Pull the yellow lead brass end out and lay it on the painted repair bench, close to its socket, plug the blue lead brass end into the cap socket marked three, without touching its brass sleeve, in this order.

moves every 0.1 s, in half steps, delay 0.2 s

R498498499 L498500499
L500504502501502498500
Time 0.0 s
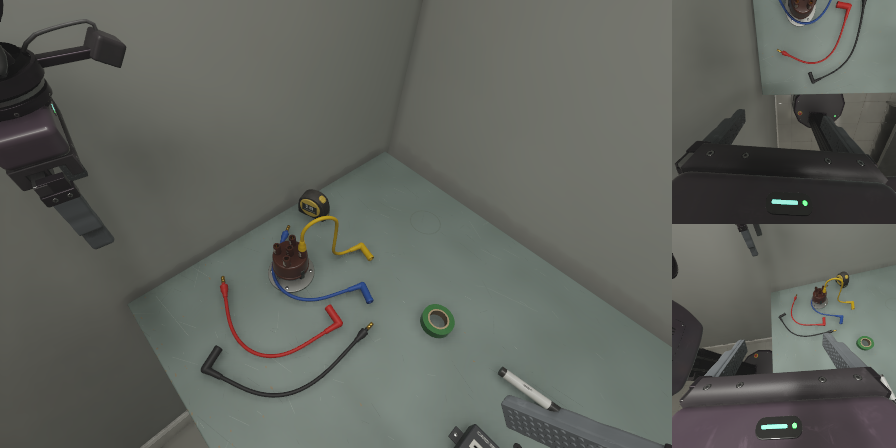C551 R519556250443566550574515565110e543529142 L434574314500600500558500419110e429476237

L505510505504506493494e511502510
L515524513511514485500e514504515
L529538520517522475482e523508525
L545546524526526471500e527510528
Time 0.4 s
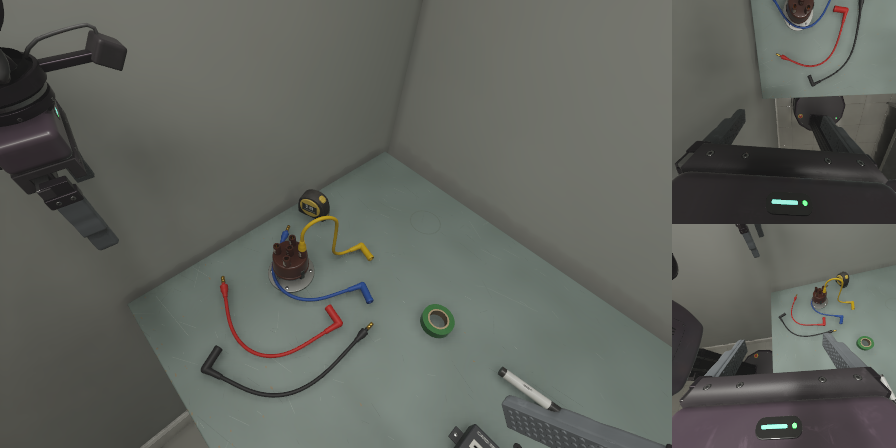C551 R519556250443566550574515565110e543529142 L436577316506600504554500416104e431477238

L558550525534526469486e521508526
R498500499 L572550524537524473500
L583550527538520478490
L587554537535518481500
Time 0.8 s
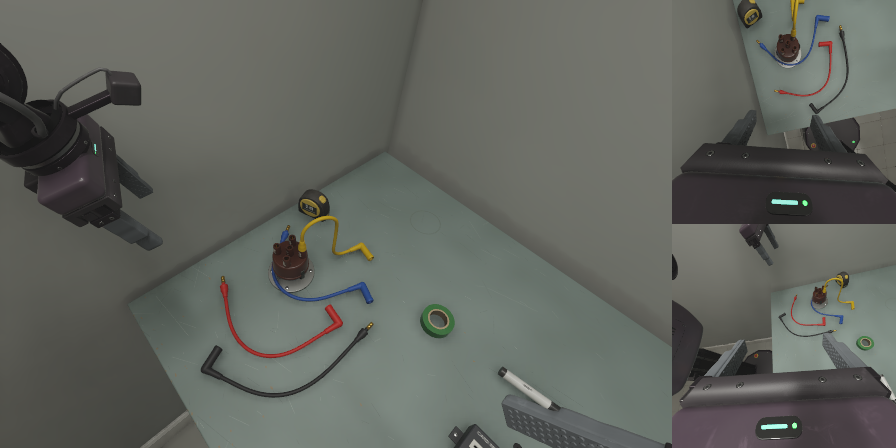C551 R519556251443566549574515565110e543529142 L449588322529593523537511408078e436479244

L587560545527518485492
L584564550518522489500
L581568552510526491493
L572566550505528495500e554574586
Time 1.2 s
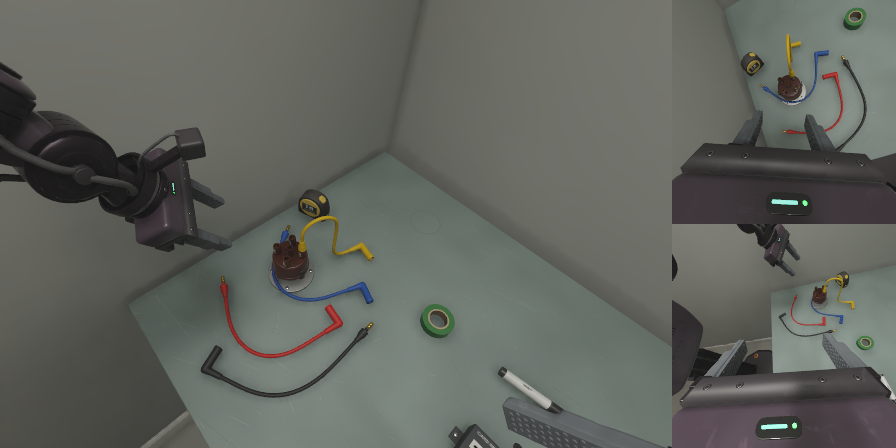C551 R520556250443566550574515565110e543529142 L468601331543583535525526407060e446487259

L567562546498530499492e568594568
L562554534486532503500e559598556
L550542521476530512495e539588550
L534530504473526517500e521566542
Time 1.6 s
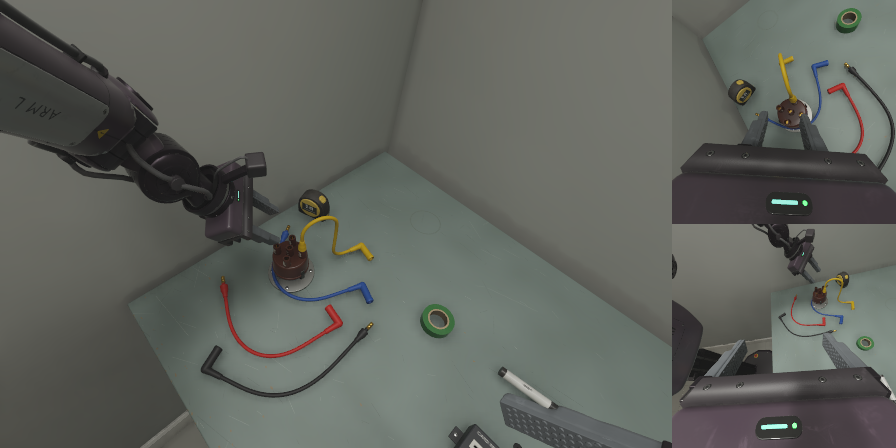C551 R519556251443566549574515565110e543529142 L484616342550584521504523403045e458505274

L521522493474520519500e504546540
L514522488479512515500
L510526489488506509500
L509526494495502503500
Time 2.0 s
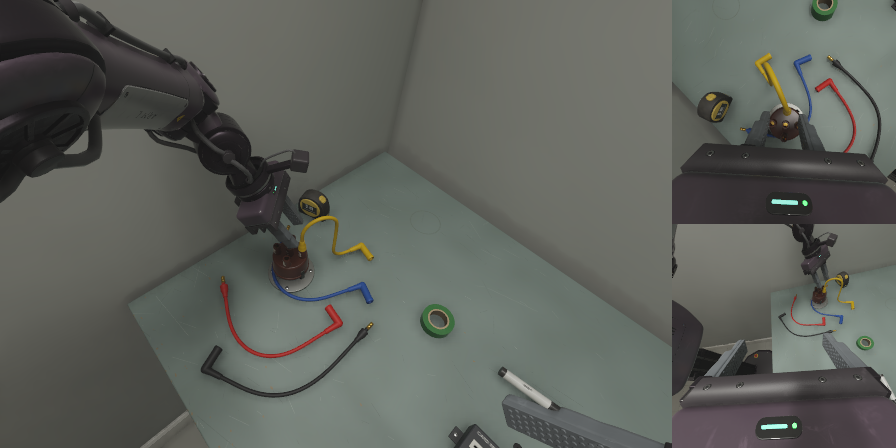C551 R519556251443566550574515565110e543529142 L490622342540591497487503401040e460515282

L505520497498500500500
L503510497
hold
hold
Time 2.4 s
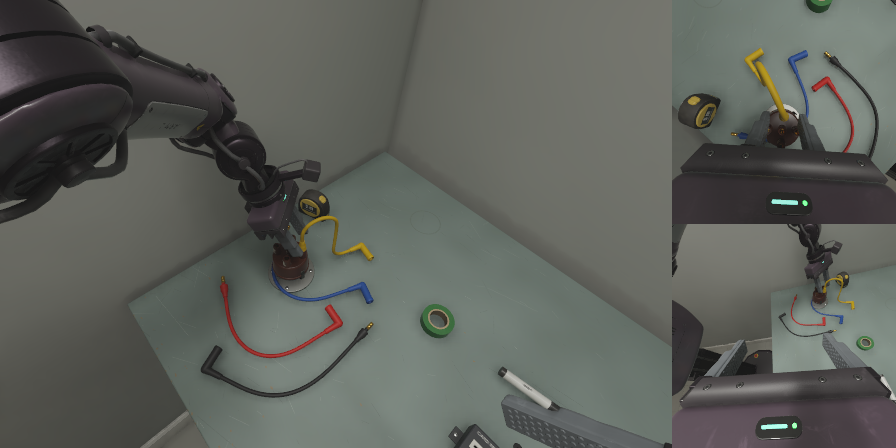C551 R519556251443566549574515565110e543529142 L491627341539592494486500401040e461519284

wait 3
L497496497
hold
hold
L498500499500500500492
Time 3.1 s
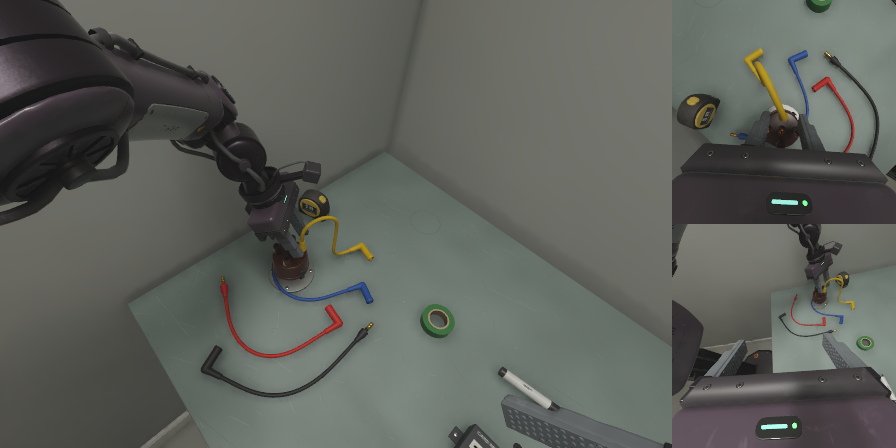C551 R519556251443566549574515565110e543529142 L491626341539592494486500401040e461518284

L502506500
L504510499500500500484
L504512499
L504510499
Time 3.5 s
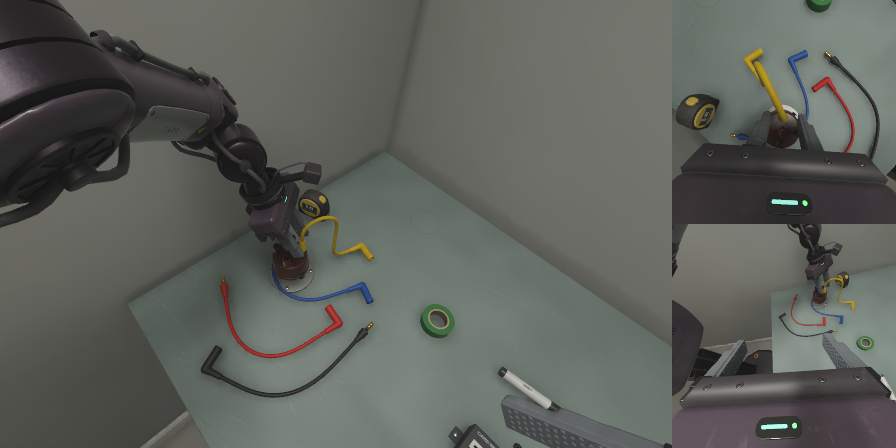C551 R519556251443566549574515565110e543529142 L492628341539592494486500401024e461519285

L501506498500502500500
hold
hold
L498498499500500500476
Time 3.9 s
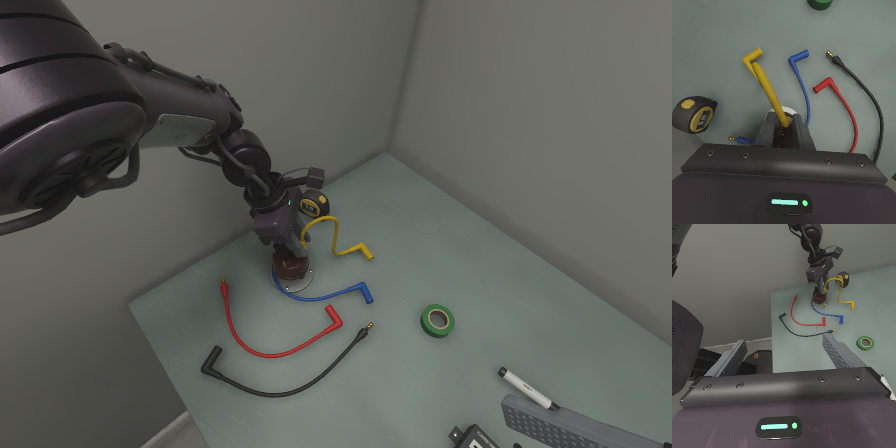C551 R519556251443566549574515565110e543529142 L493630341539592494485500401024e461521285

hold
hold
hold
hold
hold
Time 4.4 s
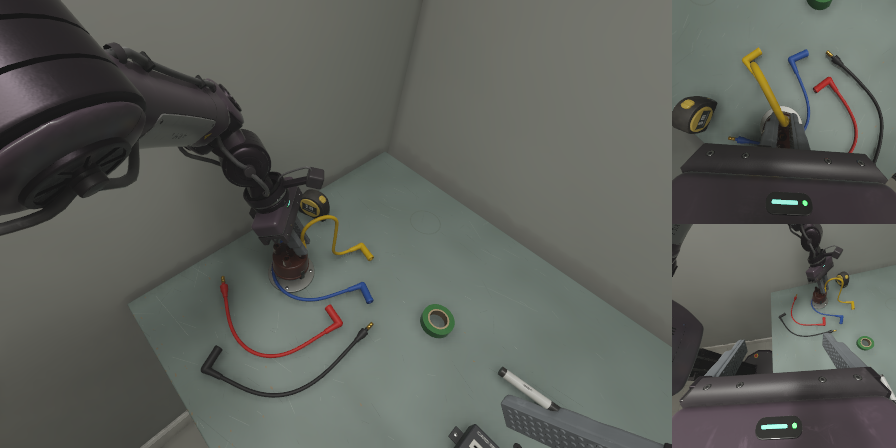C551 R519556251443566549574515565110e543529142 L493630341539592494485500401014e461521285

L498496499
L498492499
L498486499
L498482499
L498476499
L497472497
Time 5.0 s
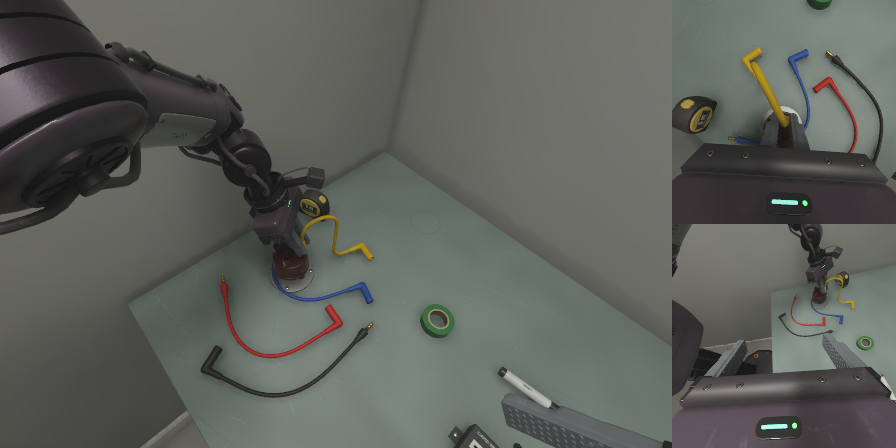C551 R520556251443566549574515565110e543529142 L493630341538592493485499401014e461520285

L497470497
L497472497
L498482499
L500488498
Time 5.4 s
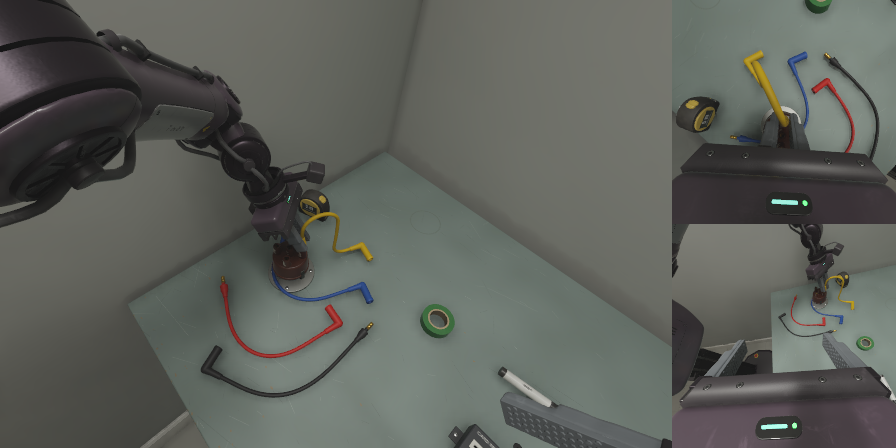C551 R519556250443566549574515565110e543529142 L493625341539592494485500401014e460518284

L500484498
L500488498
L497494497
hold
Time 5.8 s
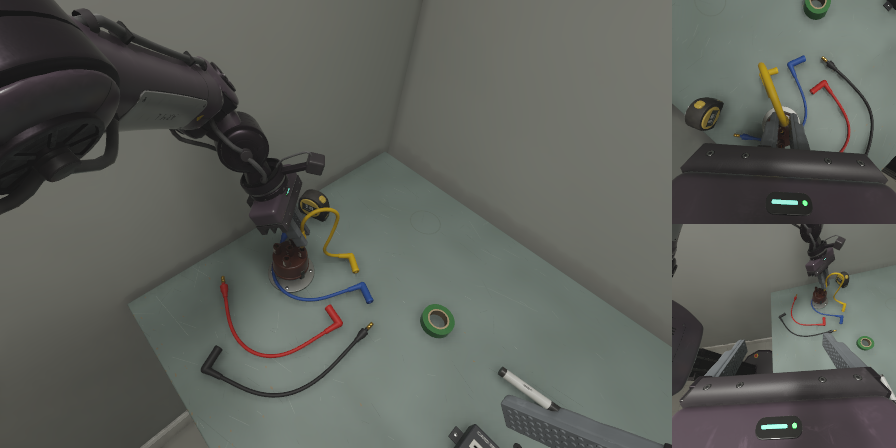C551 R519556251443566549574515565110e543529142 L493622341539592494485500401014e460516283

hold
hold
hold
hold
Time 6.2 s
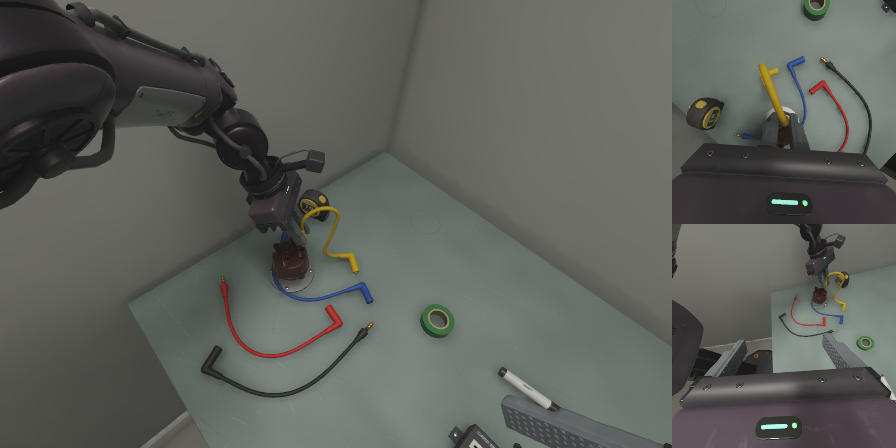C551 R519556251443566549574515565110e543529142 L492621341539592494485500401014e460516283

hold
hold
hold
hold
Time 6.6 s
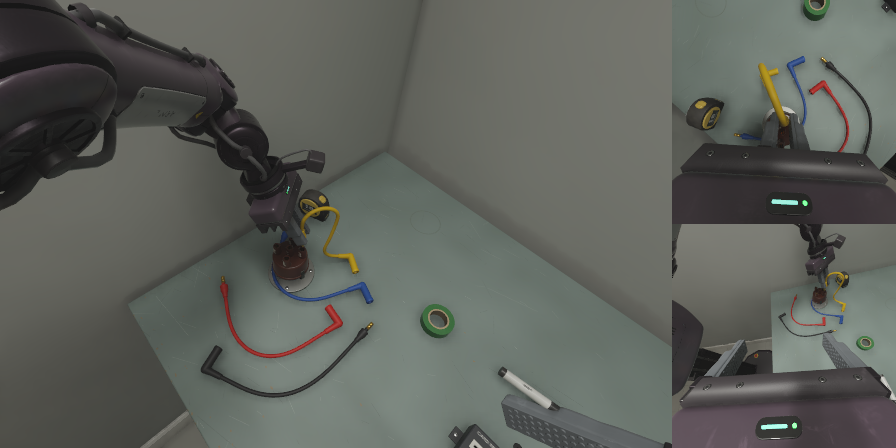C551 R519556251443566549574515565110e543529142 L493622341538592494485500401014e460516283

hold
hold
L500498500502500500500
L506494507504500501500
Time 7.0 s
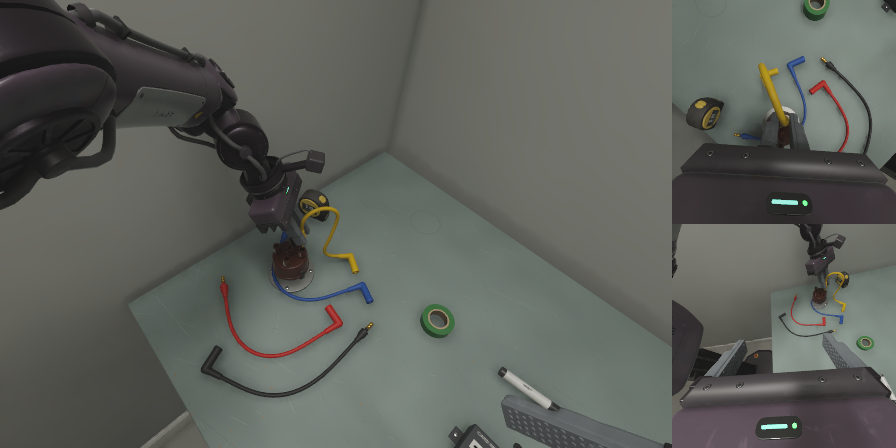C551 R519556251443566549574515565110e543529142 L492622341538592494485500401014e460516283

L514488517507500502500
L531480536516500506500
L544474553524500513500
L550474560528502522500
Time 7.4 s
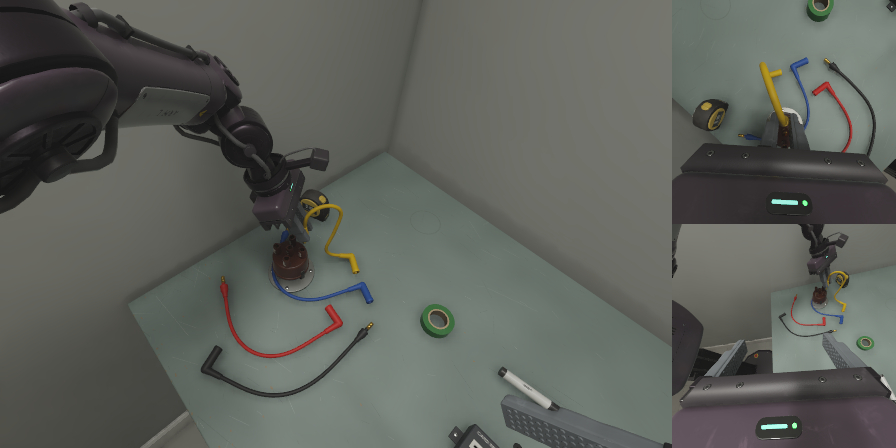C551 R519556251443566549574515565110e543529142 L495620344537593498485504401014e461516281

L548478560530504530500
L543484551530508540500
L535492543530514546500
L522504532526518547500
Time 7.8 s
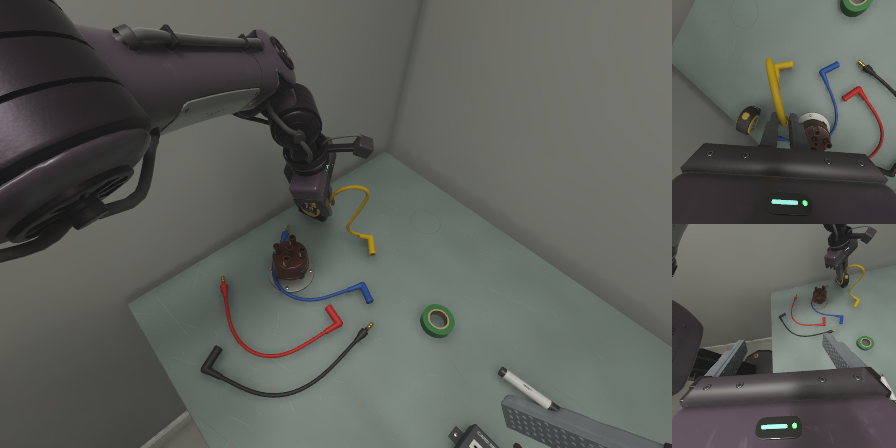C551 R519556251443566549574515565110e543529142 L506615358518597517480521404014e466523279

L511518518520518547500
L496538501517520543500
L482558486514520542500
L475572475512520542500
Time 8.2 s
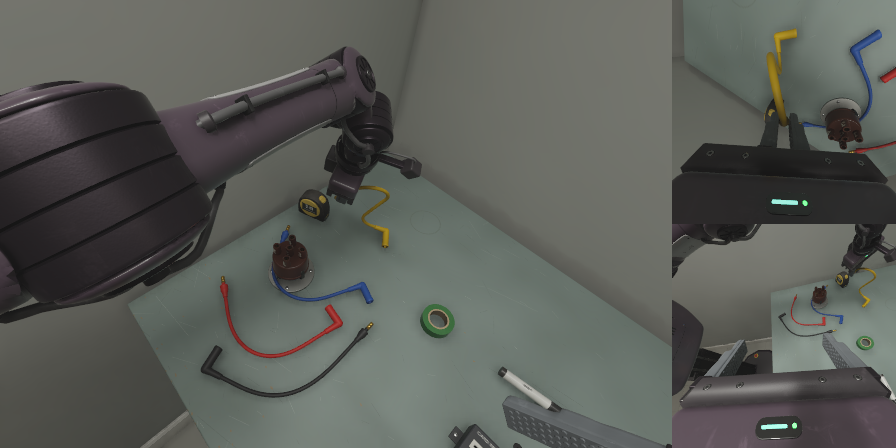C551 R519556250443566550574515565110e543529142 L511618364487593534458525413014e469537280

L474578469512522540500
L472580470512522540500
L473576472512522540500
L476566477511520536500
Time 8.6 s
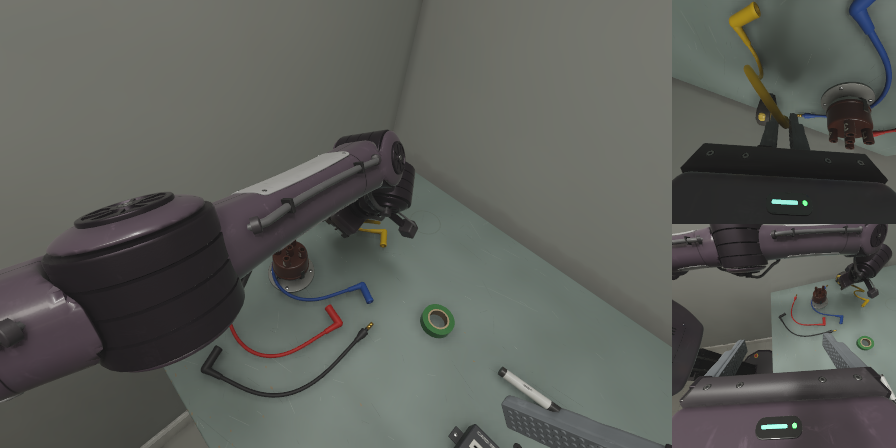C551 R519556250443566549574515565110e543529142 L507634359465582546438516423014e473553274

L481552482509516529500
L485538489505510521500
L488524493503508514500
L491514496502506508500
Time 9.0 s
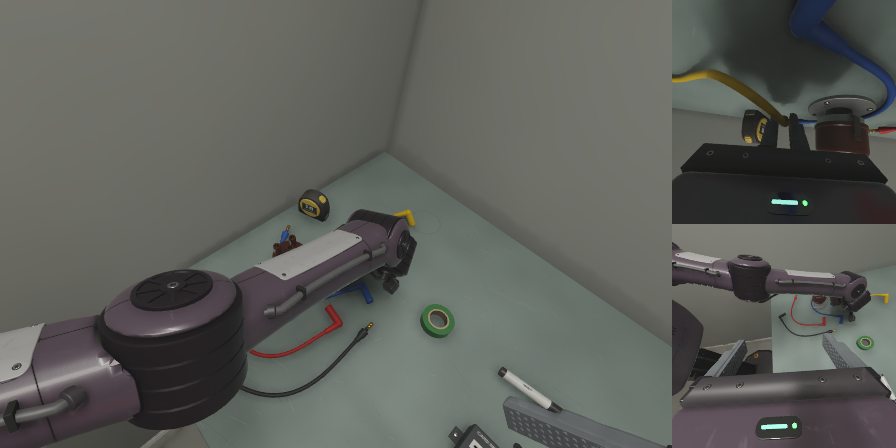C551 R519556250443566549574515565110e543529142 L503648354452567557425504433014e470568273

L495506495
L493502496500500502500e485516516
Le489510513
L493496498
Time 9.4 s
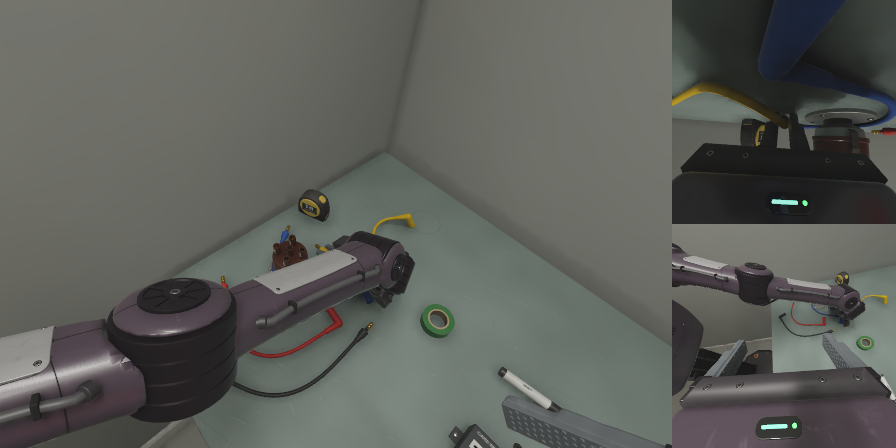C551 R519556250443566549574515565110e543529142 L502652354451564559423500436014e469571275

hold
hold
hold
L493496496
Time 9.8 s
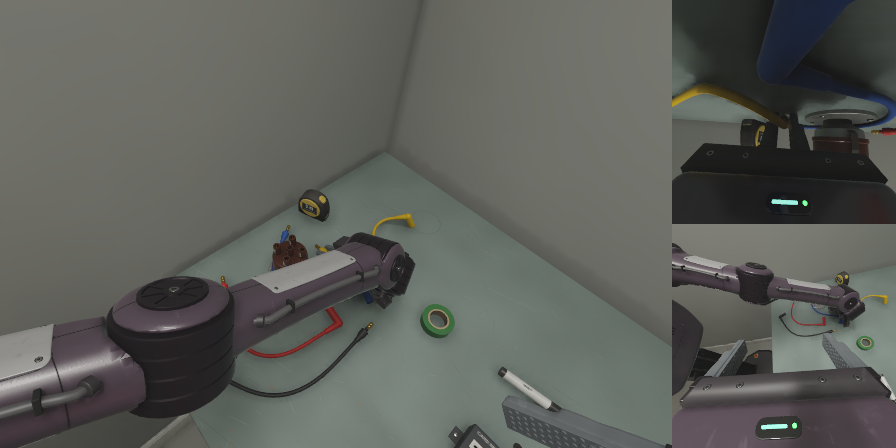C551 R519556250443566549574515565110e543529142 L502652354450563559423500436014e468571275

L491494496
L491494496
hold
hold
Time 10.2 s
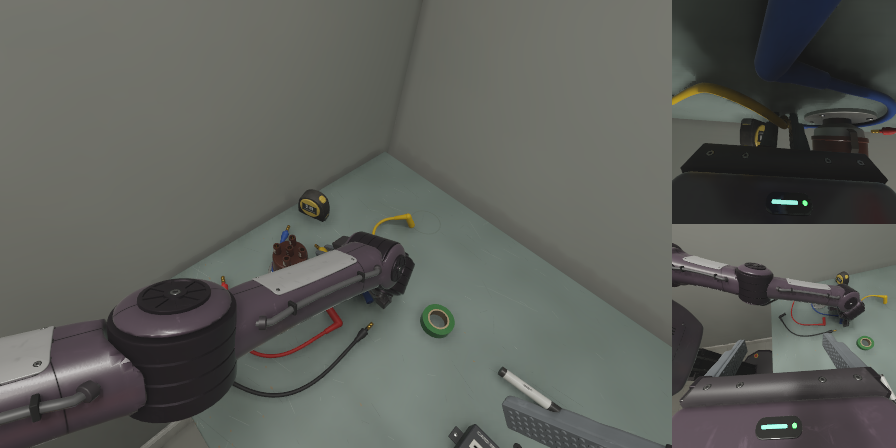C551 R519556250443566549574515565110e543529142 L502651354450563559423500436014e469570274

hold
L493498498500500500518
hold
hold
hold
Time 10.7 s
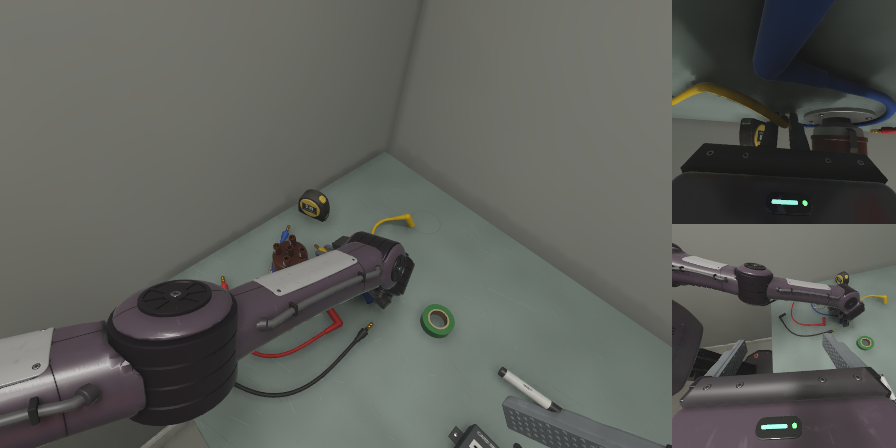C551 R519556250443566550574515565110e543529142 L502652354450563559423500436014e469570274

hold
hold
hold
hold
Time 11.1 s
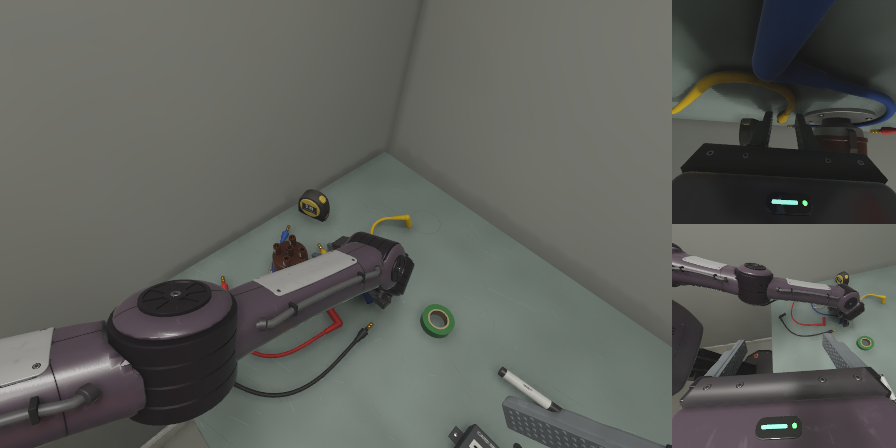C551 R519556250443566549574515565110e543529142 L502652354450563559423500436032e469570274

L497490495
L497480495
L497472497494504499500
L497470503485510499500
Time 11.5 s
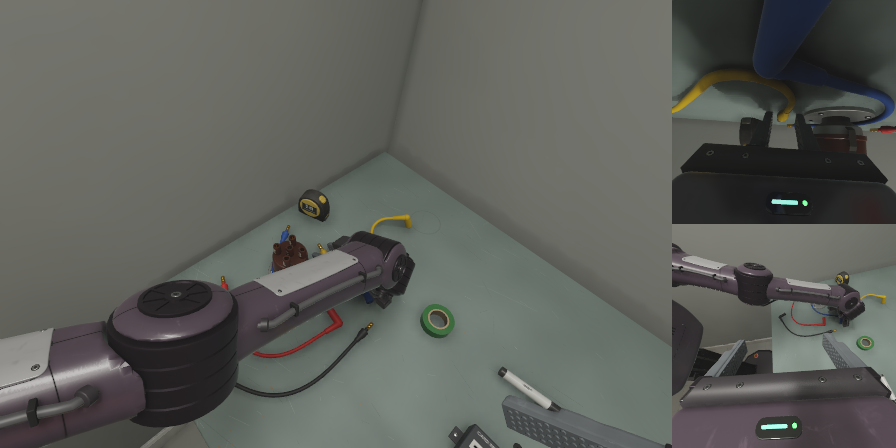C551 R519556250443566549574515565110e543529142 L502650354450563559423500436032e470569272

L492476516473518498500e500474516
L483484525463526499500e491476531
L476490527460532497500
L469492524460538495500
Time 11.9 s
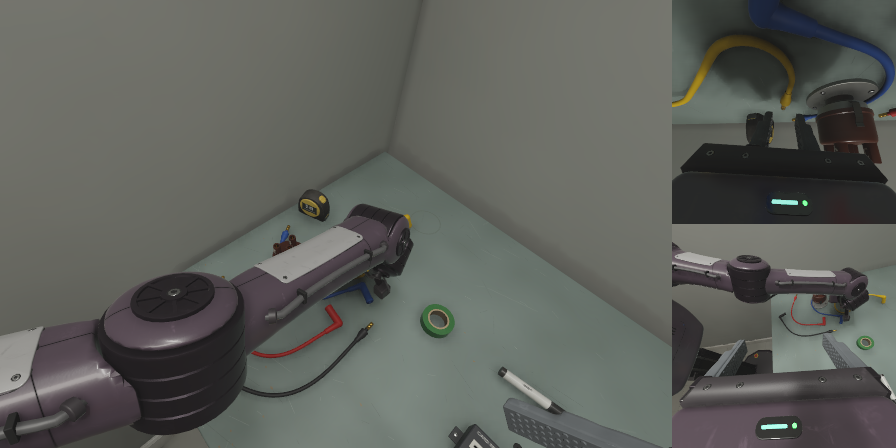C551 R520556250443566550574515565110e543529142 L501645357458574552415489448032e472562273

L465492517459540493500
L462492513463542491500
L457494508467544490500
L455496503472544486500
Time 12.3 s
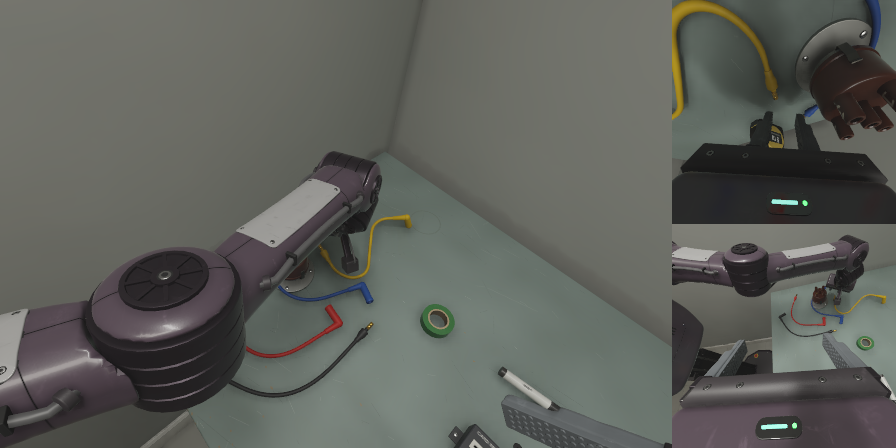C551 R519556250443566549574515565110e543529142 L494644362476590538404482481032e472558274

L451498504477540483500
L450500504483536481500
L456502505490530484500
L466506502493522487500
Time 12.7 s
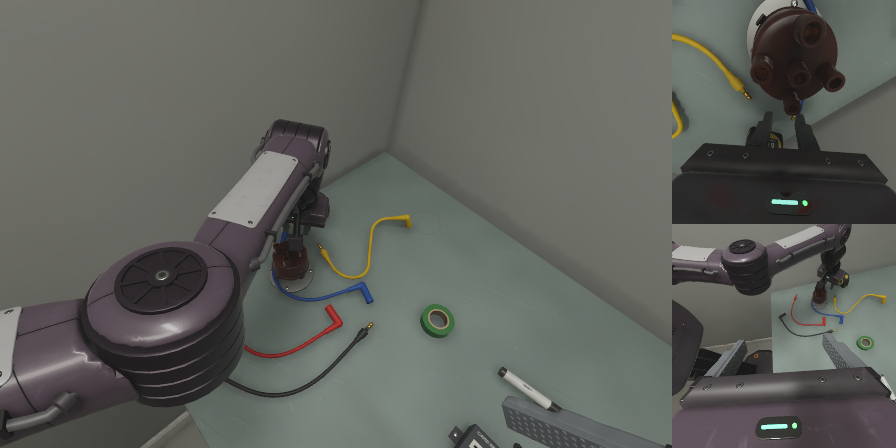C551 R519556250443566549574515565110e543529142 L484643363497597525401494514032e472558275

L479506499494512493500
L489504498496506499500
hold
L498500499500500500500
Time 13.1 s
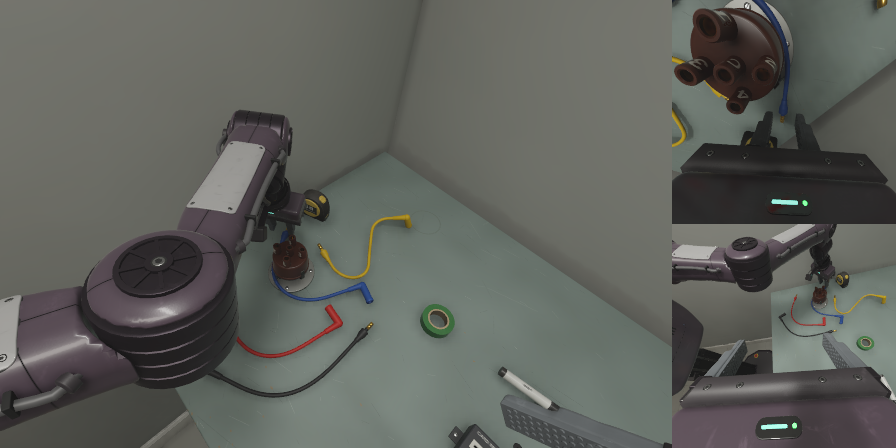C551 R519556251443566549574515565110e543529142 L479645364506598521403500525032e471559277

hold
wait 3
L500500498
L502500500
hold
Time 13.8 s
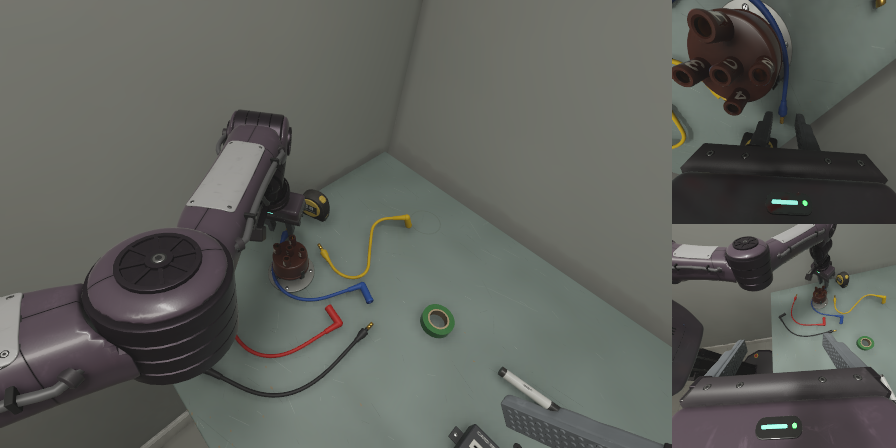C551 R519556251443566549574515565110e543529142 L479645364506598521403500525032e471559278

hold
L498506499
L498514499
L498526499
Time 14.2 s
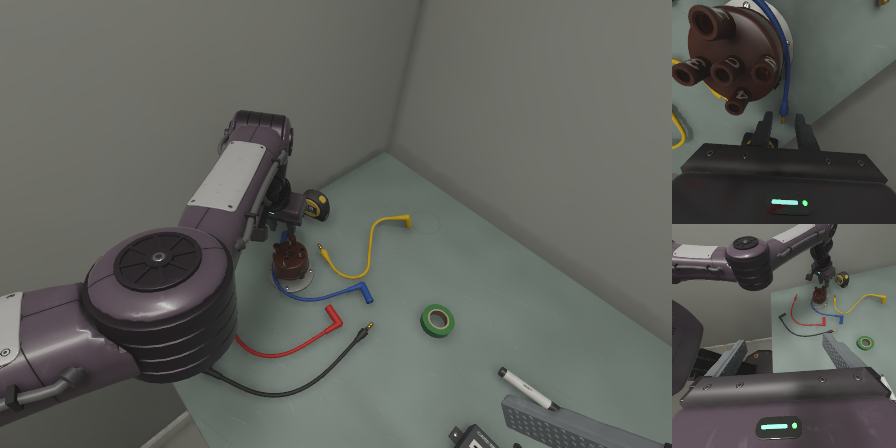C551 R519556251443566549574515565110e543529142 L480645364506598521403500525032e470559278

L498532500
L498526500
L498516499
L500508498
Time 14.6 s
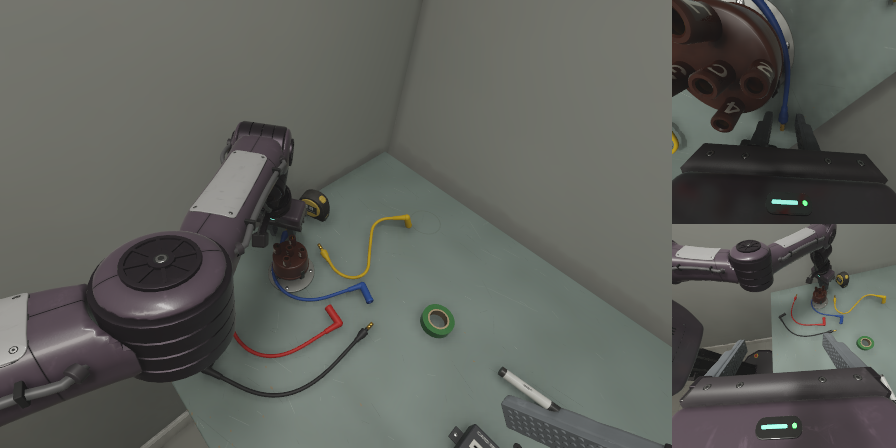C551 R519556251443566549574515565110e543529142 L480652364505598520403500525032e469562279

hold
hold
L498498499500500500468
hold
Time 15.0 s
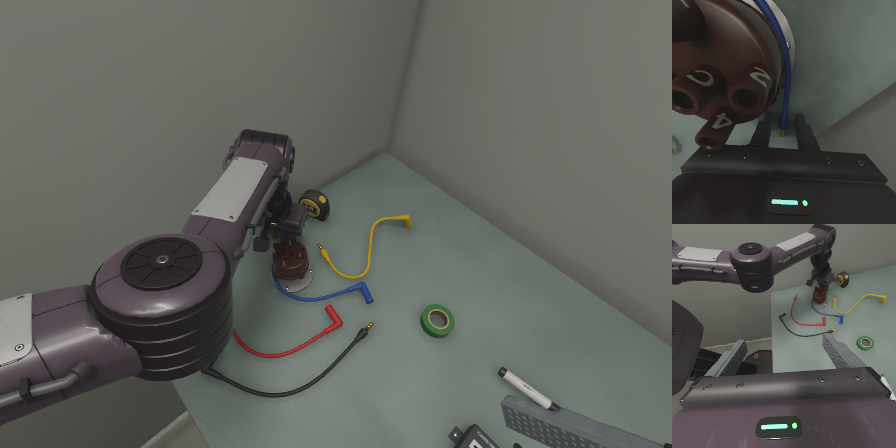C551 R519556250443566549574515565110e543529142 L480653364506598521403500525032e469563279

hold
hold
hold
hold
hold
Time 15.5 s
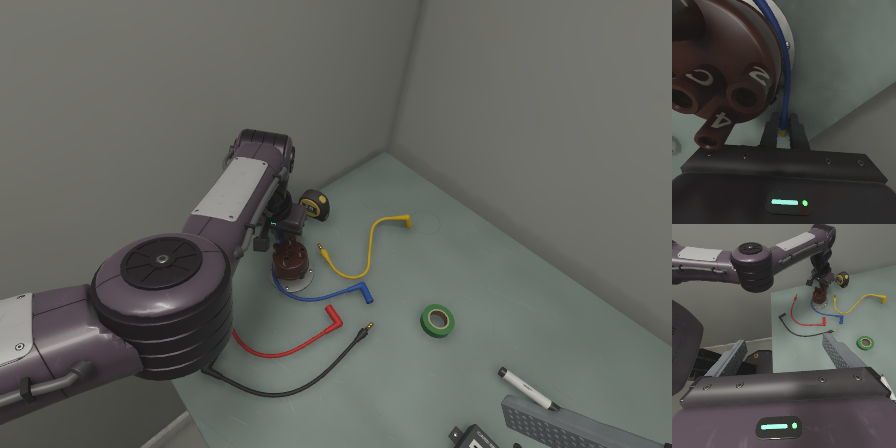C551 R519556251443566549574515565110e543529142 L480653364505598521403500525014e469563280

hold
L495490497500502500500
L492478494497506505500
L486462491495516514500
L479450489491524523500
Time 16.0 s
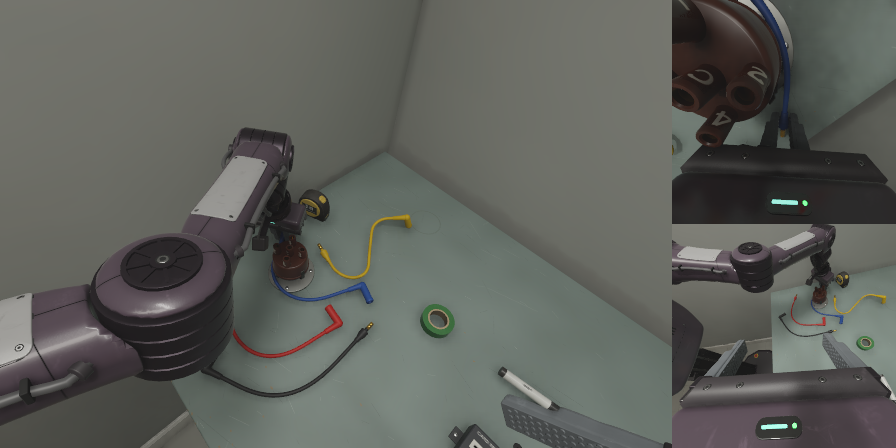C551 R519556251443566549574515565110e543529142 L479651364504598520404499527014e469562279

L476448487493528531500e497476515
L480448493499532537500e504472507
L489452497504532542500e505482495
L496460501510530543500e509496487
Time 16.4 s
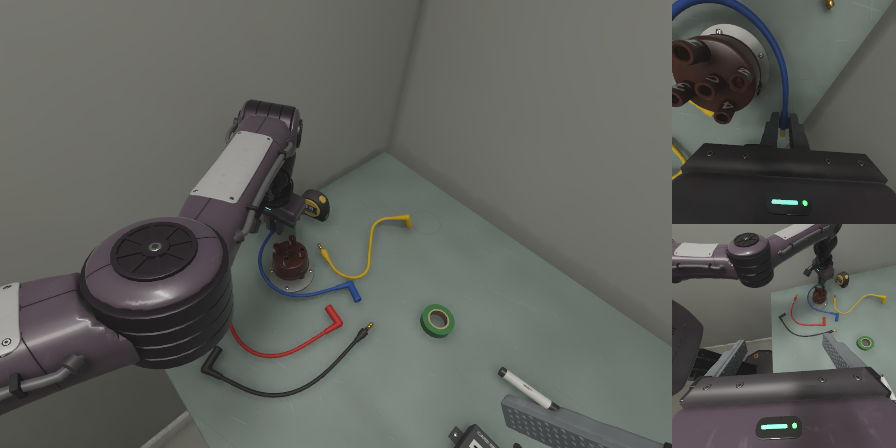C551 R519556251443566549574515565110e543529142 L475640362486598517414480547014e470557280

L503468505515528544500e507512486
L508472508517528543500
L512478505514528542500
L513480503512528542500
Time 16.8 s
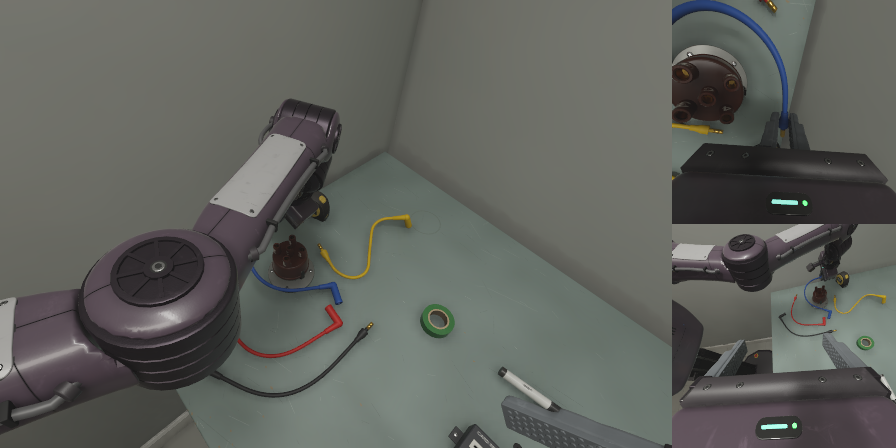C551 R519556250443566549574515565110e543529142 L476633364460586532439449561014e472558275

L515480501510528543500
L516482496506528544500
L514482490501528545500e487500524
L513482487496528544500e487498524
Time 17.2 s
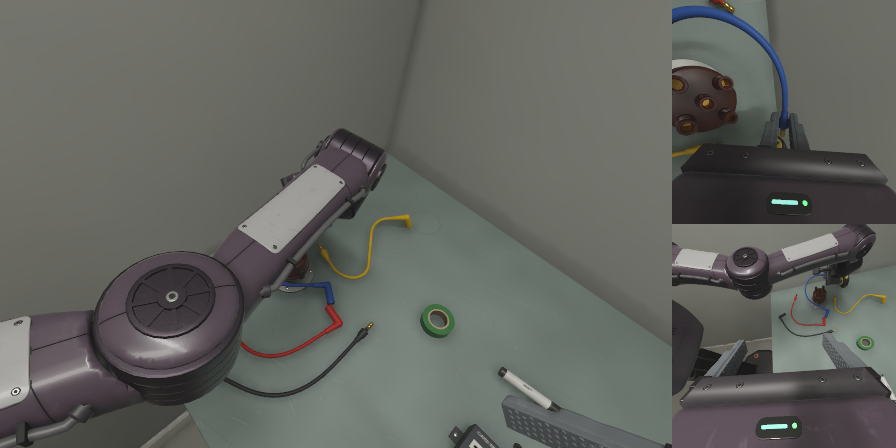C551 R519556250443566549574515565110e543529142 L481629364443567548473430566014e471562275

L514480480492528543500
L510480475486526545500
L507482471482524544500
L507480469479522542500
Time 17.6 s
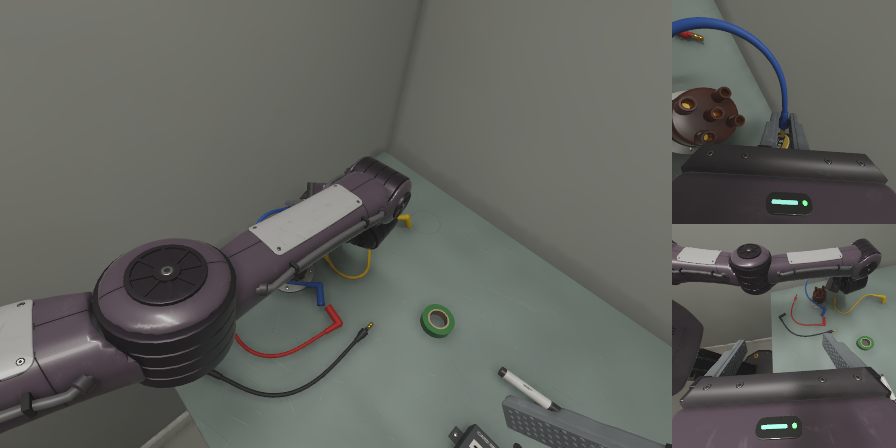C551 R519556250443566550574515565110e543529142 L485625361435549558513432572014e469562279

L506482466477520543500
L505480462477520543500
L503482460475518543500
L502484458473514543500
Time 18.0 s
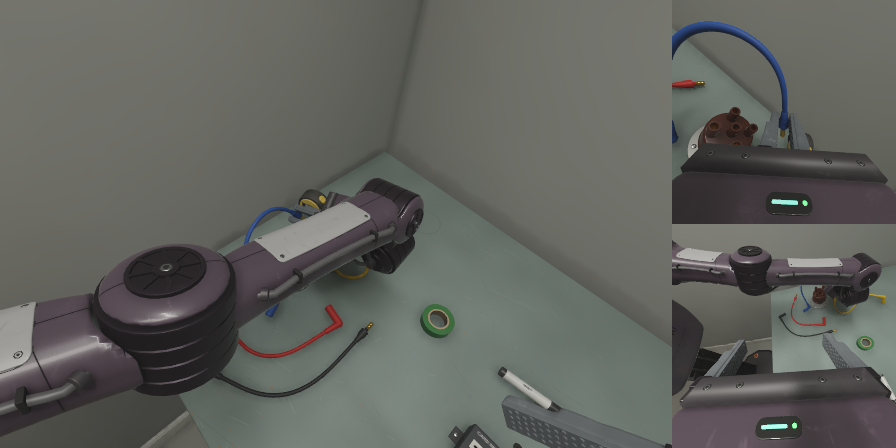C551 R519556250443566549574515565110e543529142 L488621354431537562544455577014e471563276

L504486458473512543500
L506490457475510541500
L504500464481506533500
L504508474487504524500
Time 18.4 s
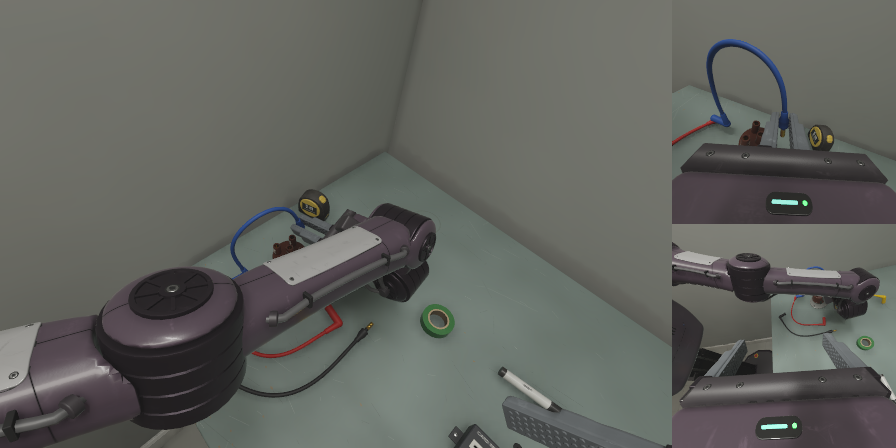C551 R519556250443566549574515565110e543529142 L490619345426526562562488578014e473563271

L499510486493502514500
L495508495497502505500
L494504499
L496500499
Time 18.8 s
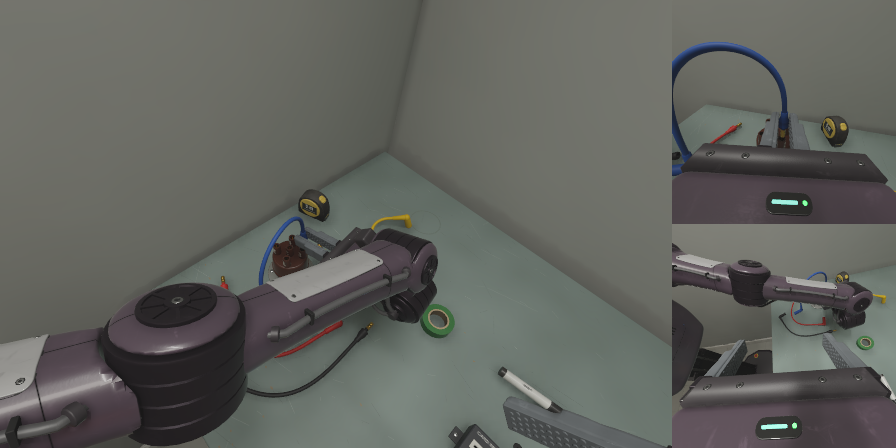C551 R519556250443566550574515565110e543529142 L491621341425521562564501577014e472566270

L496498499500500500500
Le493508512
hold
hold
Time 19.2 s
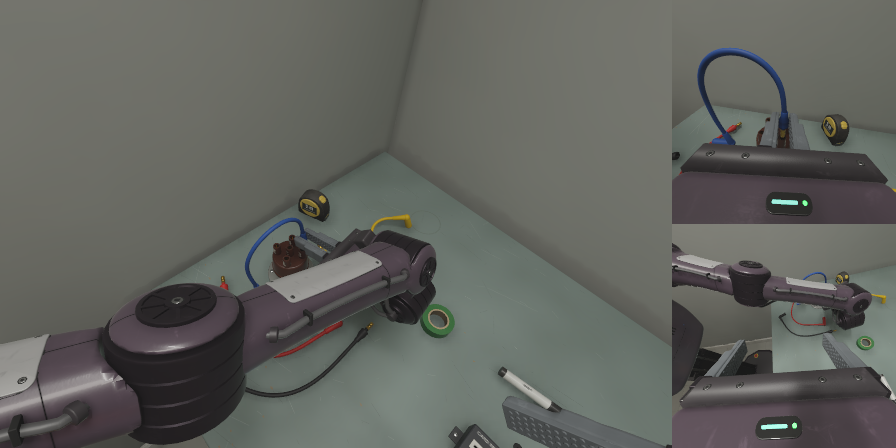C551 R519556250443566550574515565110e543529142 L491621342425521563564501577014e472566271

hold
hold
L493498498
L491496498
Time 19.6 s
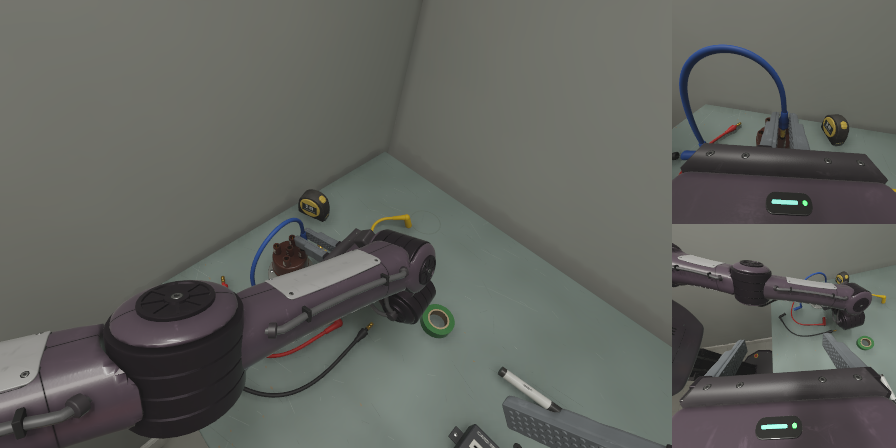C551 R519556250443566550574515565110e543529142 L491621342425521563564501577014e472566271

L491496498
hold
hold
hold
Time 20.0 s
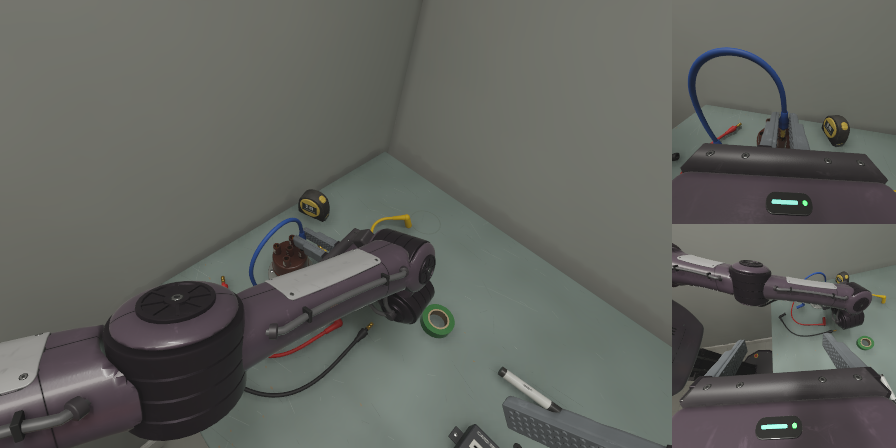C551 R519556250443566550574515565110e543529142 L491621342425521563564501577014e472566271

hold
hold
hold
hold
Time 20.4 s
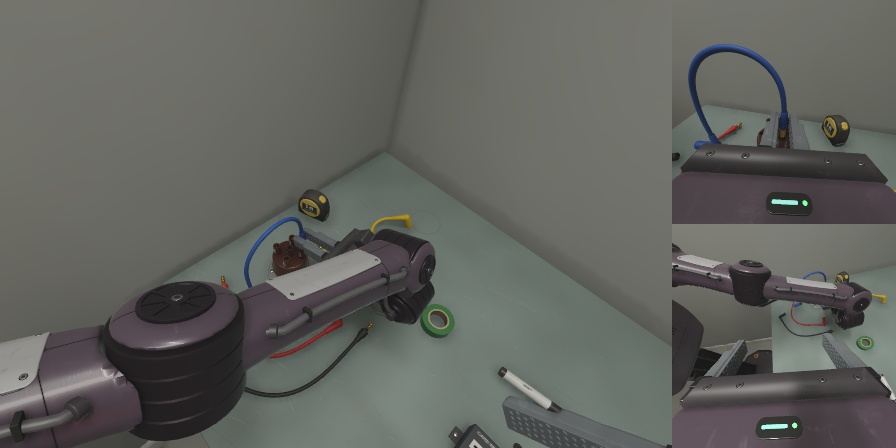C551 R519556250443566550574515565110e543529142 L491621342425521563564501577014e472566271

hold
hold
hold
hold
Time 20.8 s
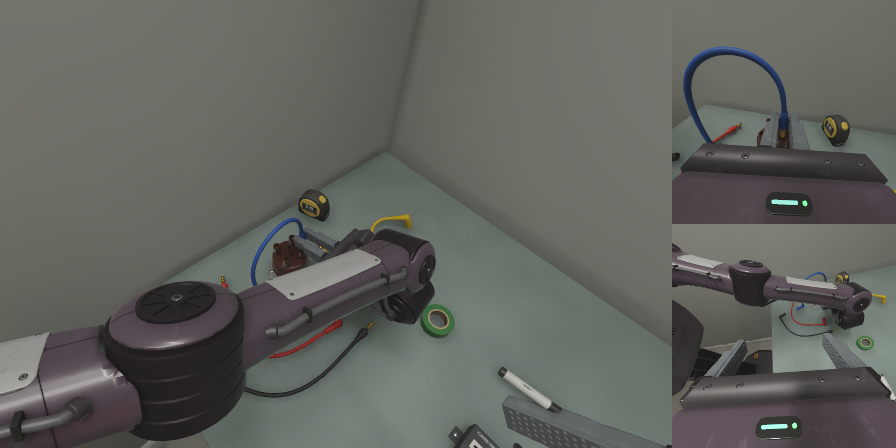C551 R519556250443566549574515565110e543529142 L491621342425521563564501577014e472566271

hold
hold
hold
hold
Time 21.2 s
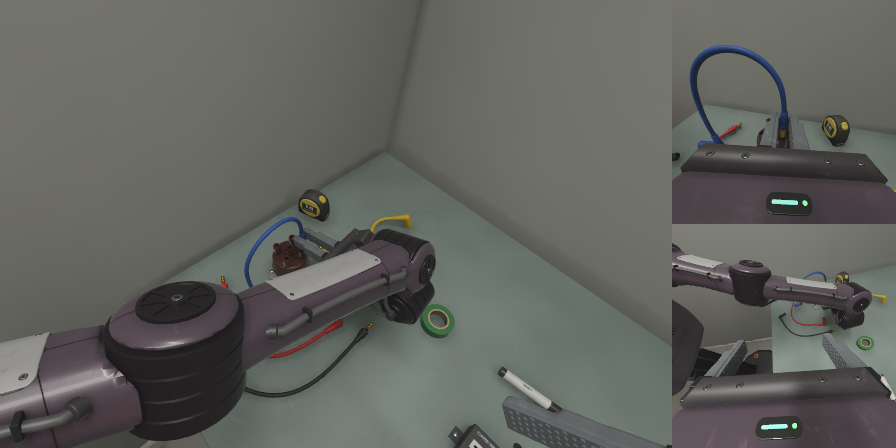C551 R519556250443566550574515565110e543529142 L491621342425521563564501577014e472566271

hold
hold
hold
hold
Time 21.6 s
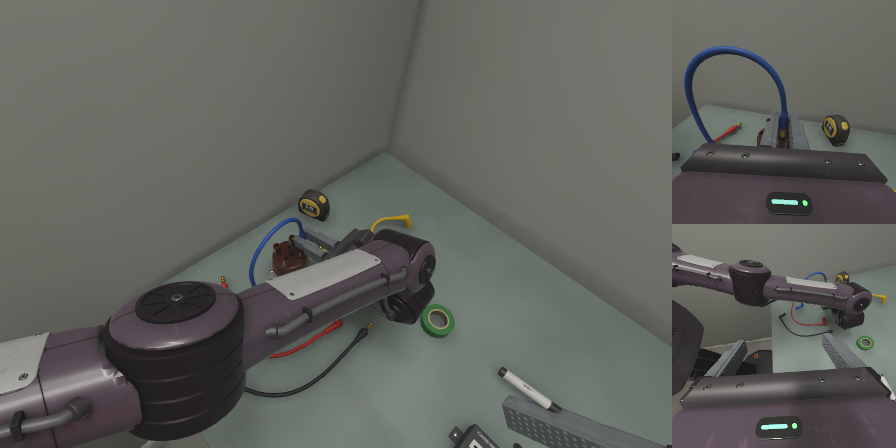C551 R519556250443566550574515565110e543529142 L491621342425521563564501577014e472566271

hold
hold
hold
hold
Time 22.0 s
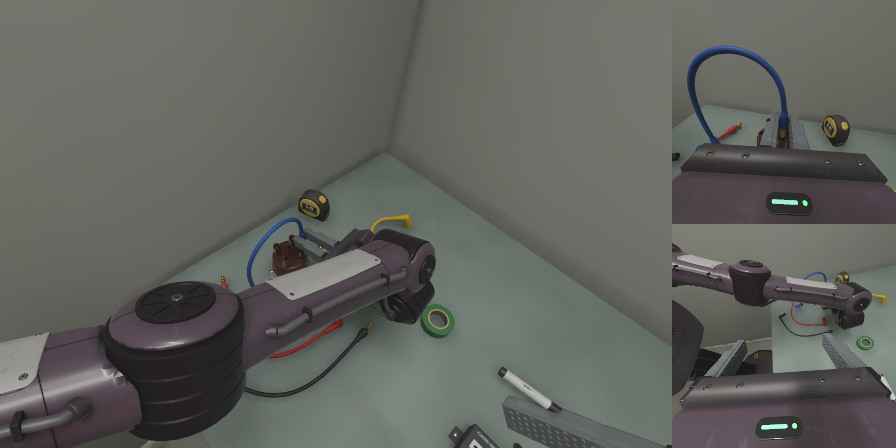C551 R519556250443566550574515565110e543529142 L491621342425521563564501577014e472566271

hold
hold
hold
hold
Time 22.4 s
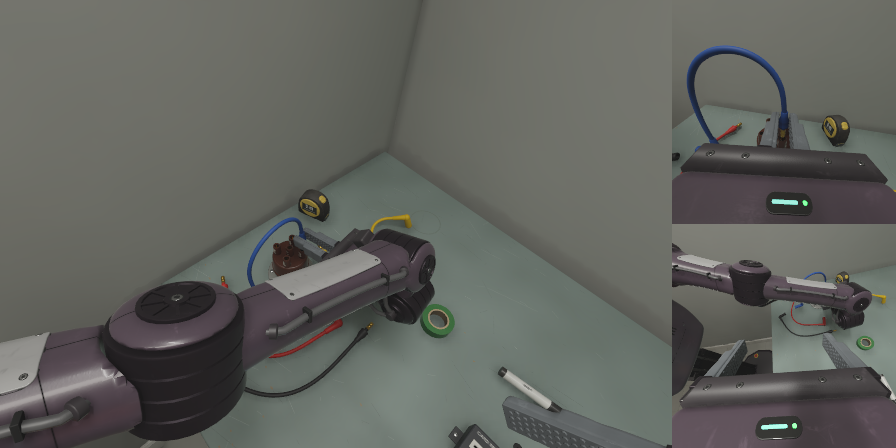C551 R519556250443566550574515565110e543529142 L491621342425521563564501577014e472566271

hold
hold
hold
hold
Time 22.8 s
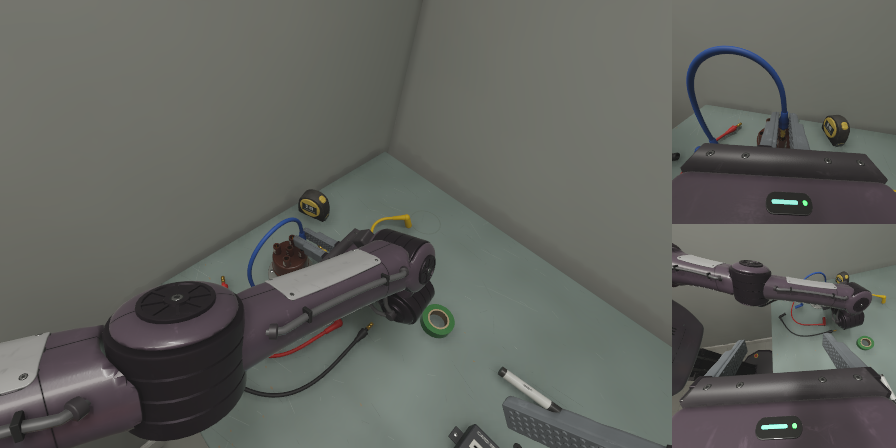C551 R519556250443566550574515565110e543529142 L491621342425521563564501577014e472566271

hold
hold
hold
hold
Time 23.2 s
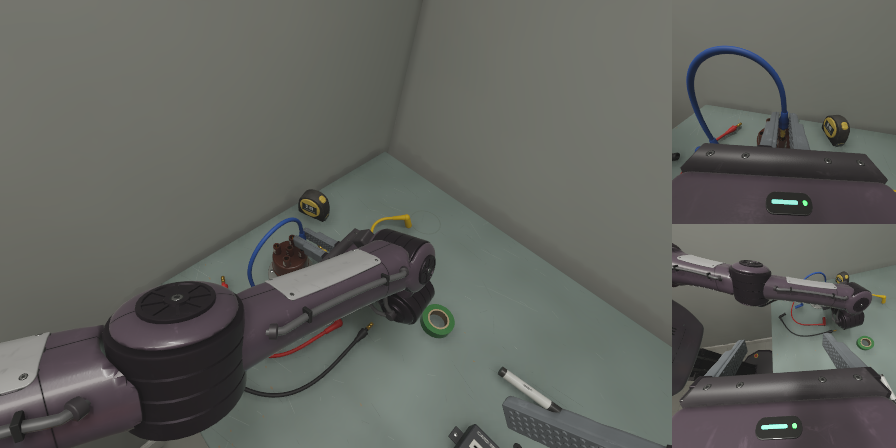C551 R519556250443566550574515565110e543529142 L491621342425521563564501577014e472566271

L494500499
L494504499
L494510499
L494512499
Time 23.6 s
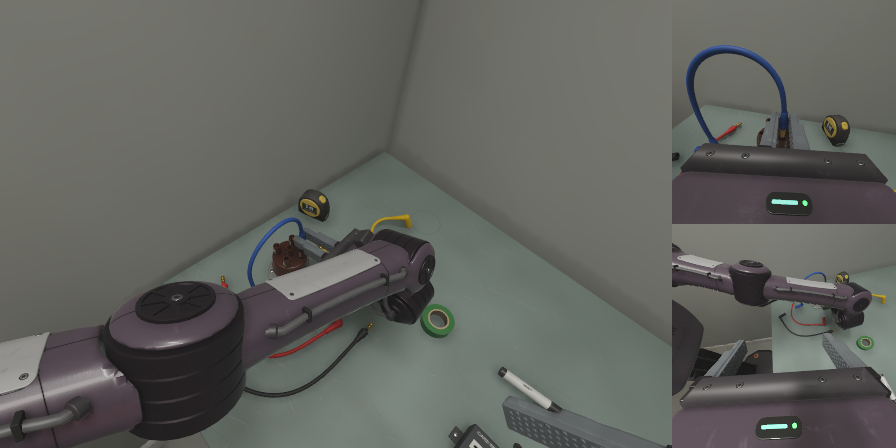C551 R519556250443566550574515565110e543529142 L491622342425521563564501577014e472566271

L494514499
L496516499
L496518499
L494522499
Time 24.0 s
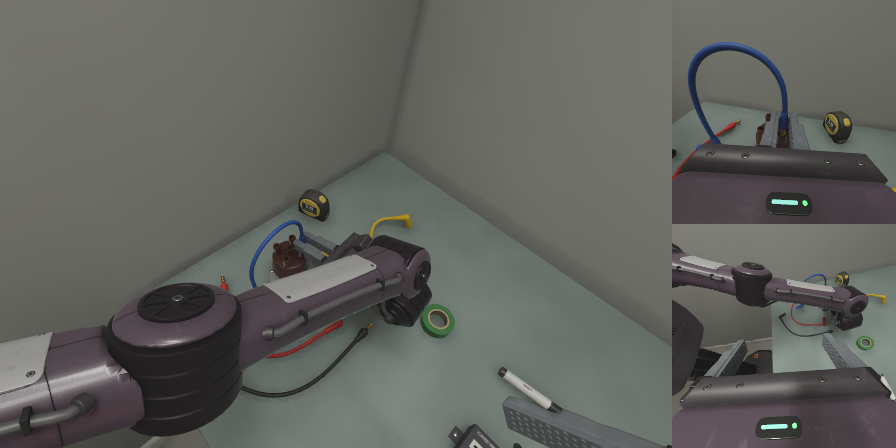C551 R519556250443566550574515565110e543529142 L491625342425520562564501577014e471569272

L494522499
L494524499
L494528499e494516499
L494532499e499512494
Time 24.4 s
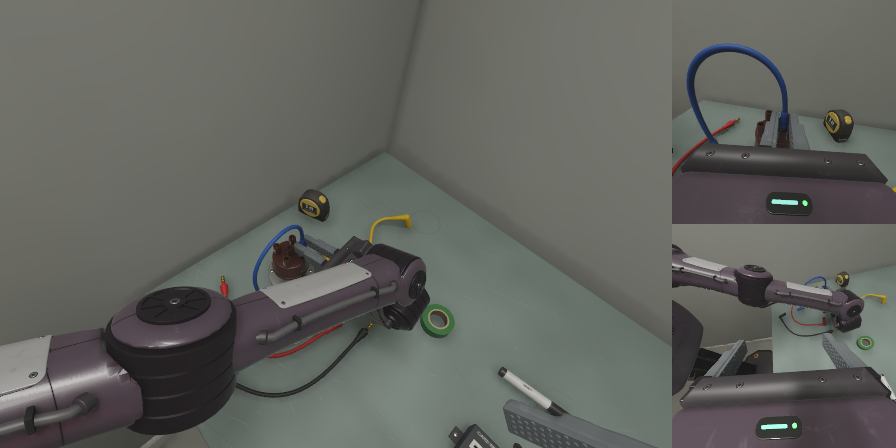C551 R519556250443566550574515565110e543529142 L491627342424518563564500577014e469572273

Le498508499
hold
hold
hold
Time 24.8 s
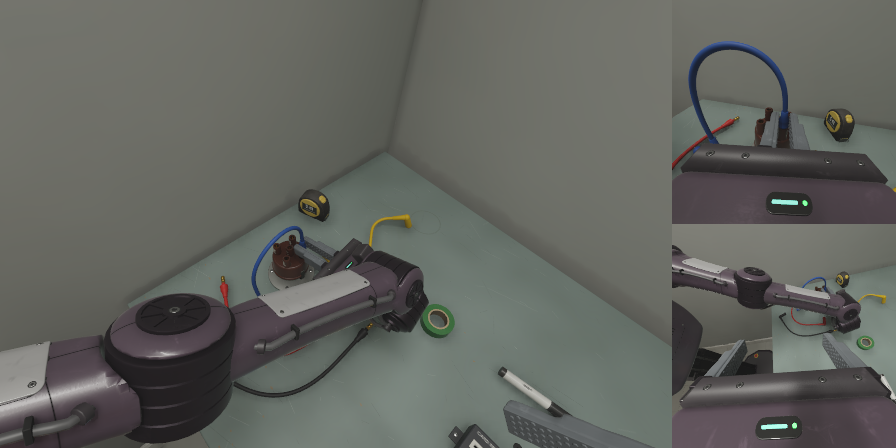C551 R519556250443566550574515565110e543529142 L491628342424518563564500577014e469572272

hold
L494516499
L494508499
L493500498
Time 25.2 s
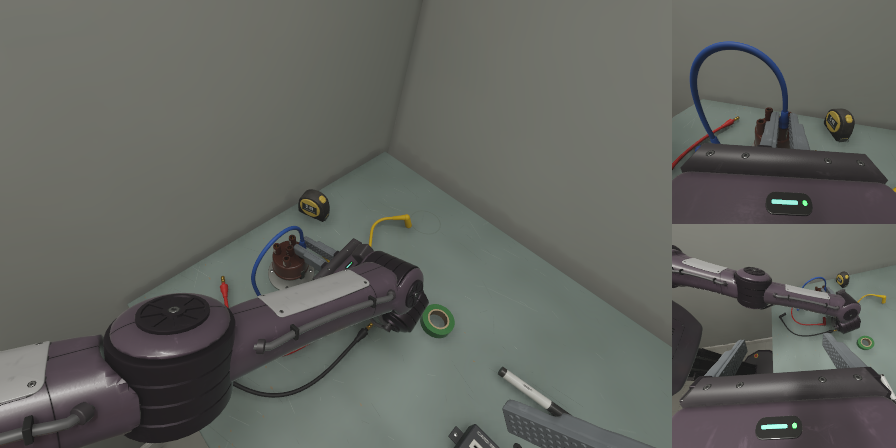C551 R519556250443566550574515565110e543529142 L491628342424518563564500577014e469572272

L495494497495500497500
hold
hold
L495492497
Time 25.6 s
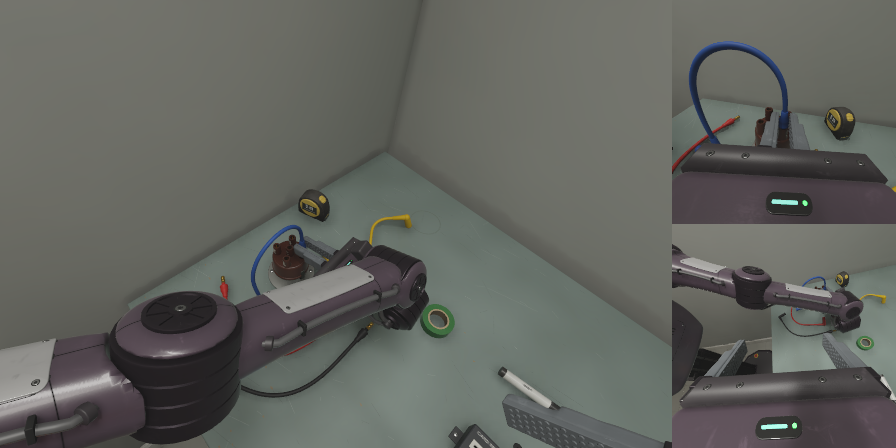C551 R520556251443566549574515565110e543529142 L491628342424521562564502577014e471570271

hold
hold
L495496497
L495498497500500500520
hold
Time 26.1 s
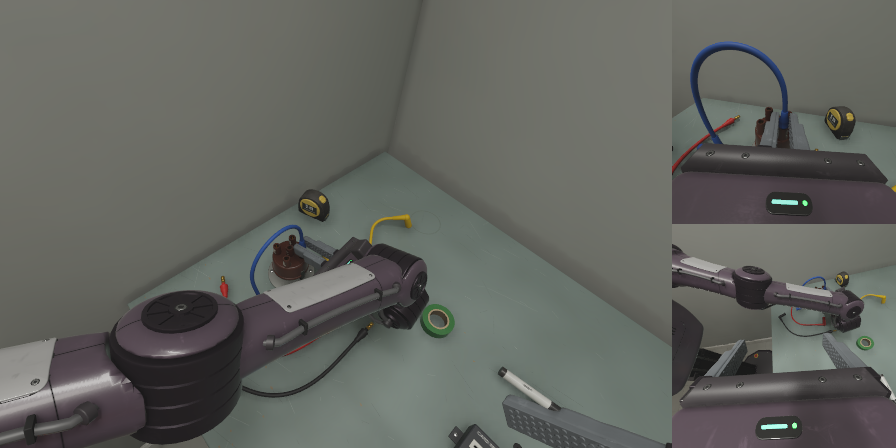C551 R519556251443566549574515565110e543529142 L491628342425521562564502577014e471570271

hold
hold
hold
hold
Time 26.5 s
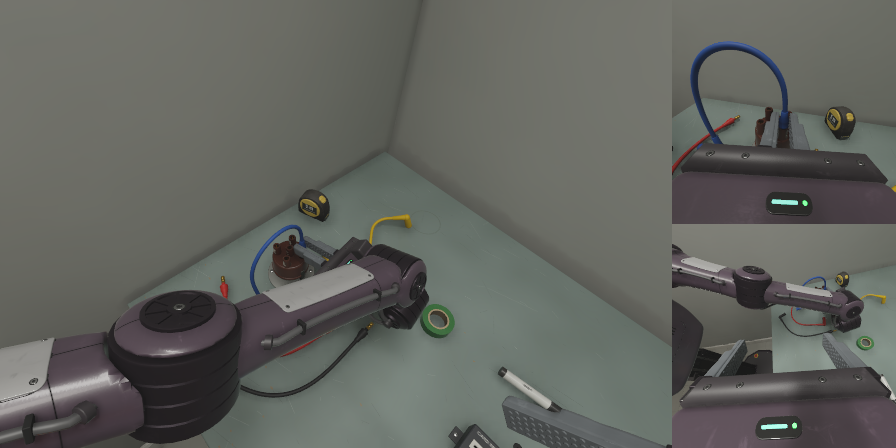C551 R519556250443566550574515565110e543529142 L491628342425521562564502577015e471570271

hold
L499496494
L505492488500500500505
L520484479
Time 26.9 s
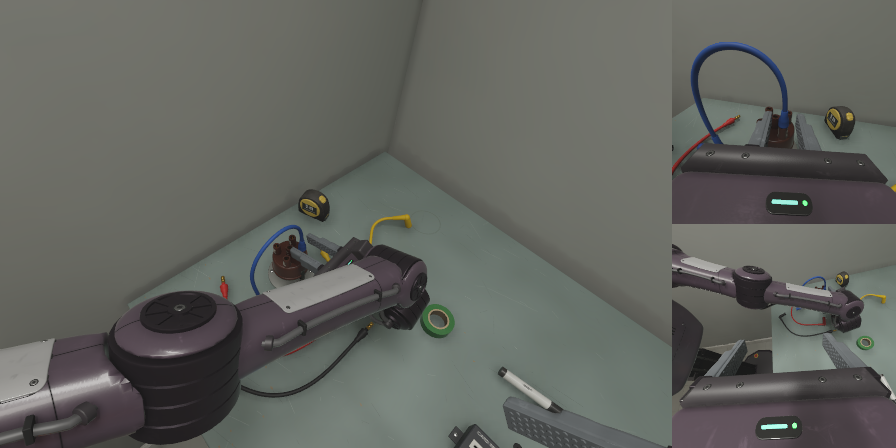C551 R519556250443566550574515565110e543529142 L491628342425521562564502577034e471570271

L529474468500500500510
L536464462
L540454460500500500510
L538450462
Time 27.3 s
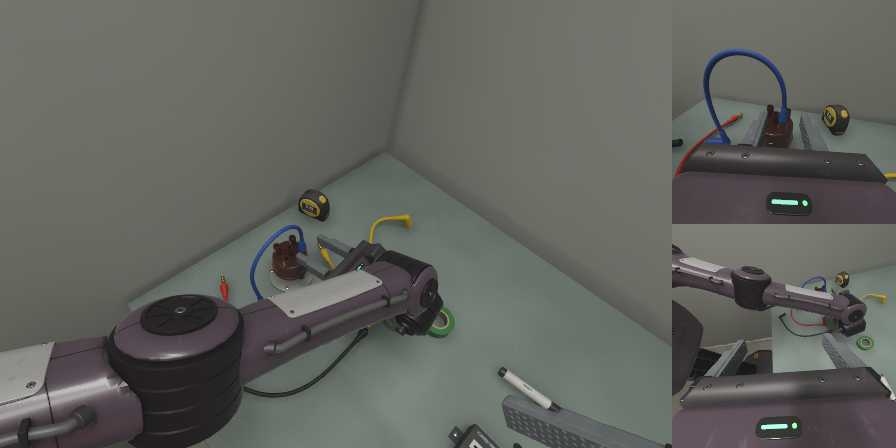C551 R519556250443566549574515565110e543529142 L497624337425521562564502577049e473568268

L531452466
L521462474
L509476486
L499488494e496508509
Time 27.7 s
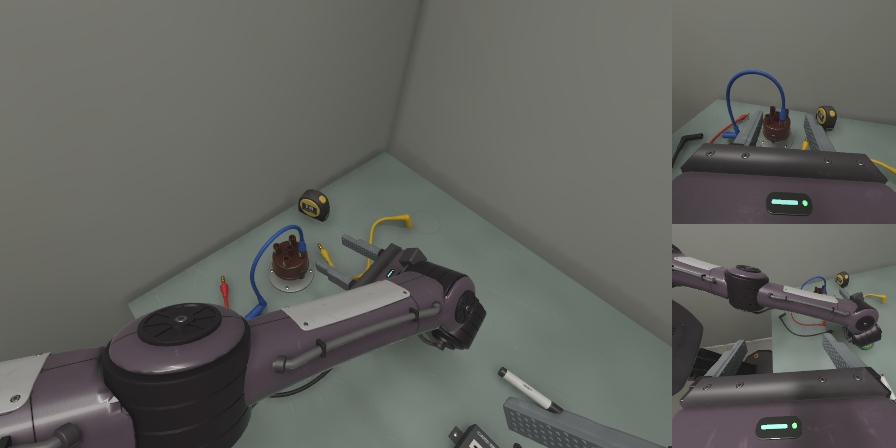C551 R519556250443566550574515565110e543529142 L507614329425521562564502577059e475564265

Le494510510
hold
hold
hold
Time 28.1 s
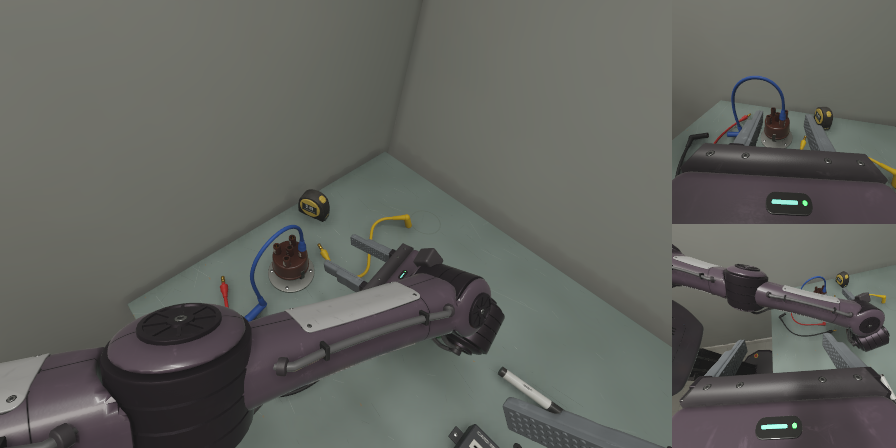C551 R519556250443566550574515565110e543529142 L508612328424521562564502577059e474564266

hold
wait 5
L491496498
hold
hold
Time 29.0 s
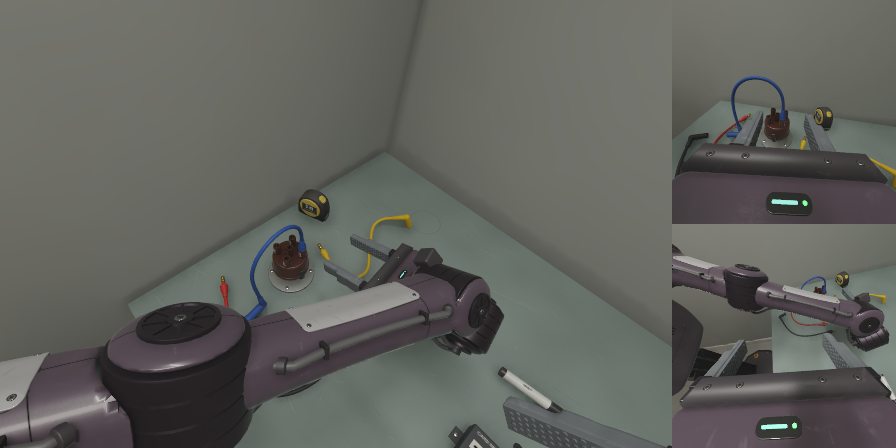C551 R519556250443566550574515565110e543529142 L508612328424521562564502577059e475564266

hold
hold
hold
hold
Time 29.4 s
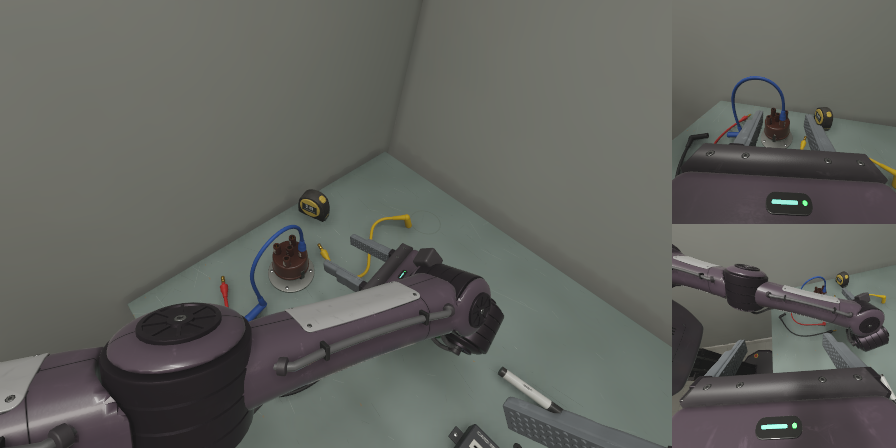C551 R519556250443566550574515565110e543529142 L508612328424521562564502577059e475564265

hold
hold
hold
hold
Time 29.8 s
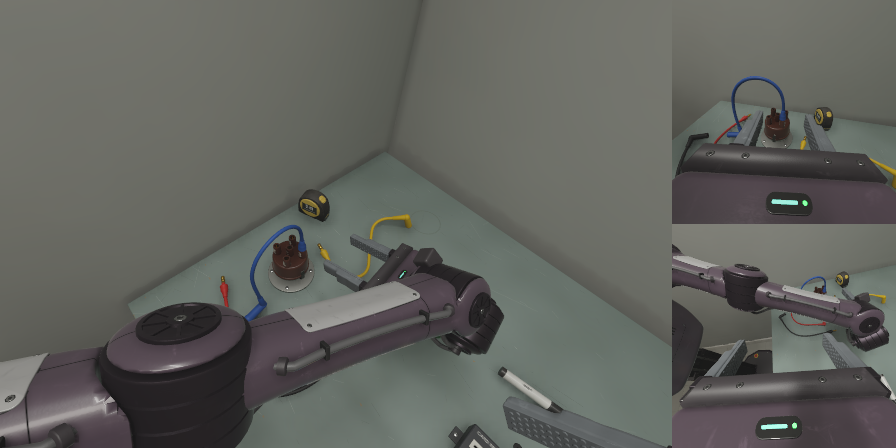C551 R519556250443566550574515565110e543529142 L508612328424521562564502577059e475564265

done
